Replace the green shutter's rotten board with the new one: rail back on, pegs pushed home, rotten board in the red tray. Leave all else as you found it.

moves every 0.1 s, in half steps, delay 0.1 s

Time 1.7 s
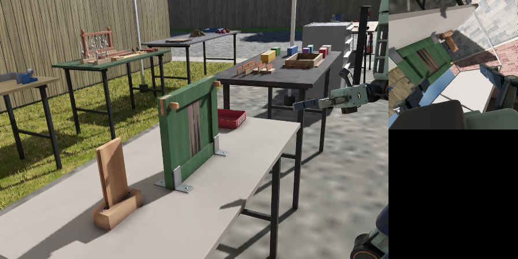C520 R583573495404507474523467408138e654481517

hold
R500494500
R500480500e500480500
R500466500e500466502
R500460500e500460502
R500466500e500466502
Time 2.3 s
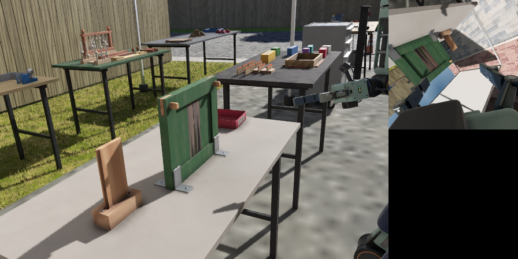C520 R583568495404507474523467408138e654476517

R500478500e500478502
hold
hold
hold
hold
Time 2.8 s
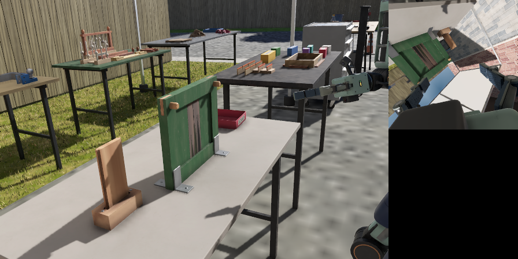C520 R583564495404507474523467408138e654471517

hold
B504498500
B514492500
B527483500
B538476500
B544473500
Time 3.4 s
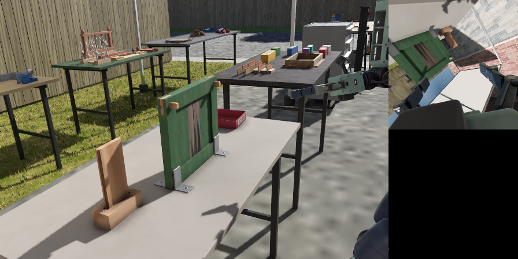C520 R580564501404507474522467408138e651471523

B544474500
B537478500
B526484500
B511493500
hold
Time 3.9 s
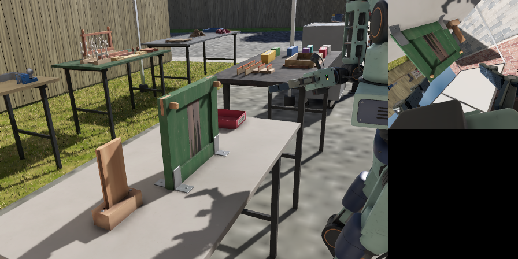C520 R567564523404507474523467408138e638471544

hold
R495498503508500498460 B501499500
R485494507520500498460
R475488509534498495460
R471484510544498493460
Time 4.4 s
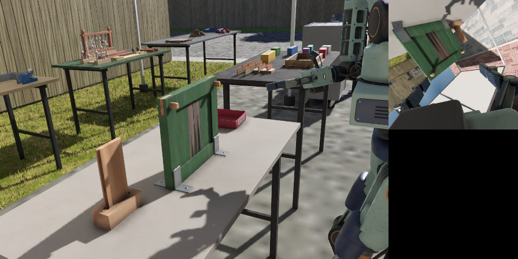C520 R566563524404509474522474406132e637469544

R464480515558496493460
R459480518567494491460
R459480518573490490460
R462480514575486487462
R466482513575482485500
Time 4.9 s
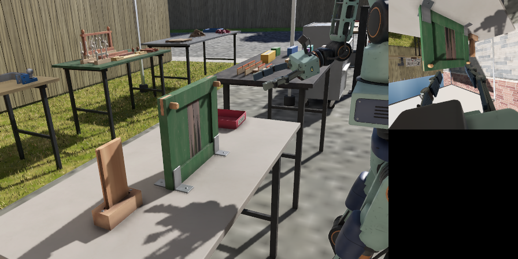C520 R556558528407529480528526408063e630451531

R468484514575480485500
R468484514572478484500
R468484514570476482500
R468484512571470480500
R468484512569466478500
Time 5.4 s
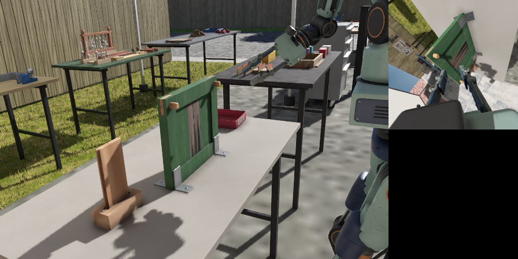C520 R547554532416553492550572452040e621434511

R468484514565464477500
R468482514564462473500
R468482514562460471500
R470484512558456472500
R470484512553454469500
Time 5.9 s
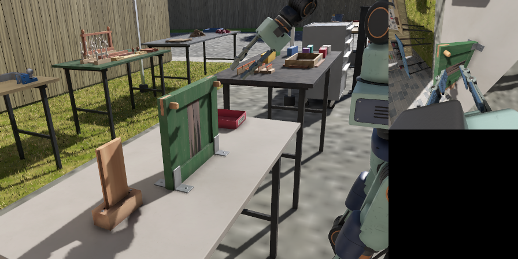C520 R538549535432573504572566521039e616427492

R468484514551452468500
R468484512547452468500
R472484514543454469500
R476486513537460472500
R482490510530468476500
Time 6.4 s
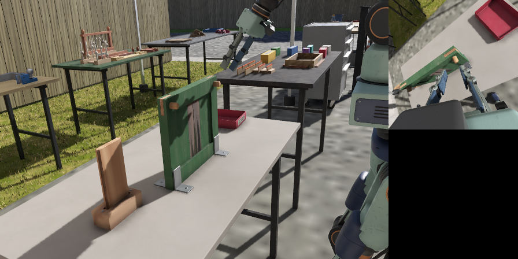C520 R529545539451586515562523575039e611425485

R489494506521476484500
R493496504514486489500
R498498502507494495500
hold
hold
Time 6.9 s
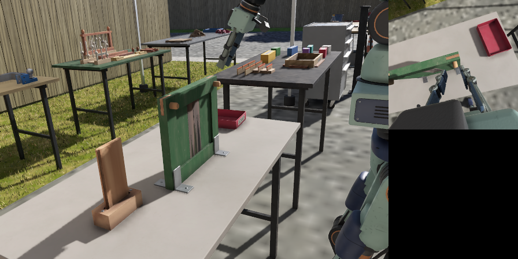C520 R526543540460589522548500588040e607426482

hold
R492516500
R483530497
R475542499500498500500
R473546499
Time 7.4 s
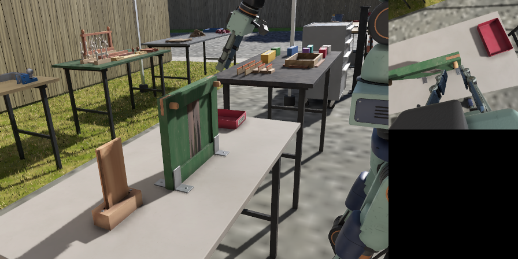C520 R524548540460589522548500588040e603427486

R473548499
R471546498
R476542501498500500500
R482536504
R474544503
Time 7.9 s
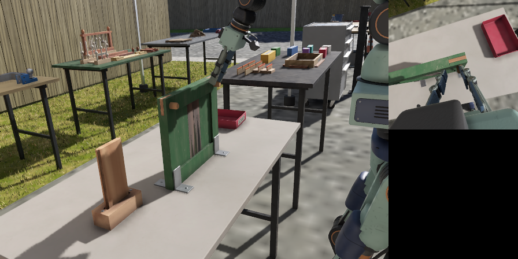C520 R518557540460589522548500588039e595431490

R469550498
R467544488
hold
R469544488496496499500
R467542488496496499507
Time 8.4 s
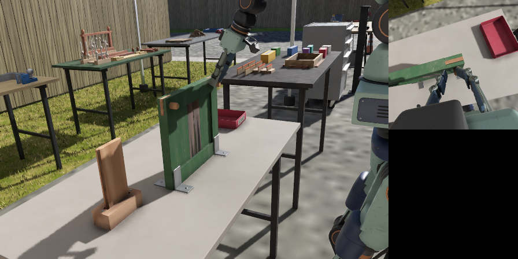C520 R519559543460588523548499588039e593433492

R467542486494498499500
hold
hold
R462546481
R455550476492500500500
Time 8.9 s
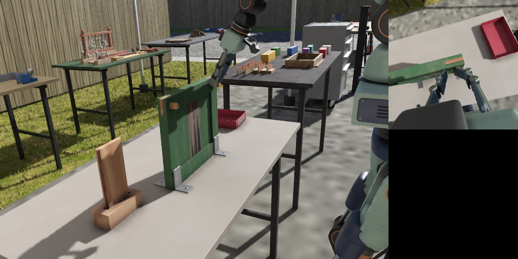C520 R519559543460588523547498588040e593433493

R488508502500500498510
hold
hold
R488506502499502504487
R488506502498502502500
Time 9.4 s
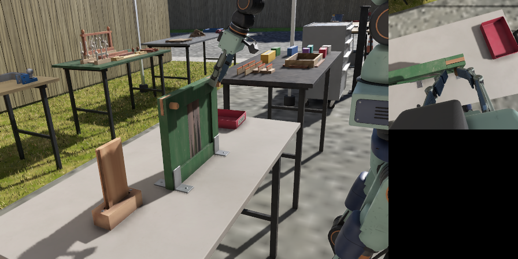C520 R518559542461589524546497588050e593433491

hold
R488508502
hold
R492506502498500502494
R505496503496502503500
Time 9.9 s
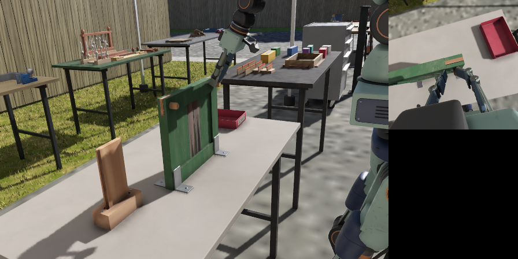C520 R519559543461589524547497588041e593432491

R513494504495502503500
R517496505495502503500
R509506506
R495518507
R491522506
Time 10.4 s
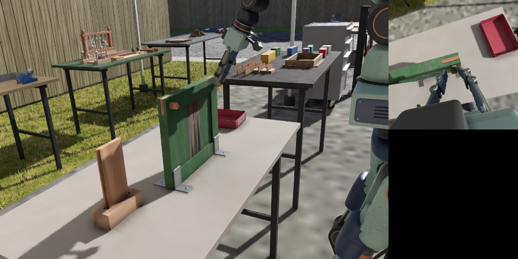C520 R521558544460589521548501588039e598432494

hold
R500502500
hold
hold
R504496499
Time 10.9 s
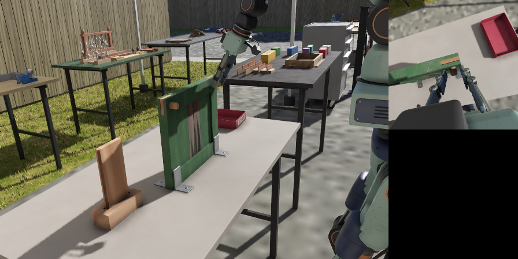C520 R520561545460589521548501588040e596433496

R507492496
hold
hold
hold
hold
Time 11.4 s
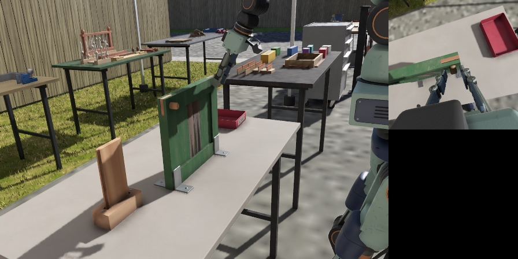C520 R521560544459589521548501588040e597432496

R500500500502500498460
hold
R498500498500500500500
hold
hold
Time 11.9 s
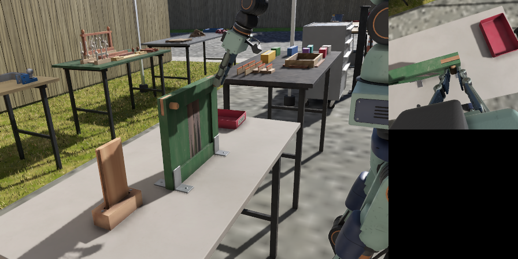C520 R521560544460589521548500588019e596432495

hold
hold
hold
R502500498
R511500494
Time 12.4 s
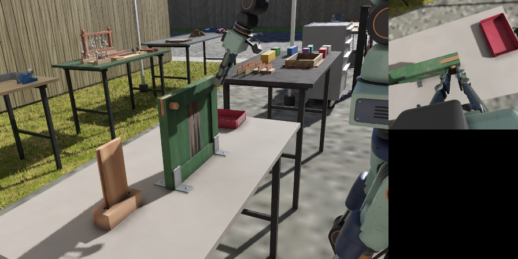C520 R521560544460589521548500588018e596432495

R522500487498500502500
R542500475
R562502465
R568518470497504496500
R546536493500506498500
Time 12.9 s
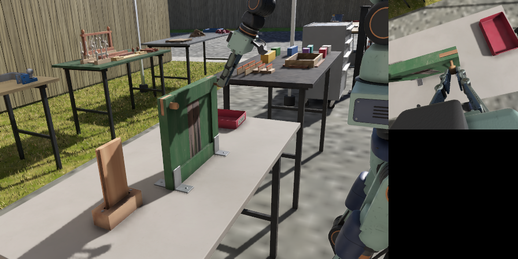C520 R527561541459589521548501588018e602430495

R526574519498512498500
R520596537500516498500
R515608546500518500500
R514610548502518500500
R516610548502518500500
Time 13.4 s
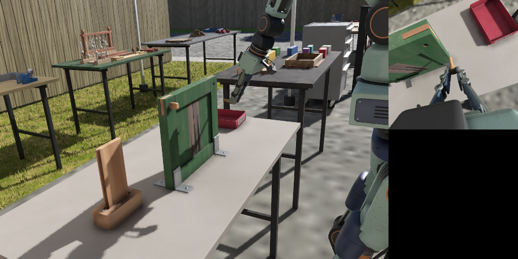C520 R535581546462589525558501582018e596440510

R513608546502518500500
R513610546500520500500
R515604544500518500500e479594567
R511588535502514500500e488582553
R507566523502510502500e491564536
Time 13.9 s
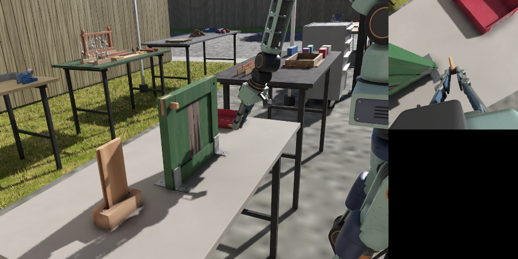C520 R539611559468589531571501570018e587464531

R504548511e492546522
R503536505500502500500e495534515
R500532502
R500528500
R500516500
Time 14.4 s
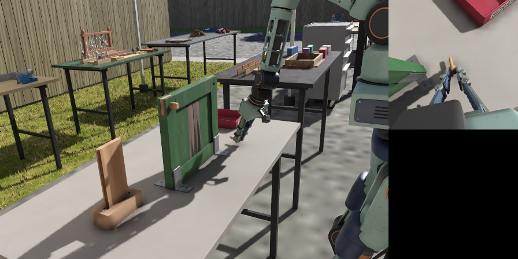C520 R540624562469589533574501567018e585477538

hold
hold
R498502500500500500522
hold
hold
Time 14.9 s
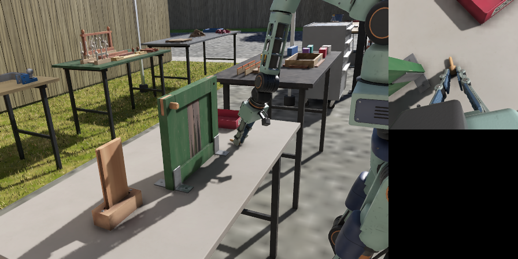C520 R540626562469589533574501567022e584479538

hold
hold
hold
R502496500
R507480493
R509460482
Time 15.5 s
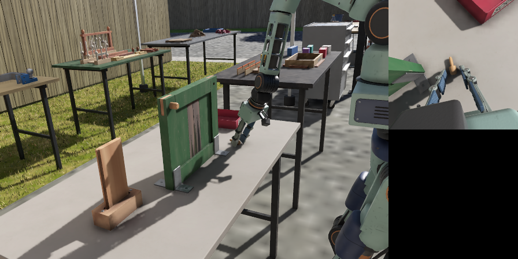C520 R540626562469589533574501567040e584479538

R501442465500498500500
R488428449500496500500
R471424434500492500500
R457426425500490498500
R450426420500490498500
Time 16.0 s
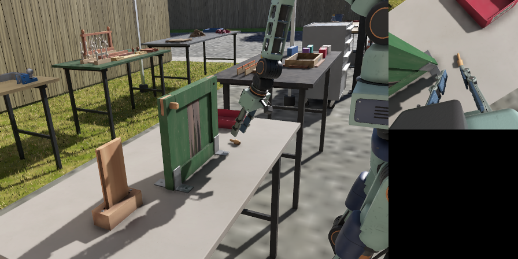C520 R538610551467589532572501570040e584463528

R447426419500492500500e480434410
R447424419500490500500e487436405
R450424420500490500500
R447422417500490500500
R450428422500490498500
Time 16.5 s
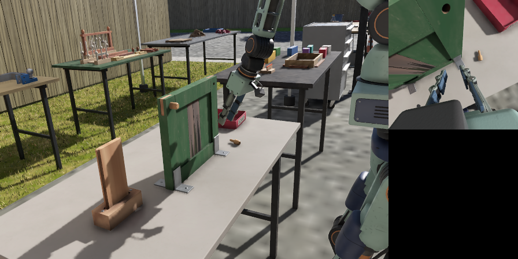C520 R525589529465589529565500576040e579444502

R461444438500492498500
R471460457500494500500
R477470468500496500500
R480472469500496500500
R477468464500496500500
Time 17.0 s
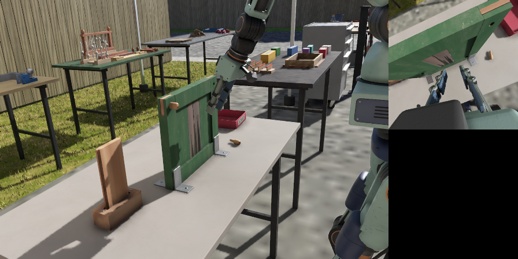C520 R515575514464589527560500580040e579436474

R476466462500496500500
R471460459500494500500
R473460458e515500430
R470456453502496500500e522496445
R460442441500492502500e530500433
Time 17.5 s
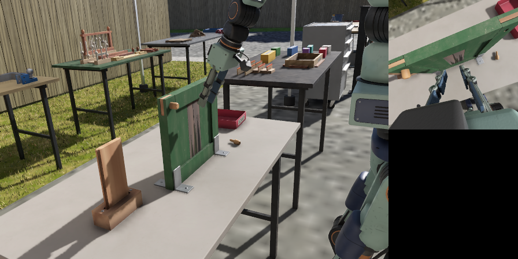C520 R508565503463590525557501582040e580436451

R452434424500490500500e532506422
R447438417502490500500e527510429
R446454423502492500500e513514442
R451486440500494500500e493520463
R458516463500494502500e476522480
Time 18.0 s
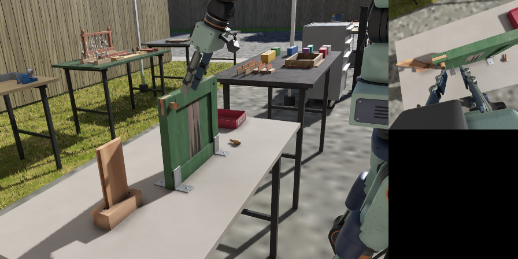C520 R496549484461589522550500587040e587438433

R467536490
R475544507
R480544510498500500500
R485534509
R493516504
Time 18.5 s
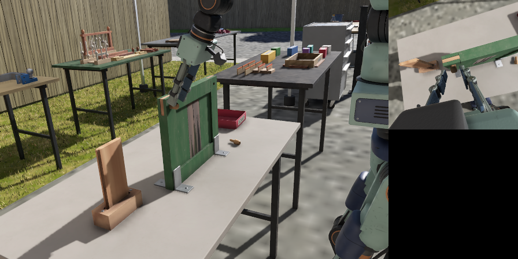C520 R487559480460589521548500588040e576444432

R498504500
hold
hold
R500500500500500500460
hold
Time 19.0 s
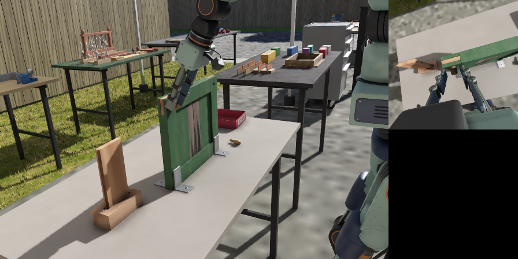C520 R486560481460589521548501588040e576444433

hold
hold
hold
hold
hold
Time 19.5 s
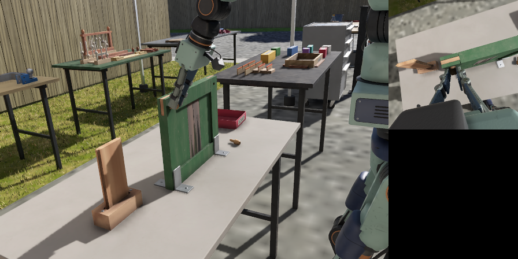C520 R487560481460589521548500588019e576445433

hold
R502498498
R513498493
R526498489
R546498477
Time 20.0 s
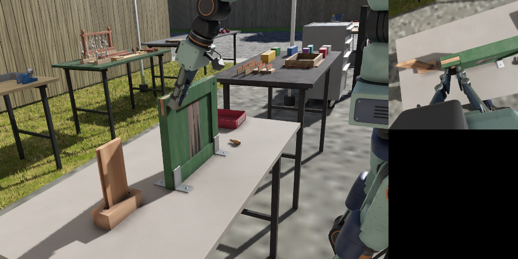C520 R487560481460589522548500588018e576444433

R557502468
R548518466500494498500
R520542469500488498500
R495570473500482498500
R480586471500476500500
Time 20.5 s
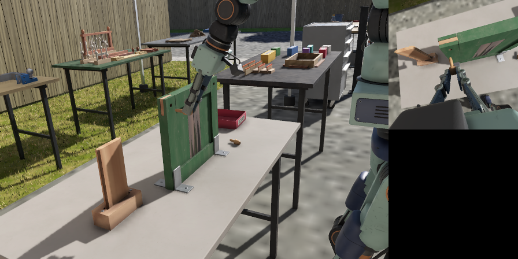C520 R497565473459589520544500590018e582440434

R474592473500474500500
R474588473498474500500
R471592469498472500500
R467598466498470500500e423568603
R466608462498468500500e423586593
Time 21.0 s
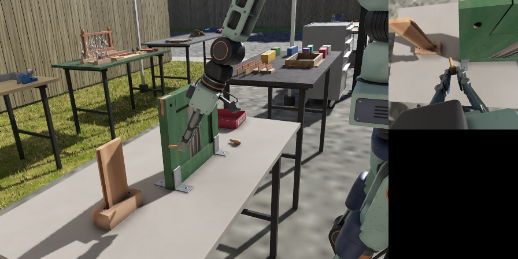C520 R490592465456589509519499598018e558453460

R466610464498468500500
R471600467498472502500
R479580478498480502500
R487560486498486500500
R493542493
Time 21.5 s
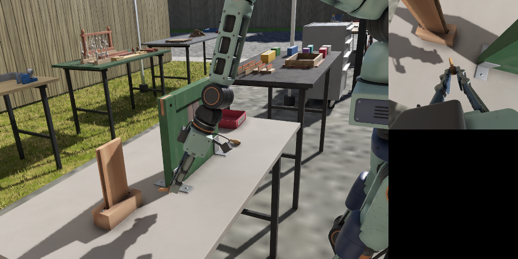C520 R483616457455589499497500600018e545472471

R497534496500496500500
R498532498
R500526500
R500512500
R500502500
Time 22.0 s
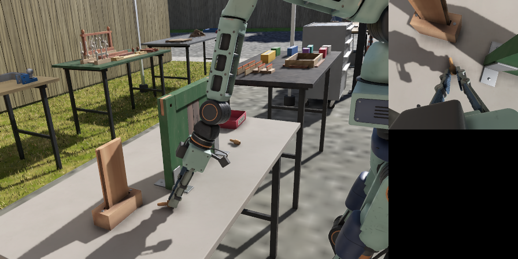C520 R482626456455589497493500600018e541482473

hold
hold
R500500500500500500534
hold
hold
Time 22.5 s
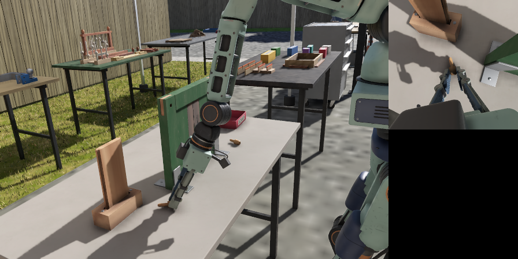C520 R482626456455589497493500600023e541482473

hold
hold
hold
R504492501
R515470501500502500500
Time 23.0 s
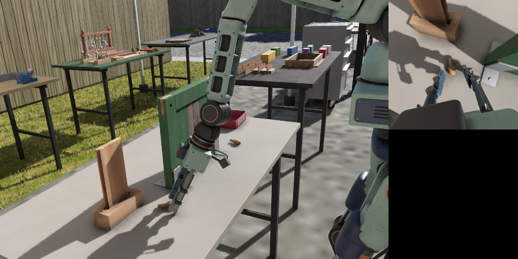C520 R482626456455589497493500600052e541482473

R524446506498508498500
R527426513497518495500
R525420522496530491500
R521416524495542487500
R518416529493548485500
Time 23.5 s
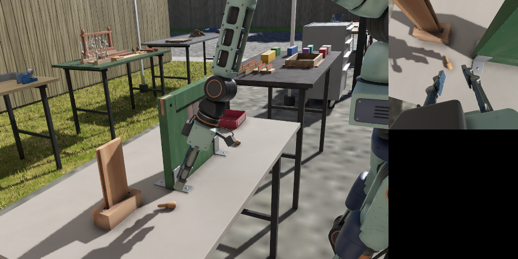C520 R489607461461592503515503599052e551462463

R511412526493550487500e558452360
R512406530494554489500e561468364
R514400532498558488500e559482378
R517392535498562488500e557492395
R520390537502564487500e548502415
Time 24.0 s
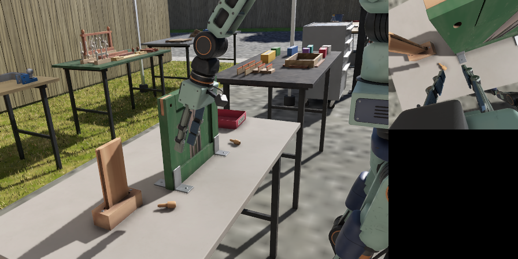C520 R493584468474596512557505582052e564453437

R520388539504566489500e536506436
R518388541506568491500e525510450
R518390541507566493500e513514463
R516404548511566494500e495522474
R509424564513566495500e473534489
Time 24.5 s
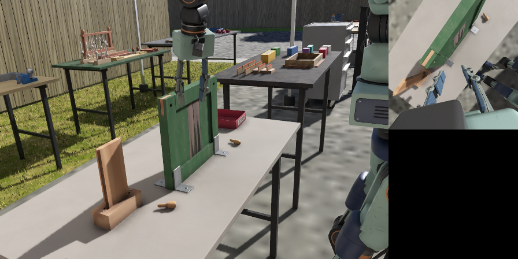C520 R498553479494597525594498533052e573453422

R500454584516564499500
R492480604520564500500
R486496613520562500500
R485504607518556500500
R489514588516546501500
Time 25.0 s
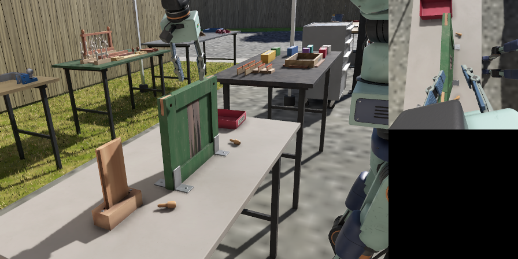C520 R496545504514592538596496474052e559466425

R492530565513534502500
R495544538509520502500
R497556517504508501500
R499556504e489534494
R500550500
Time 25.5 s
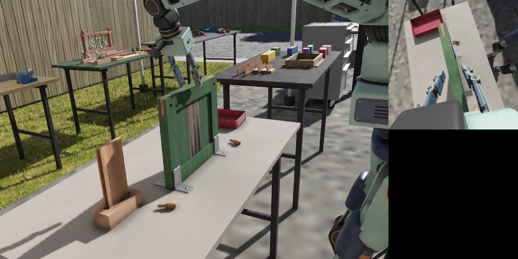C520 R495556517523588541588500452052e548480434

R500536498
R500516500
hold
hold
hold
R500500500500500500460
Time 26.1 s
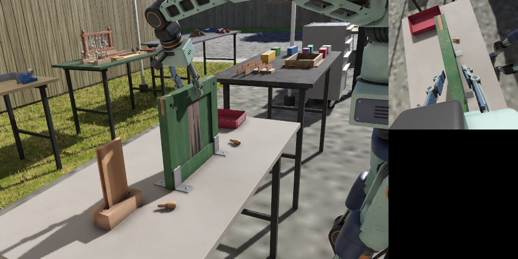C520 R495562517522588541588500453052e546484433

R500500500500502500460
R500500500500500500460
R500500500500500500460
hold
hold
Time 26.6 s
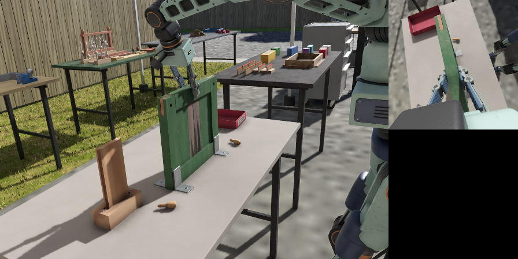C520 R495562517522588541588500452029e546484434

hold
hold
R500494500
R500486500
R500474500
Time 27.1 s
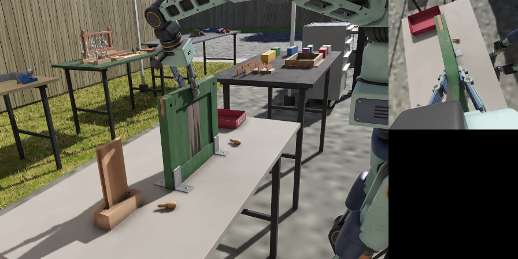C520 R495562516522588541588500452029e546484434

R500462500
R500456500
R500452500
R500452500
R500460500
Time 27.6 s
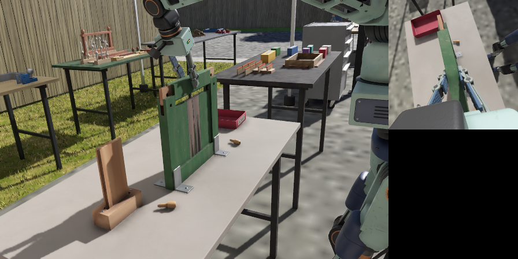C520 R495553516523588542588500452029e548480434

R500472500
hold
hold
hold
hold
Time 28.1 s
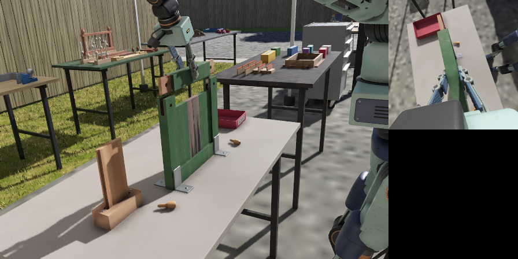C520 R495547517522588541588500452029e549477435

R516492491
R533486481
R551498471e531484451
R562528465
R551570469
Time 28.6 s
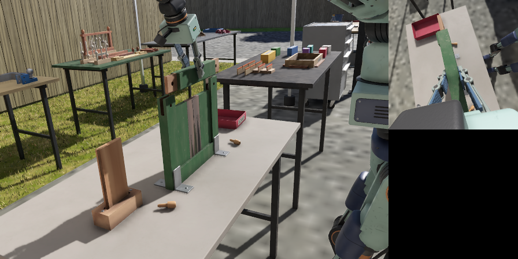C520 R501546513522589541588500453029e553474429

R533600479
R524616487
R522620486e488552480
R524618485e488556482
R524618485500500502500e489554486
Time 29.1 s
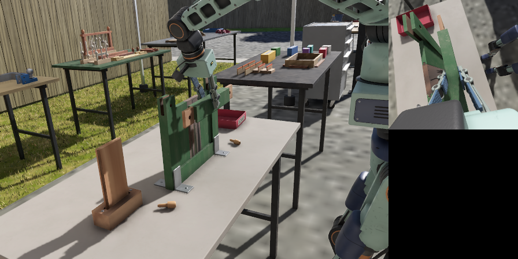C520 R511573507523588541588500452029e554482420

R524618485e490554490
R522612486e490556492
R520606486e489558496
R518598488e490554500
R515578491e493540504
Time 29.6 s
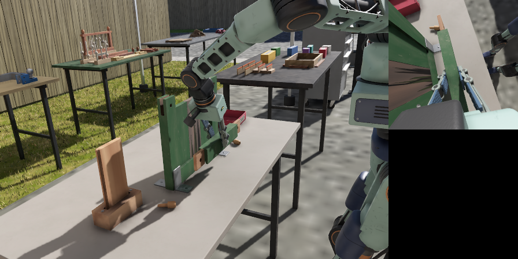C520 R518607503522588542588500452029e551502417

R507552495e495530503
R503540495
R502536498
R500534500
R500530500
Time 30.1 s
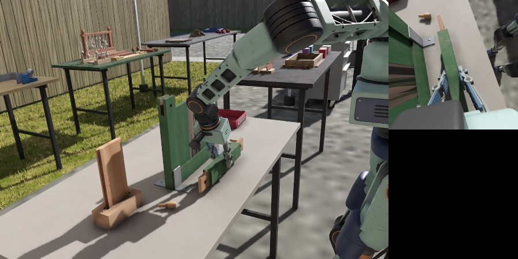C520 R520620502522588541588500452029e549508418

R500516500
hold
hold
R500502500500502500517
hold
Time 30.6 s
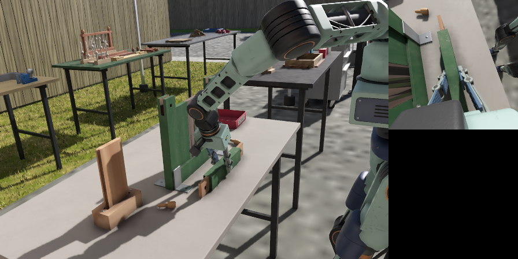C520 R520624502522588541588501452029e549511419

hold
hold
R500486498
R500464498
R500440500
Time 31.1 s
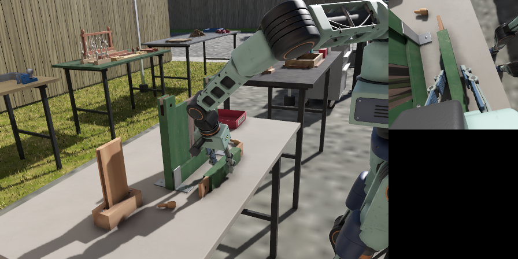C520 R520623502522588541587501451046e549508418

R498420502e512446489
R495402503e516440489
R491386506e518438490
R487376507e520432496
R485374509500500498500e517436503
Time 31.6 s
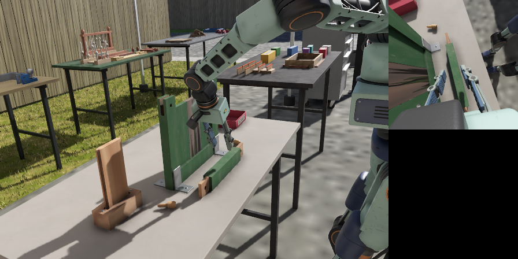C520 R518597503522589541587501452046e554491416

R480374512e514444507
R471376516
R463380520
R454382525
R443408532
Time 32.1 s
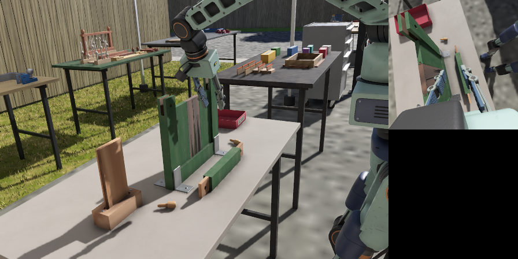C520 R512566506522589541588500452046e556479419

R429450541
R429496541
R451536528500500498500e461546542
R472558514
R489564504
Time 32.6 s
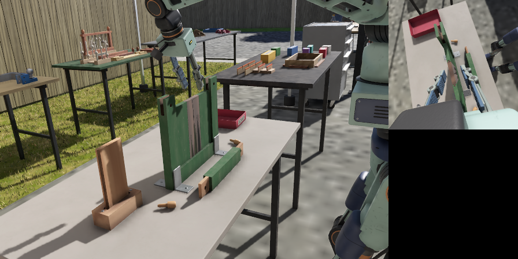C520 R495558515524588540587499451046e546484434

R496560501
R500552500
R500538500
R500518500
hold
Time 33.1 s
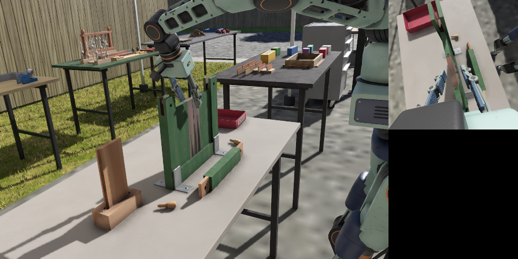C520 R494571515523588541587499451046e545489434

hold
hold
R500500500500500500460
R500500500500500500460
R500500500500500500460
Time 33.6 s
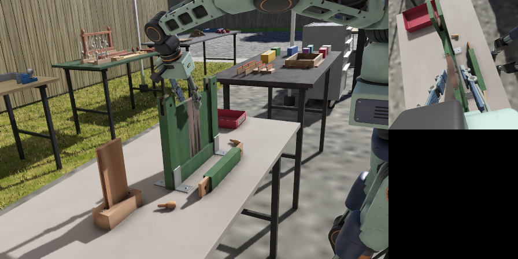C520 R494571515523588541587499452038e545489434

R500500500500500500468
hold
hold
hold
hold
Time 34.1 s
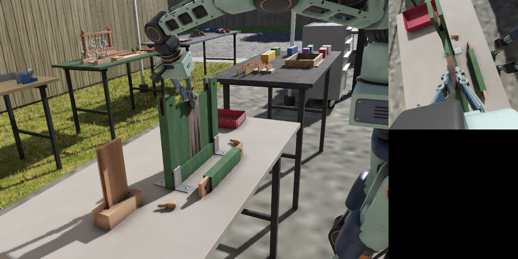C520 R494571515523588540587499452013e545489434

R500490500
R498472500
R498444500
R500420500e510468500
R500402500
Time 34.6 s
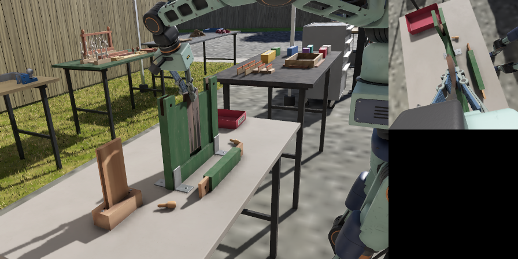C520 R494563516523588541587499452013e546486434

R500398500
R500396500
R500396500
R498396500
R500396500e510470518
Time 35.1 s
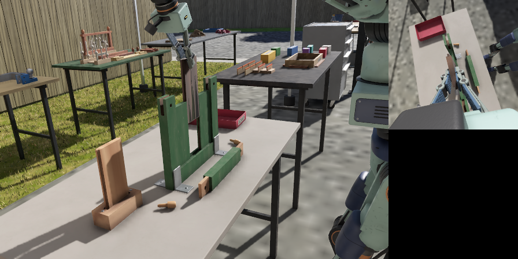C520 R494535515523589540588499452013e550474437

R495402507
R488412521
R481440551
R479482582503500504500
R490516604503500505500
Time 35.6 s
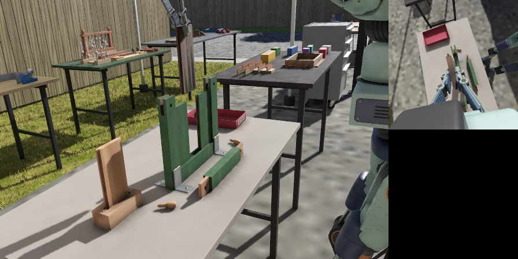C520 R491513523523588541587500451013e549468448

R510538610504498509500
R525546613506498511500
R531550614508498511500e495506517
R531550614506498511500e493510526
R530550610506498511500
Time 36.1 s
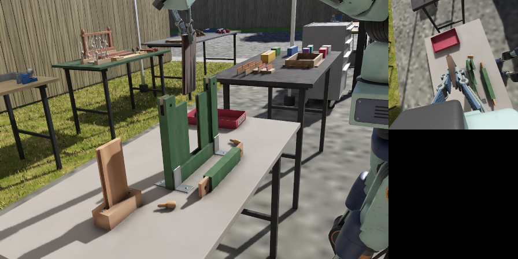C520 R495524553515588545587509452013e547470460

R532548610508498511500
R531550614508498511500
R528548613506498511500
R530550612506498509500
R532548610506498511500e499524567
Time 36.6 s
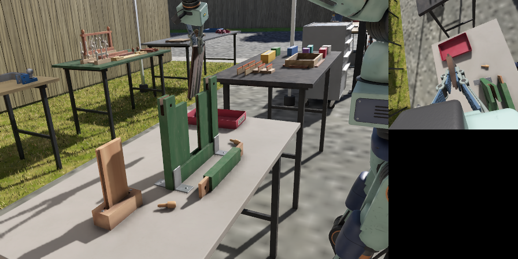C520 R503537584507587549587519454013e545472474

R530548612506498511500
R530550612506498511500
R530554612508498511500
R530560608508498511500
R526568601506498511500
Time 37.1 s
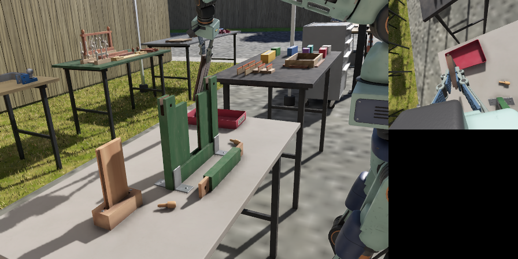C520 R511551614498584554585530457013e547480495

R525576593506498511500
R523580583506496511500
R519574567506498511500
R513554544504498507500
R505534524503498504500
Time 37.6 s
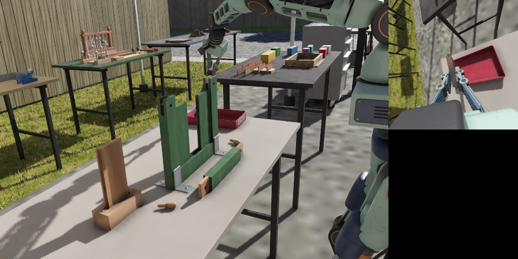C520 R517570637489582557582539459013e554492516

R500514508
R500504500500500502500
hold
hold
R489516506
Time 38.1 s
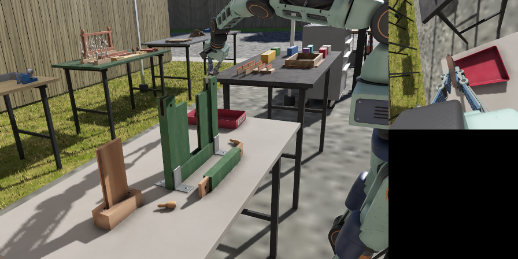C520 R518573639488581557582541460013e555495519

R482532512
R482542512
R487538509
R493534504
R496528501
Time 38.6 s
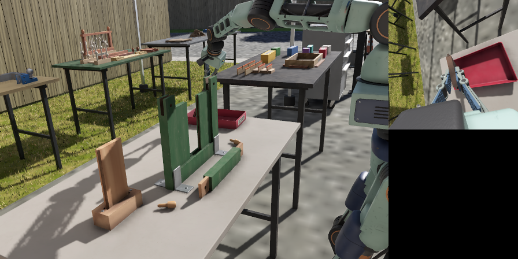C520 R514583641488581557582541460013e557505523

R498516500
hold
R500498500
hold
R500500500500502500540
R500500500500502500540
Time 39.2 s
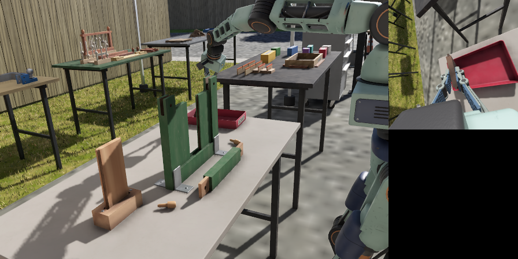C520 R514585641488581557582541460013e557507523

R500500500500500500540
R500500500500500500538
R500500500
hold
hold
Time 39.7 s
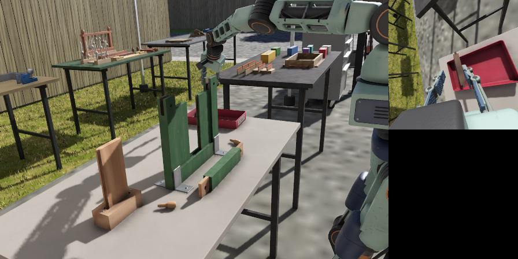C520 R514585641488581558582541459058e557507524

hold
R502504498
R511520494e491504487
R524538489
R537552482
R547562479
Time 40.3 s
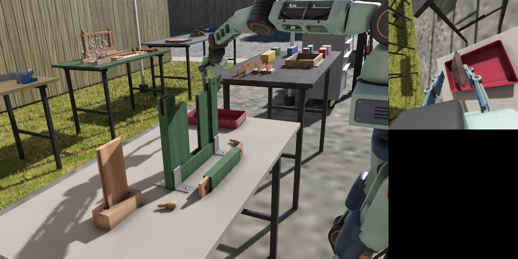C520 R516589640488581558582541459058e556507522

R548568476
R546570477
R539568480
R532566486
R526564489
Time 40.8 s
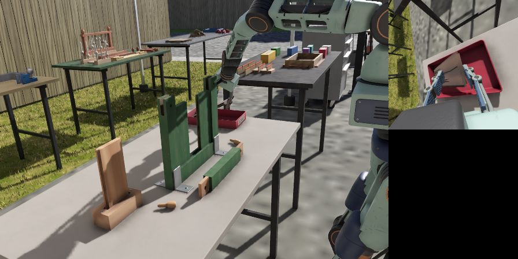C520 R528607634488581558582541460058e555505521

R519554492
R516538491
R514518489
R515486481
R510456469
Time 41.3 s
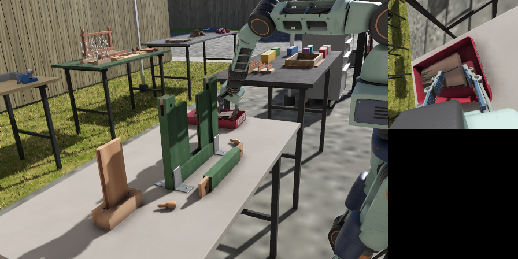C520 R534620631488581558582541460058e558508525

R507426464
R506408466
R502390471e488412449
R497382472496500499500e481424436
R483388456492498500500e481430426
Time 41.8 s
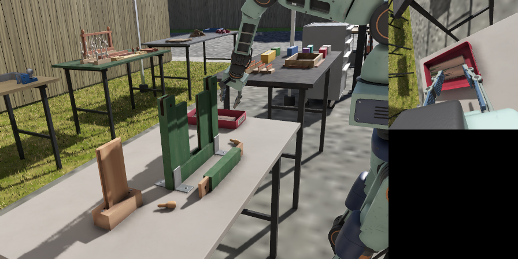C520 R536599623488581558582541460058e559484519

R475400434488498500500e482436418
R465414415484498501500
R459420404482498502500
R461426404482498500500
R458426402482498500500
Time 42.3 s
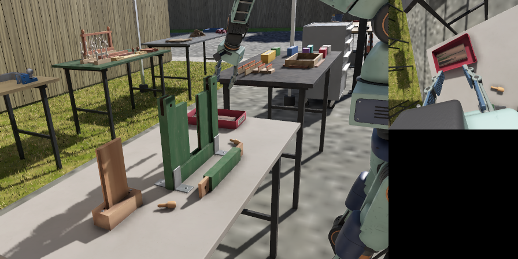C520 R528573604485586548582538458058e556466498

R458426402482498502500
R458424402482498502500
R458424402482498500500
R459428404482498500500e513470444
R453428399480498502500e516472448
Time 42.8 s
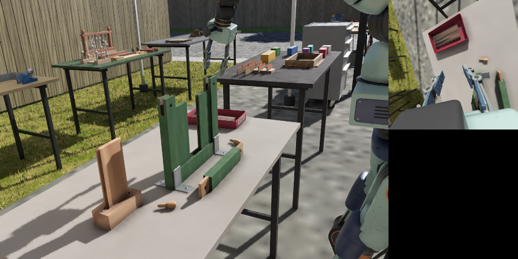C520 R517553578483593534583532455058e559453479

R453432399480498502500
R447446398480498500500
R442460393480498500500
R433476389482496502500
R431490389482496502500e492506471
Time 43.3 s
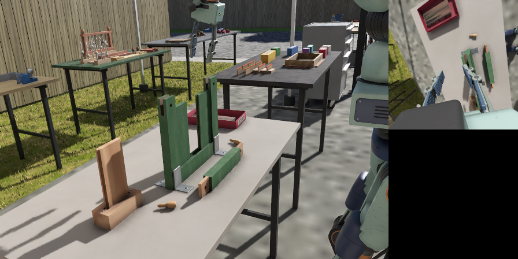C520 R504537550481597516584525451058e564447467

R430502394482498502500e485514476
R428506392482498502500e486516480
R430504392480496502500e484518483
R430504394480496502500
R430508396482496502500
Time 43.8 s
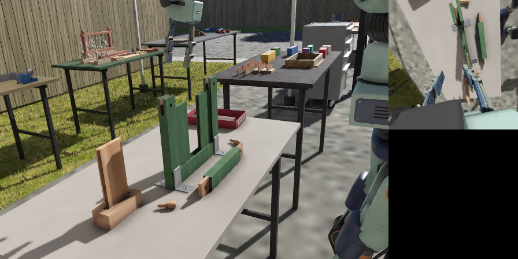C520 R485537519480598499585517450058e561450460

R430514392482496504500
R430522392482498504500
R433530397482498502500
R434540403480496502500e466548494
R436550405480496504500
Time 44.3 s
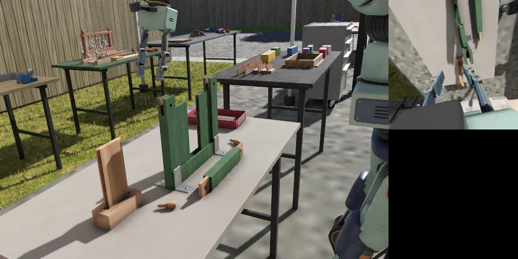C520 R466541490479596483586510450058e554458458

R438560404480496504500
R439566408482498504500
R440568412482498504500
R444566415482498504500
R457566435486498503500
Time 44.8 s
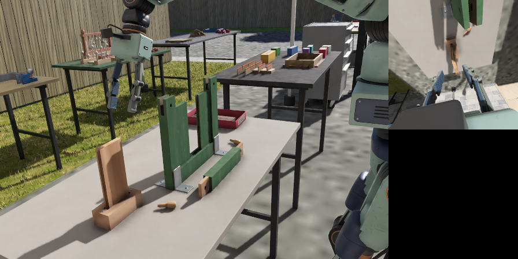C520 R449558464479592466588502452058e544475458

R469562457491500504500
R482560481
R492560491498500502500e487538498
R498556498e491532496
R500546500
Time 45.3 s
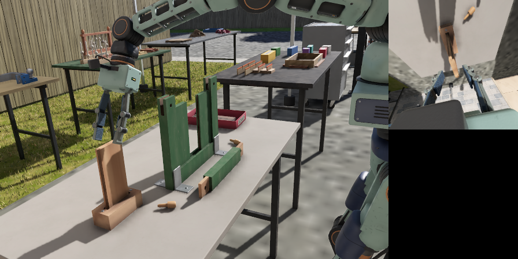C520 R442575453478589459588500453058e539490459

R500524502
R500508502
hold
hold
R506498499500500498500
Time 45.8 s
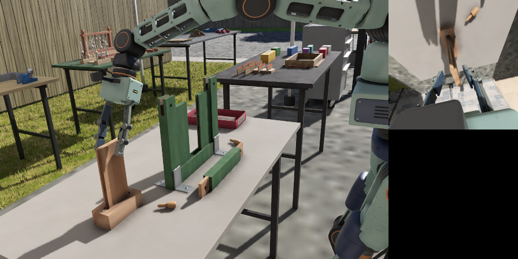C520 R442581453478588459588500453058e538493459

R510498498497500496500
hold
R502500502
hold
hold
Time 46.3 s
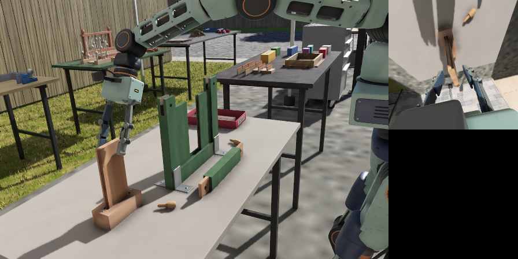C520 R443581453479588458588498453058e538492459

R500500500500500500460
R500500500500500500460
R500500500500500500460
R500500500500500500460
R500500500500500500466
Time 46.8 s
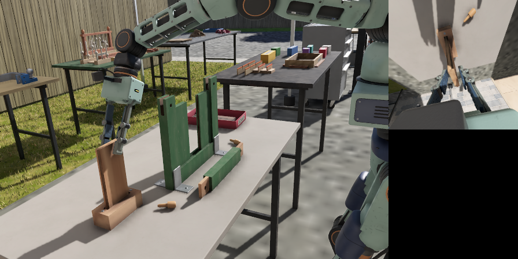C520 R443581452479588458588498453027e538492459

hold
hold
hold
R500496500
R500480500
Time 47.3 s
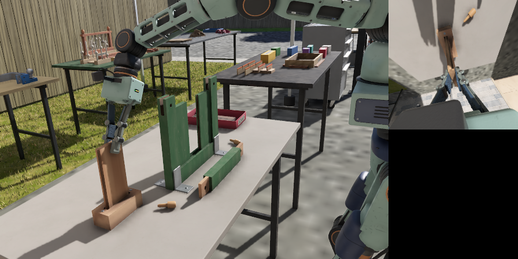C520 R443581452479588458588498453013e538492459

R498458500
R501432504
R504416511
R520416537
R535426564502500498500
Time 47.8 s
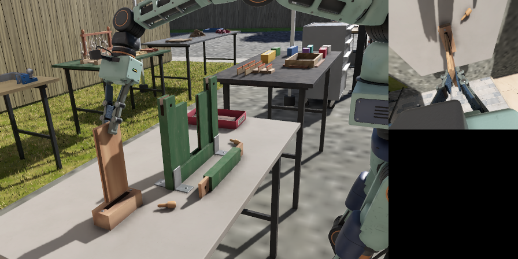C520 R444565454479588458588499453013e540485459

R545430583502500498500e522446518
R548434588504500497500
R550438590
R551436592504500497500
R550436590
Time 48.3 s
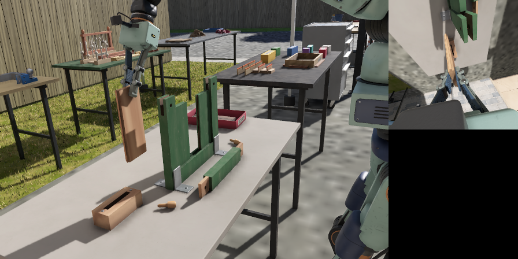C520 R456547478480589460588499452013e547469465

R548436588504500497500
R550436588504500497500e520472531
R554434587504500499500
R559436584
R563438579504500497500
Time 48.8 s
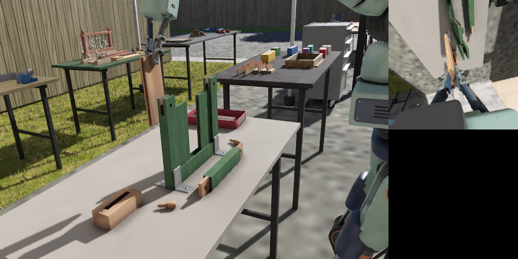C520 R470529501480591463588499452013e553459474

R567436579
R566442566
R562458545502500500500
R555476522e524472489
R549492500
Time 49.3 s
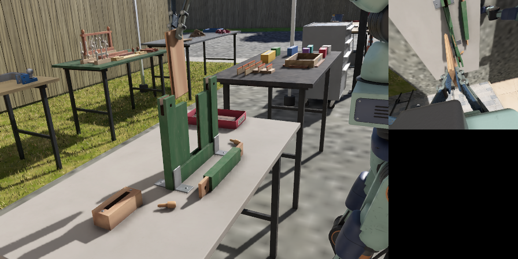C520 R490514519481592465588500452013e563449480

R536504489
R518506490502500498500
R505502495
R500500500
hold
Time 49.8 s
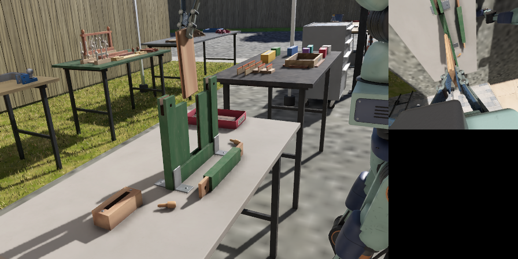C520 R494515517482592465588499452013e566446477

hold
hold
R500502500
R502504498500498498500
R502508498
R502510498
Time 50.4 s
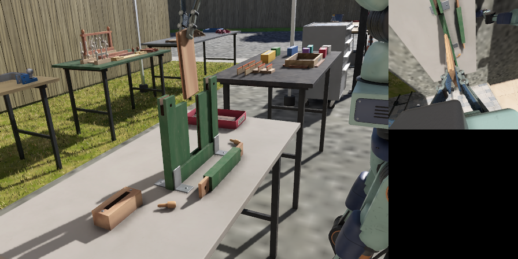C520 R495516517483592465588498453013e566446477

R502510498
R499506496
R496504493
R494504491
R497504496
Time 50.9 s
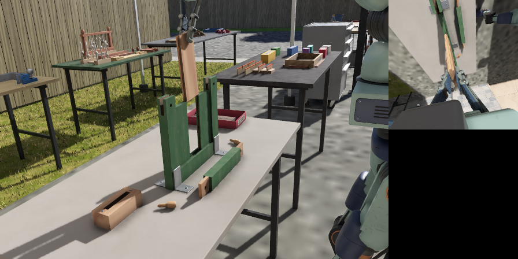C520 R494518516483592465588498453013e566446476

R500508500498500500500
R502510502
R502508502
R500502500498500500500
hold
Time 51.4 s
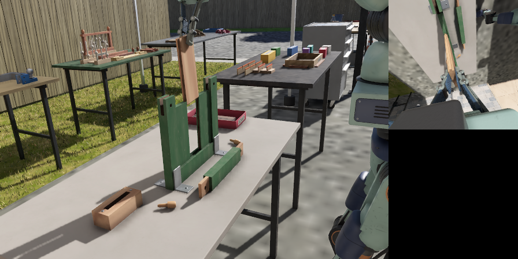C520 R494520516483592465588498453013e565446476

hold
R502500500
R503506505495500503500
R506514511493500504500
R507522513493500504500
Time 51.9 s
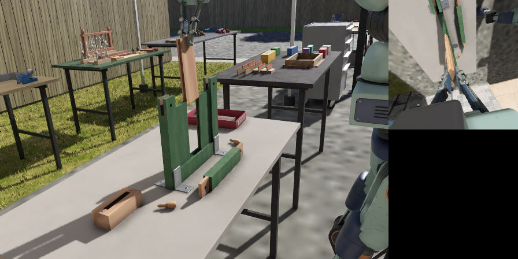C520 R495521517482591463588498453013e565447477

R506526511493500504500
R506532509495500503500
R505540507496500501500
R503554505498500500500
R503570504498500500500
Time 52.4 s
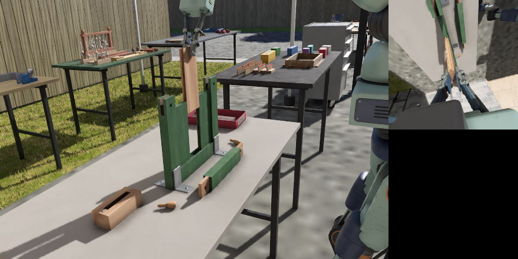C520 R496530520480589458588498453013e564449481

R502578502e476526501
R502582500
R502584500
R500584500
R500582500
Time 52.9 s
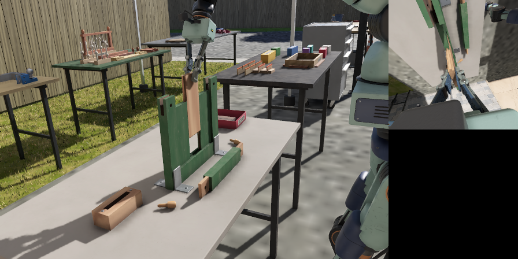C520 R497552520479588458588498453013e558456483

R502578500
R502560500
R502540500
R502524500
R502520500e491514496
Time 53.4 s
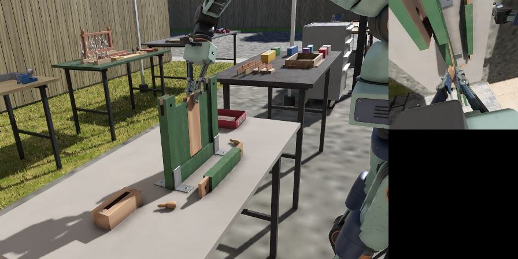C520 R497569520479588458588498453013e553463486

Re493510493
R502502500
hold
hold
R502500498502500500539
hold
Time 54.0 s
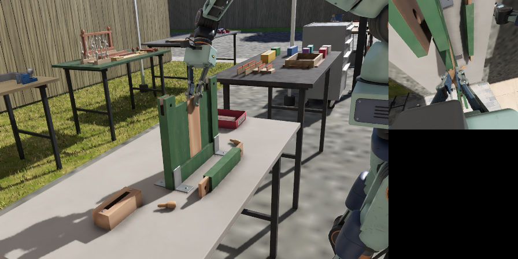C520 R497571520479588458588498453014e552465486

hold
hold
hold
hold
R498488500
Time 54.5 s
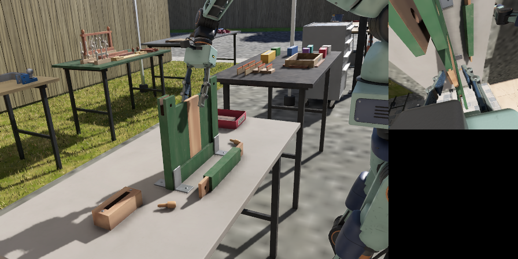C520 R497571520479589458588498453052e552465485

R498466500
R505444497
R516430491
R540436478
R573458459
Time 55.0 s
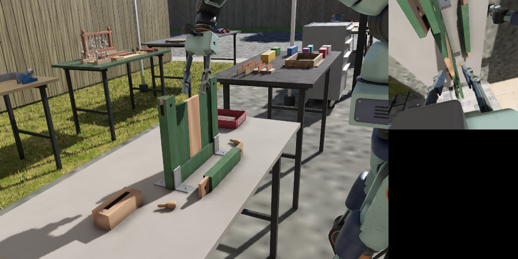C520 R499558518479589459588499453052e556458483

R582506451
R562564461498500500500e505492485
R540606474e474526503
R525620483500500500500e460546516
R522624487e458556523
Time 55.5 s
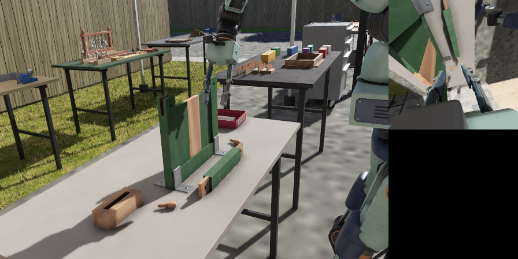C520 R515571508478588458588499452052e561451478

R520622488e456562527
R518618488e458564527
R518616488e463568528
R515596491e472562524
R507568496e481546516
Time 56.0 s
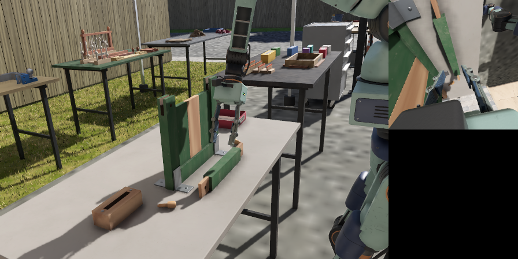C520 R521603505478588458588499452052e550468485

R502538500
R500516500
hold
hold
hold
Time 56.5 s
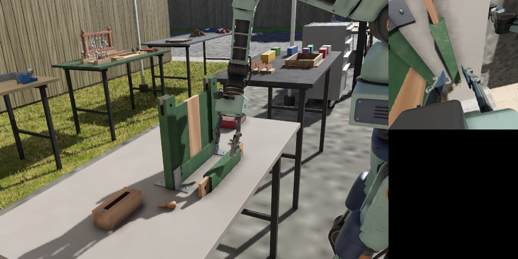C520 R521611505478588458588500452052e547475488

hold
R500514498
R498530498
R498542498500500502500
R500544498
R500540500
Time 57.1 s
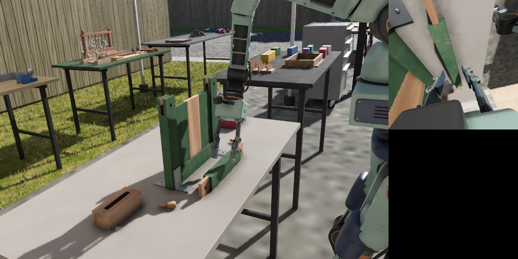C520 R521616504478588458588500452052e546479489

R498534500
R500520500
hold
hold
hold
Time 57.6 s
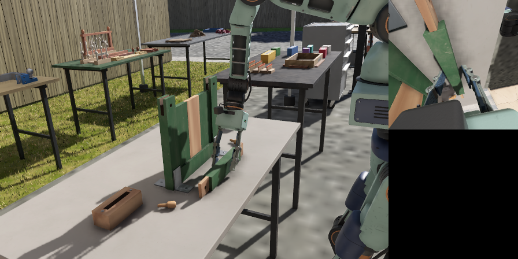C520 R521623504477588459588500452052e544485492

R500500500500500500460
R500500500500500500460
R500500500500500500460
R500500500500500500460
hold
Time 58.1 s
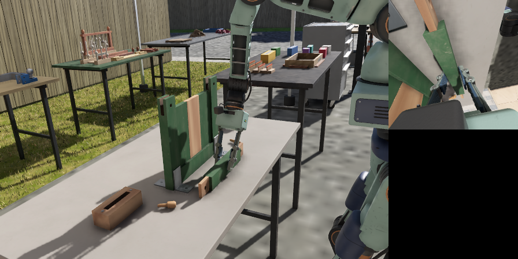C520 R521623504477588459588500452030e544485492

hold
hold
hold
R500496500
R500478500e502484487
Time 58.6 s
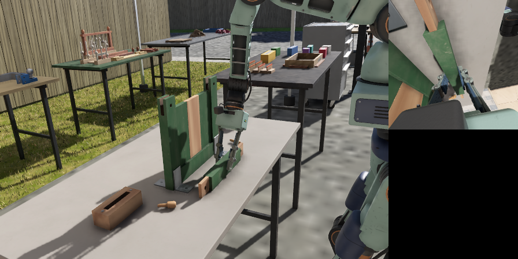C520 R521623504477588459588500452029e544485492

R498456502e506466480
R493430504e514446479
R487408509e522432475
R486394511500500498500e529428472
R482388512e533430473
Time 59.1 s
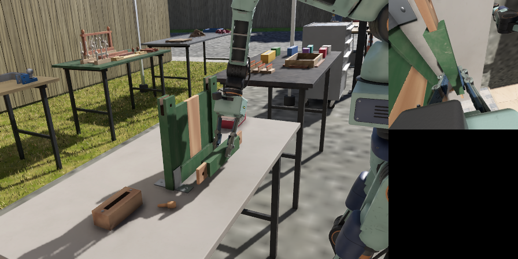C520 R519609505477588459588501452029e547474487

R480384512e536434475
R478382513e536438477
R480386512e537444478
R480384514e539450482
R480384514e538454484
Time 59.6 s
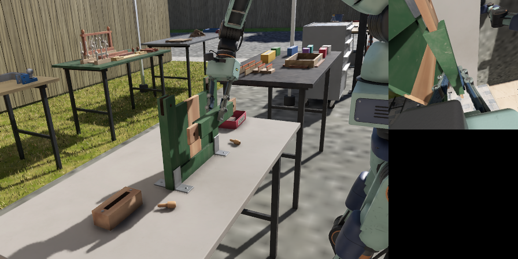C520 R514577509478589459588500452029e557456479

R478386514e535462489
R473400516
R467420519498500498500
R465450519
R467472519
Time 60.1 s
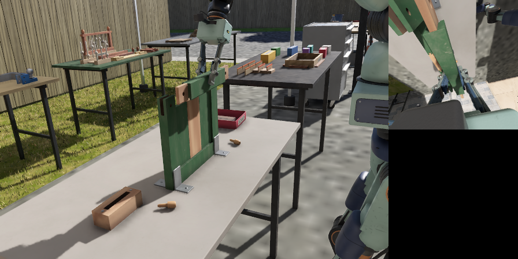C520 R507549513478589459588499452029e565447477

R481490508
R494496501500500502500
hold
hold
R483504507
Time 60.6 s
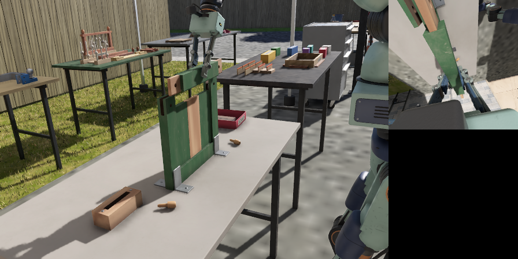C520 R503545515478588458588499452029e564448478

R468508514500500502500
R471510516
R480508512
R489510506
R493512504
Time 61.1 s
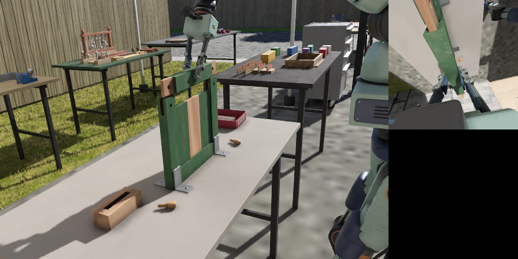C520 R497547518478588458588500452029e560452481

R491508506
R487508507
R491508504
R495514503
R498528500
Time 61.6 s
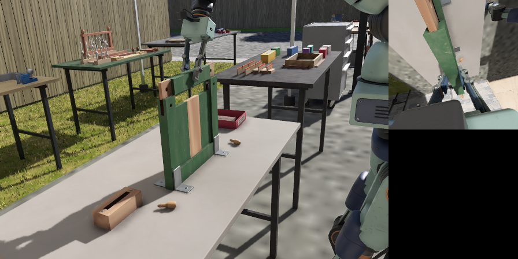C520 R496549519479588458588499452029e558455483

R502538500e491510496
R502526500
hold
hold
hold
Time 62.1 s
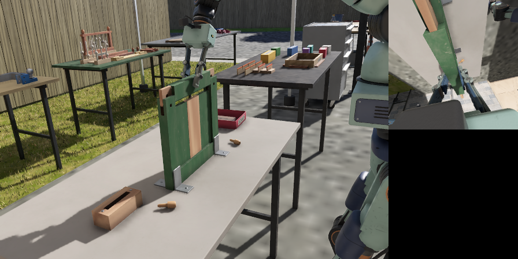C520 R496554519477588458588500452029e557456482

R500516500
R500532500
R500544502
R500544500
R500540500
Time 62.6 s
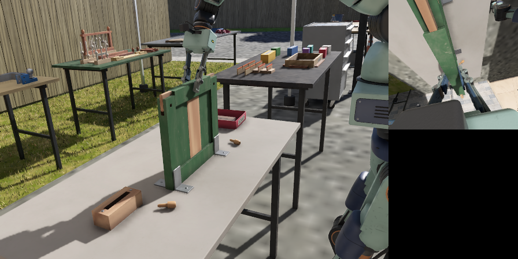C520 R496559519477588458588500452029e556458483

R500540502
R500544502
R500540502
R500524500
R500506500
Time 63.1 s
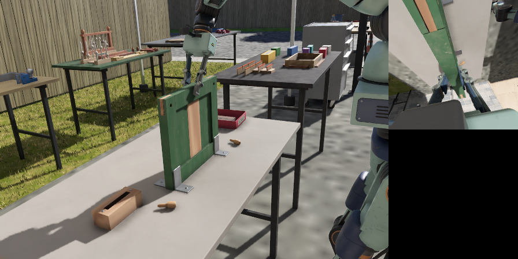C520 R496561519477588459588500452029e555459484

R500502500
hold
hold
R500502502500500500517
hold
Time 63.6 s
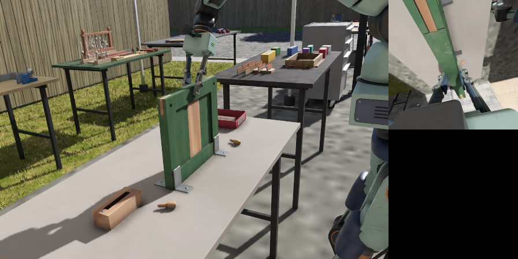C520 R496561519477588458588500452029e556459484

hold
hold
hold
hold
R500488500
R500466500
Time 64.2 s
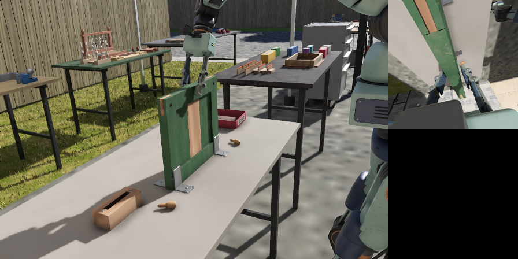C520 R496561519477588458588500452046e556459484

R500446490502496502500e516472478
R500436471507488507500e525460462
R501448445513474514500
R504468420520462520500
R503482404523454524500
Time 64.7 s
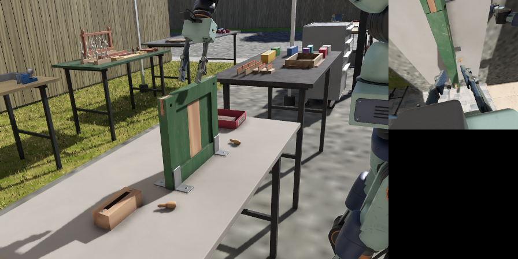C520 R496548513476589461592508461046e562450477

R504488397525450526500
R501502400528446527500
R499522414527446525500
R495550432527448523500e513492473
R489576445529448523500
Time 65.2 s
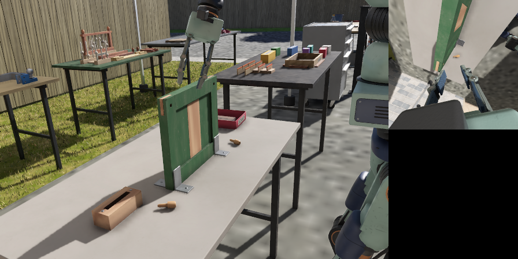C520 R497548487470591471593535512046e577437463

R489594453531446520500
R488598460533446520500
R488602460533446520500
R490600461532448518500e456536505
R491596463534450516500
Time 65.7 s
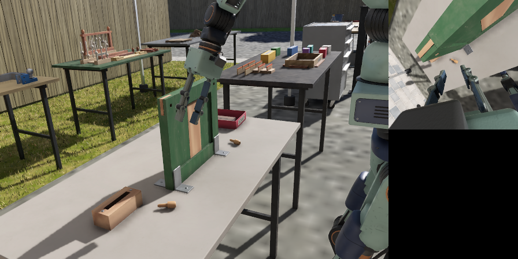C520 R494572473464591480565540565046e570442461

R491586465531454512500e454540507
R491580467529458511500e455548476
R491584465529456511500e453566426
R490590461533452512500e455584385
R487588464533452512500e466596368
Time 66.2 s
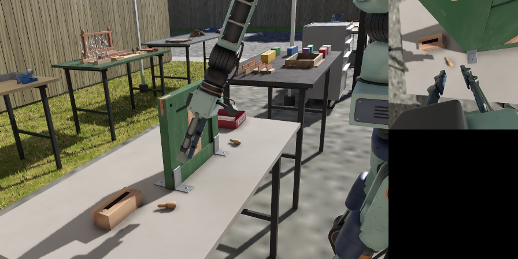C520 R492597464460591490526522594046e557455455

R486576470529458511500e482596377
R484562479520470508500e489582413
R481546487511486506500e491560453
R487528494505494503500
hold
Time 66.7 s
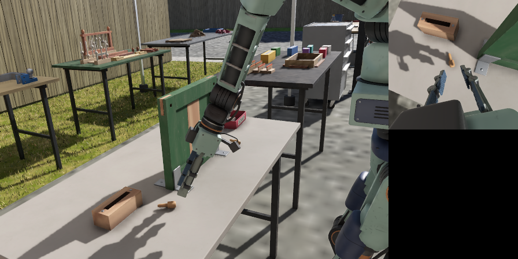C520 R488617456455589496493501600046e551479429

R498500498
hold
hold
R493510497500502500500
R487522494500504500500
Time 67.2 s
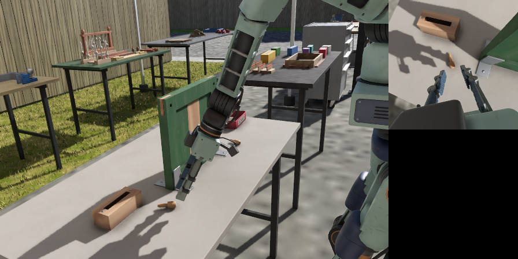C520 R488618456455589496492500600046e551479429

R483528495502504500500
R483528497
R485528497500502500500
R487524498
R492516500
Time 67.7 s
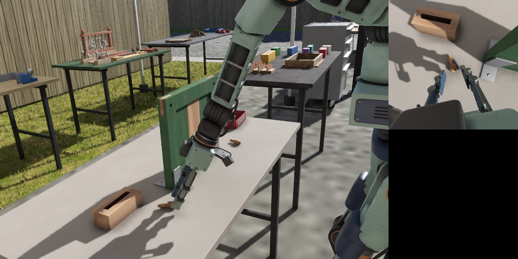C520 R483625455455589498495500600046e548486428

hold
hold
hold
R500500500500500500460
R500500500500500500460
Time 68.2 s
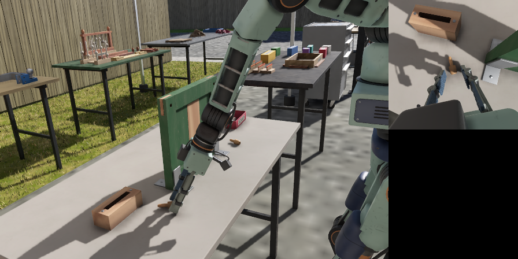C520 R482627455455589498495500600046e547488428

R500500500500500500460
R500500500500500500466
hold
hold
hold
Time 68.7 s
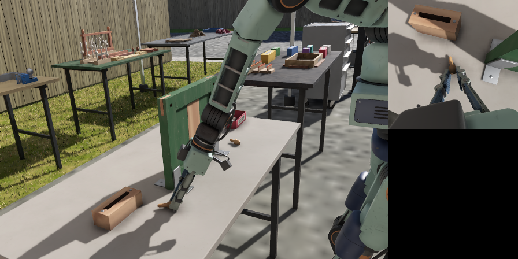C520 R482627455455589498495500600018e547488428

hold
R500490500
R502468502
R507440505500504500500
R515414515500514500500e527412521
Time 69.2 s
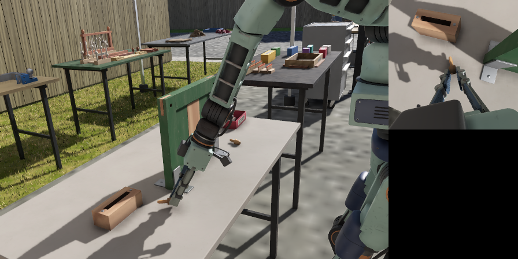C520 R483622455455589498496500600018e548486428

R525396526500524500500e538392529
R533388532500528500500e550388537
R538382537500530500500
R540382539500532498500
R538382539500532498500
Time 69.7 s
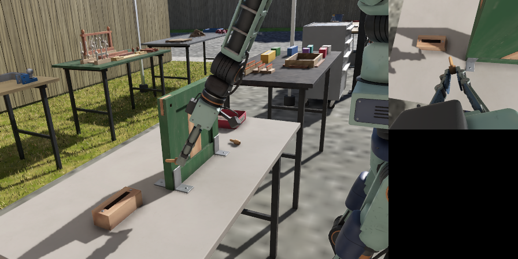C520 R491593463455589509519500598018e560458436

R538382537500532498500
R534388536500530500500e583420590
R523402534500526500500e572444567
R508426531500520498500e550466547
R485460527500512498500e514490530
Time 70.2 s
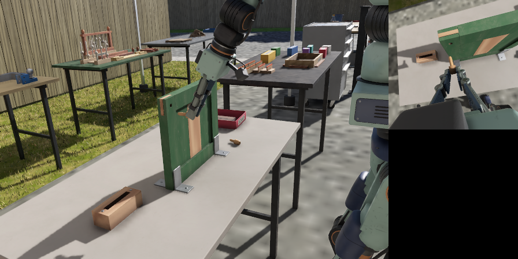C520 R499563473459589520544501590018e582434457

R474486522e491504518
R482500512e491504508
Re498502500
hold
hold
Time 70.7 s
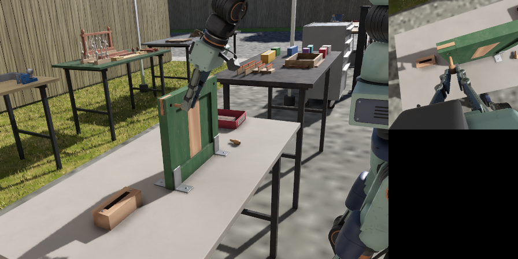C520 R496560476460589521547500588018e583433462

R494498501
R489498504500498502500
R487502507
R487506507
R489502504
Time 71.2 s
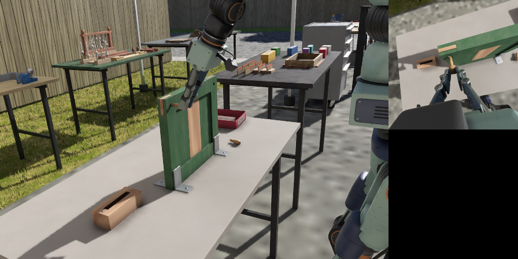C520 R493560477459589521547501588018e582434462

R491498506
R495498505
hold
hold
hold
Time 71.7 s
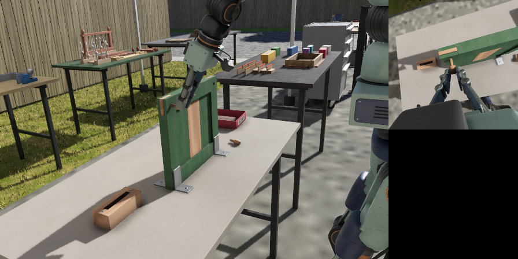C520 R492561478459589521547501588018e581434463

R489498504
R480498510
R474498513
R474498513
R474498513
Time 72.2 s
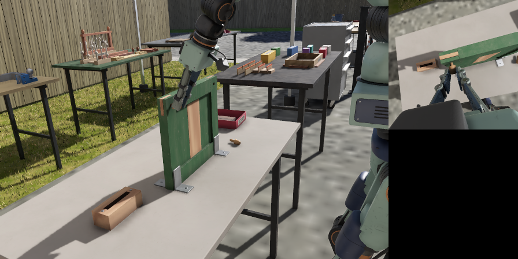C520 R489560480460589521547500588018e579436465

R473498516
R478498513
hold
hold
R493498504
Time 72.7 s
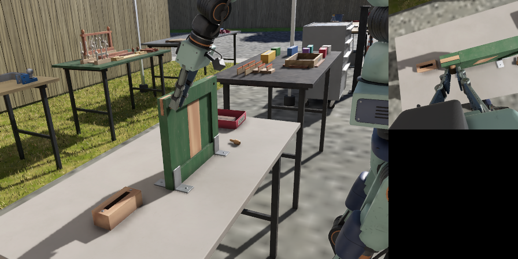C520 R487560481460589521546500589018e577437467

R502498498
R504498497
hold
R502498500
R500498500
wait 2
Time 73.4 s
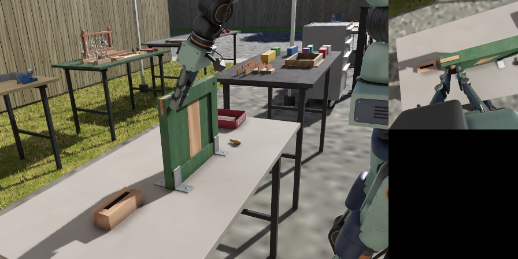C520 R487561481459589521547501588018e578436466

R500498500500500500522
hold
hold
hold
R500500500
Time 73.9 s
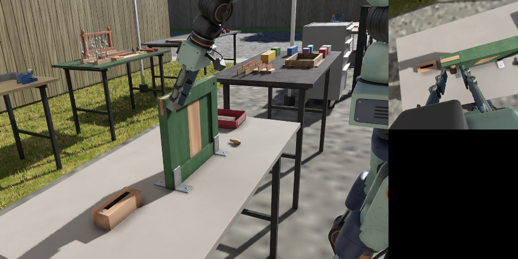C520 R487560481459589521547501588040e578436466

hold
R505490497
R513470493
R529460502500502500500
R545464524500504500500
R557490550500506498500
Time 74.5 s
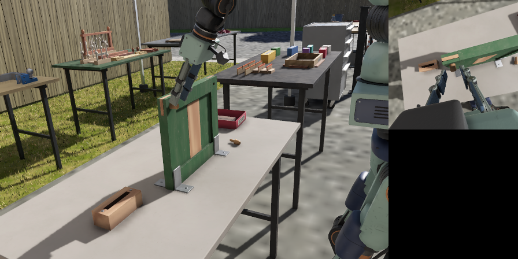C520 R490555480459589521547501588040e583433467

R559526574500508498500e516492509
R558556584500510500500
R558568584500512500500
R557572582500512500500
R557572581502512500500
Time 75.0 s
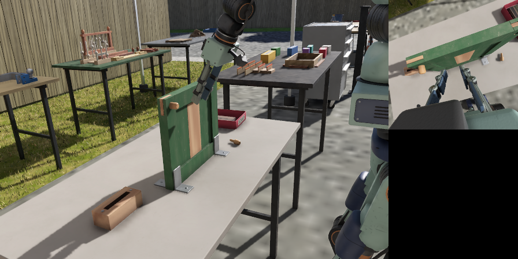C520 R506563499461589524554501584040e586432469

R557572581502512498500
R555568581502510500500e430546487
R558572586502510500500e425556501
R556570585502512500500
R557570581500512500500
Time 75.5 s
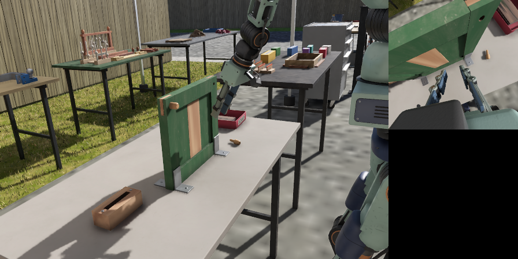C520 R522584524464589529563500578040e564447467

R557572582500512500500
R555570581502510500500e441578550
R557570582502510500500
R554568579500510500500
R554568575500510500500
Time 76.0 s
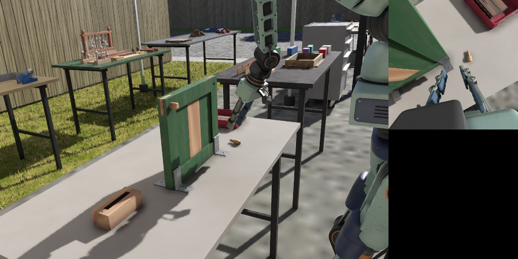C520 R536602544467589532570500571040e551464479

R538558560502508500500
R518548539502506500500e487554535
R500530518
R499514506
hold
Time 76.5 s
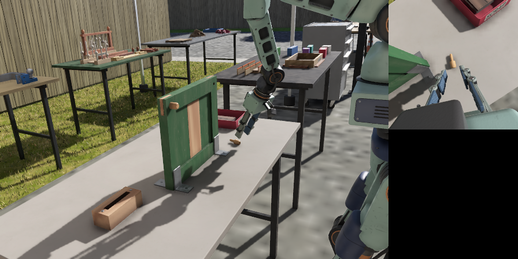C520 R544617558469589534574500567040e546481492

hold
hold
R493512505500504498500
R489526508500506498500
R490530510
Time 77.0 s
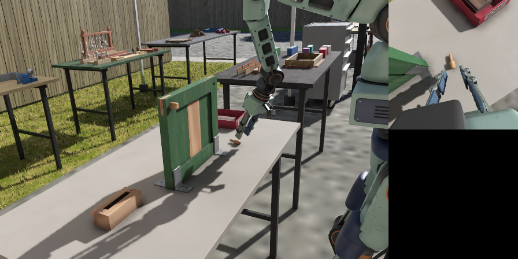C520 R544618559470589534575500566040e545482492

R490528510500502500500
R492528510
R491524508
R495512505
hold
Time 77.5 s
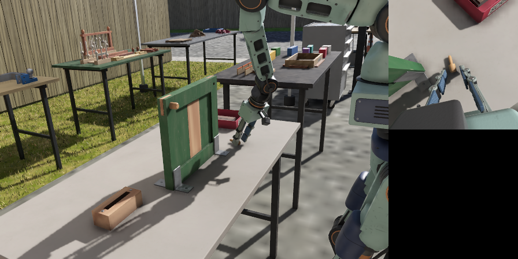C520 R541626561471589535576499564040e543489493

R500500500
hold
R500500500500500500460
hold
hold
hold
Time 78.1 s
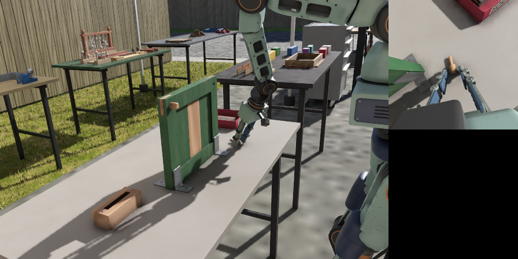C520 R541626562471589535576500564030e543490494

hold
hold
hold
hold
R500496500
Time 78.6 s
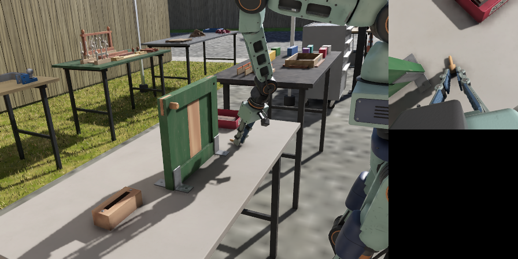C520 R541626562471589535576500564018e543490494

R500476500
R499450496500498500500e518444500
R496420482500492500500
R494402469498486500500
R489390457498482500500
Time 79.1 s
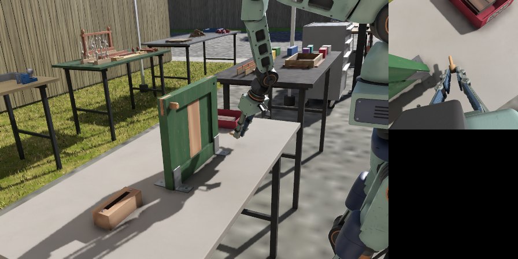C520 R540616560470589534575499566018e547479492

R489386453500480500500e567380466
R488380449500478500500
R488382449498478498500
R488386451498478498500
R489390453498478500500
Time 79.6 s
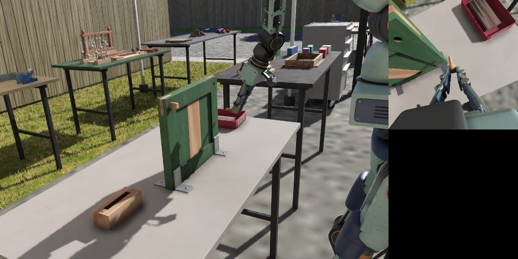C520 R537584547464589528561500579018e567446483

R484398462500482500500
R480416473500486500500
R470448492500490500500
R467480509
R476494511
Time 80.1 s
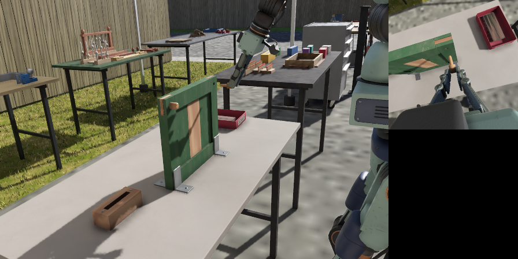C520 R533560538461589522548500588018e590430476

R491498504
hold
hold
R496500503500498502500
R493500504
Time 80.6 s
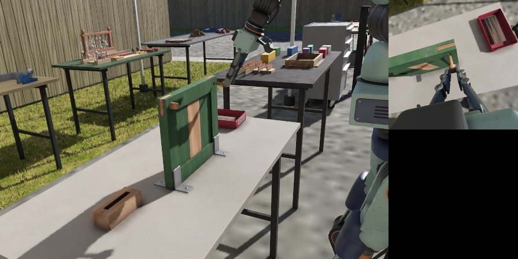C520 R530560540460589522548500588018e588431476

R489502506500498500500
R487504507
R487504507
R491500504
R495498503
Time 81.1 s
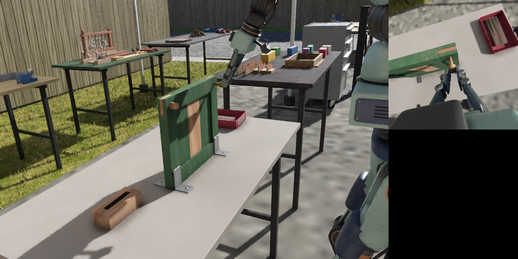C520 R527560541460589521547500588018e586432477

hold
hold
R489500506
R480500510
R474500513
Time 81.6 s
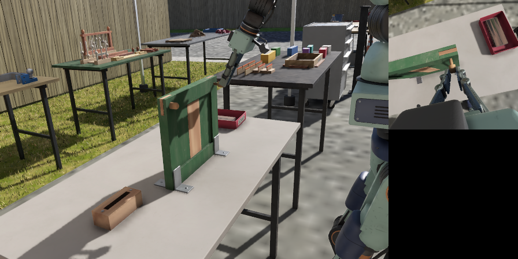C520 R526560542460589521547500588018e584433477

R474498513
R470498514
R469500516
R478500511
hold
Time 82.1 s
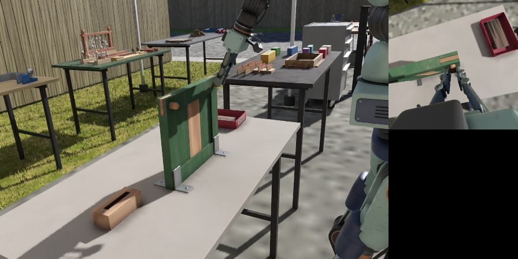C520 R522560544461590520547500588018e580435477

hold
R491500504
R500500498
R502500498
hold
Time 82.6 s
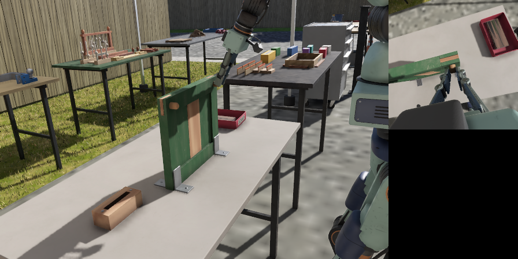C520 R522560544461590521547500588018e581435477

Re497502496
R498498500
hold
hold
R498500500500500502532
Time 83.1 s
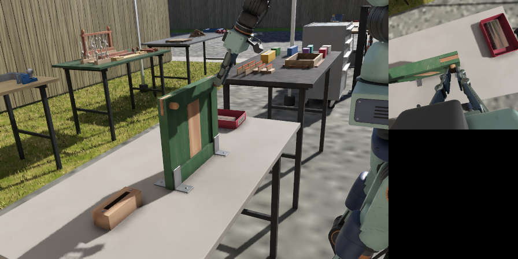C520 R522560544460589521547500588018e581435476

hold
hold
R500500500
hold
hold
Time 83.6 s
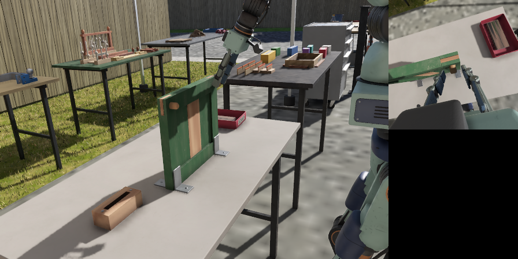C520 R522560544459589521547500588050e581435477

R505490497
R513474493
R522456489
R529442484
R535434481
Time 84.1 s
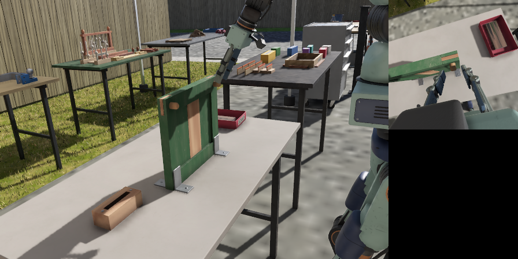C520 R524555543459589521547500588050e586432474

R540434478
R539444480
R529460484
R518474490
hold
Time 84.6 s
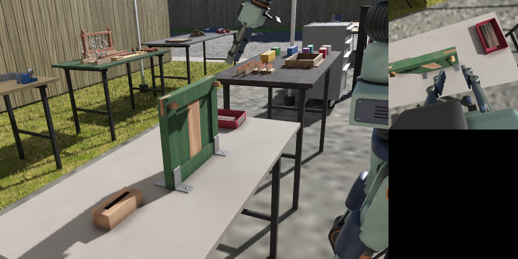C520 R534539538459589521547500588050e608424469

hold
hold
hold
hold
hold
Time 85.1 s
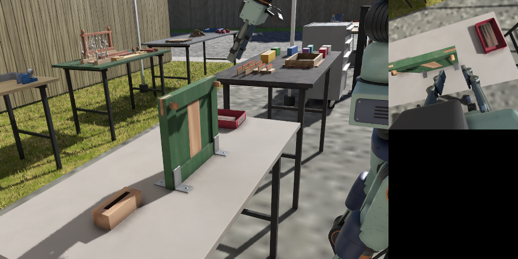C520 R535537537459589521547500588050e610424469

hold
hold
hold
hold
hold
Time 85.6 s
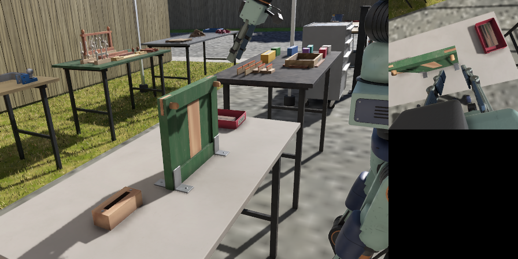C520 R535537537459589521547500588050e610424469

done
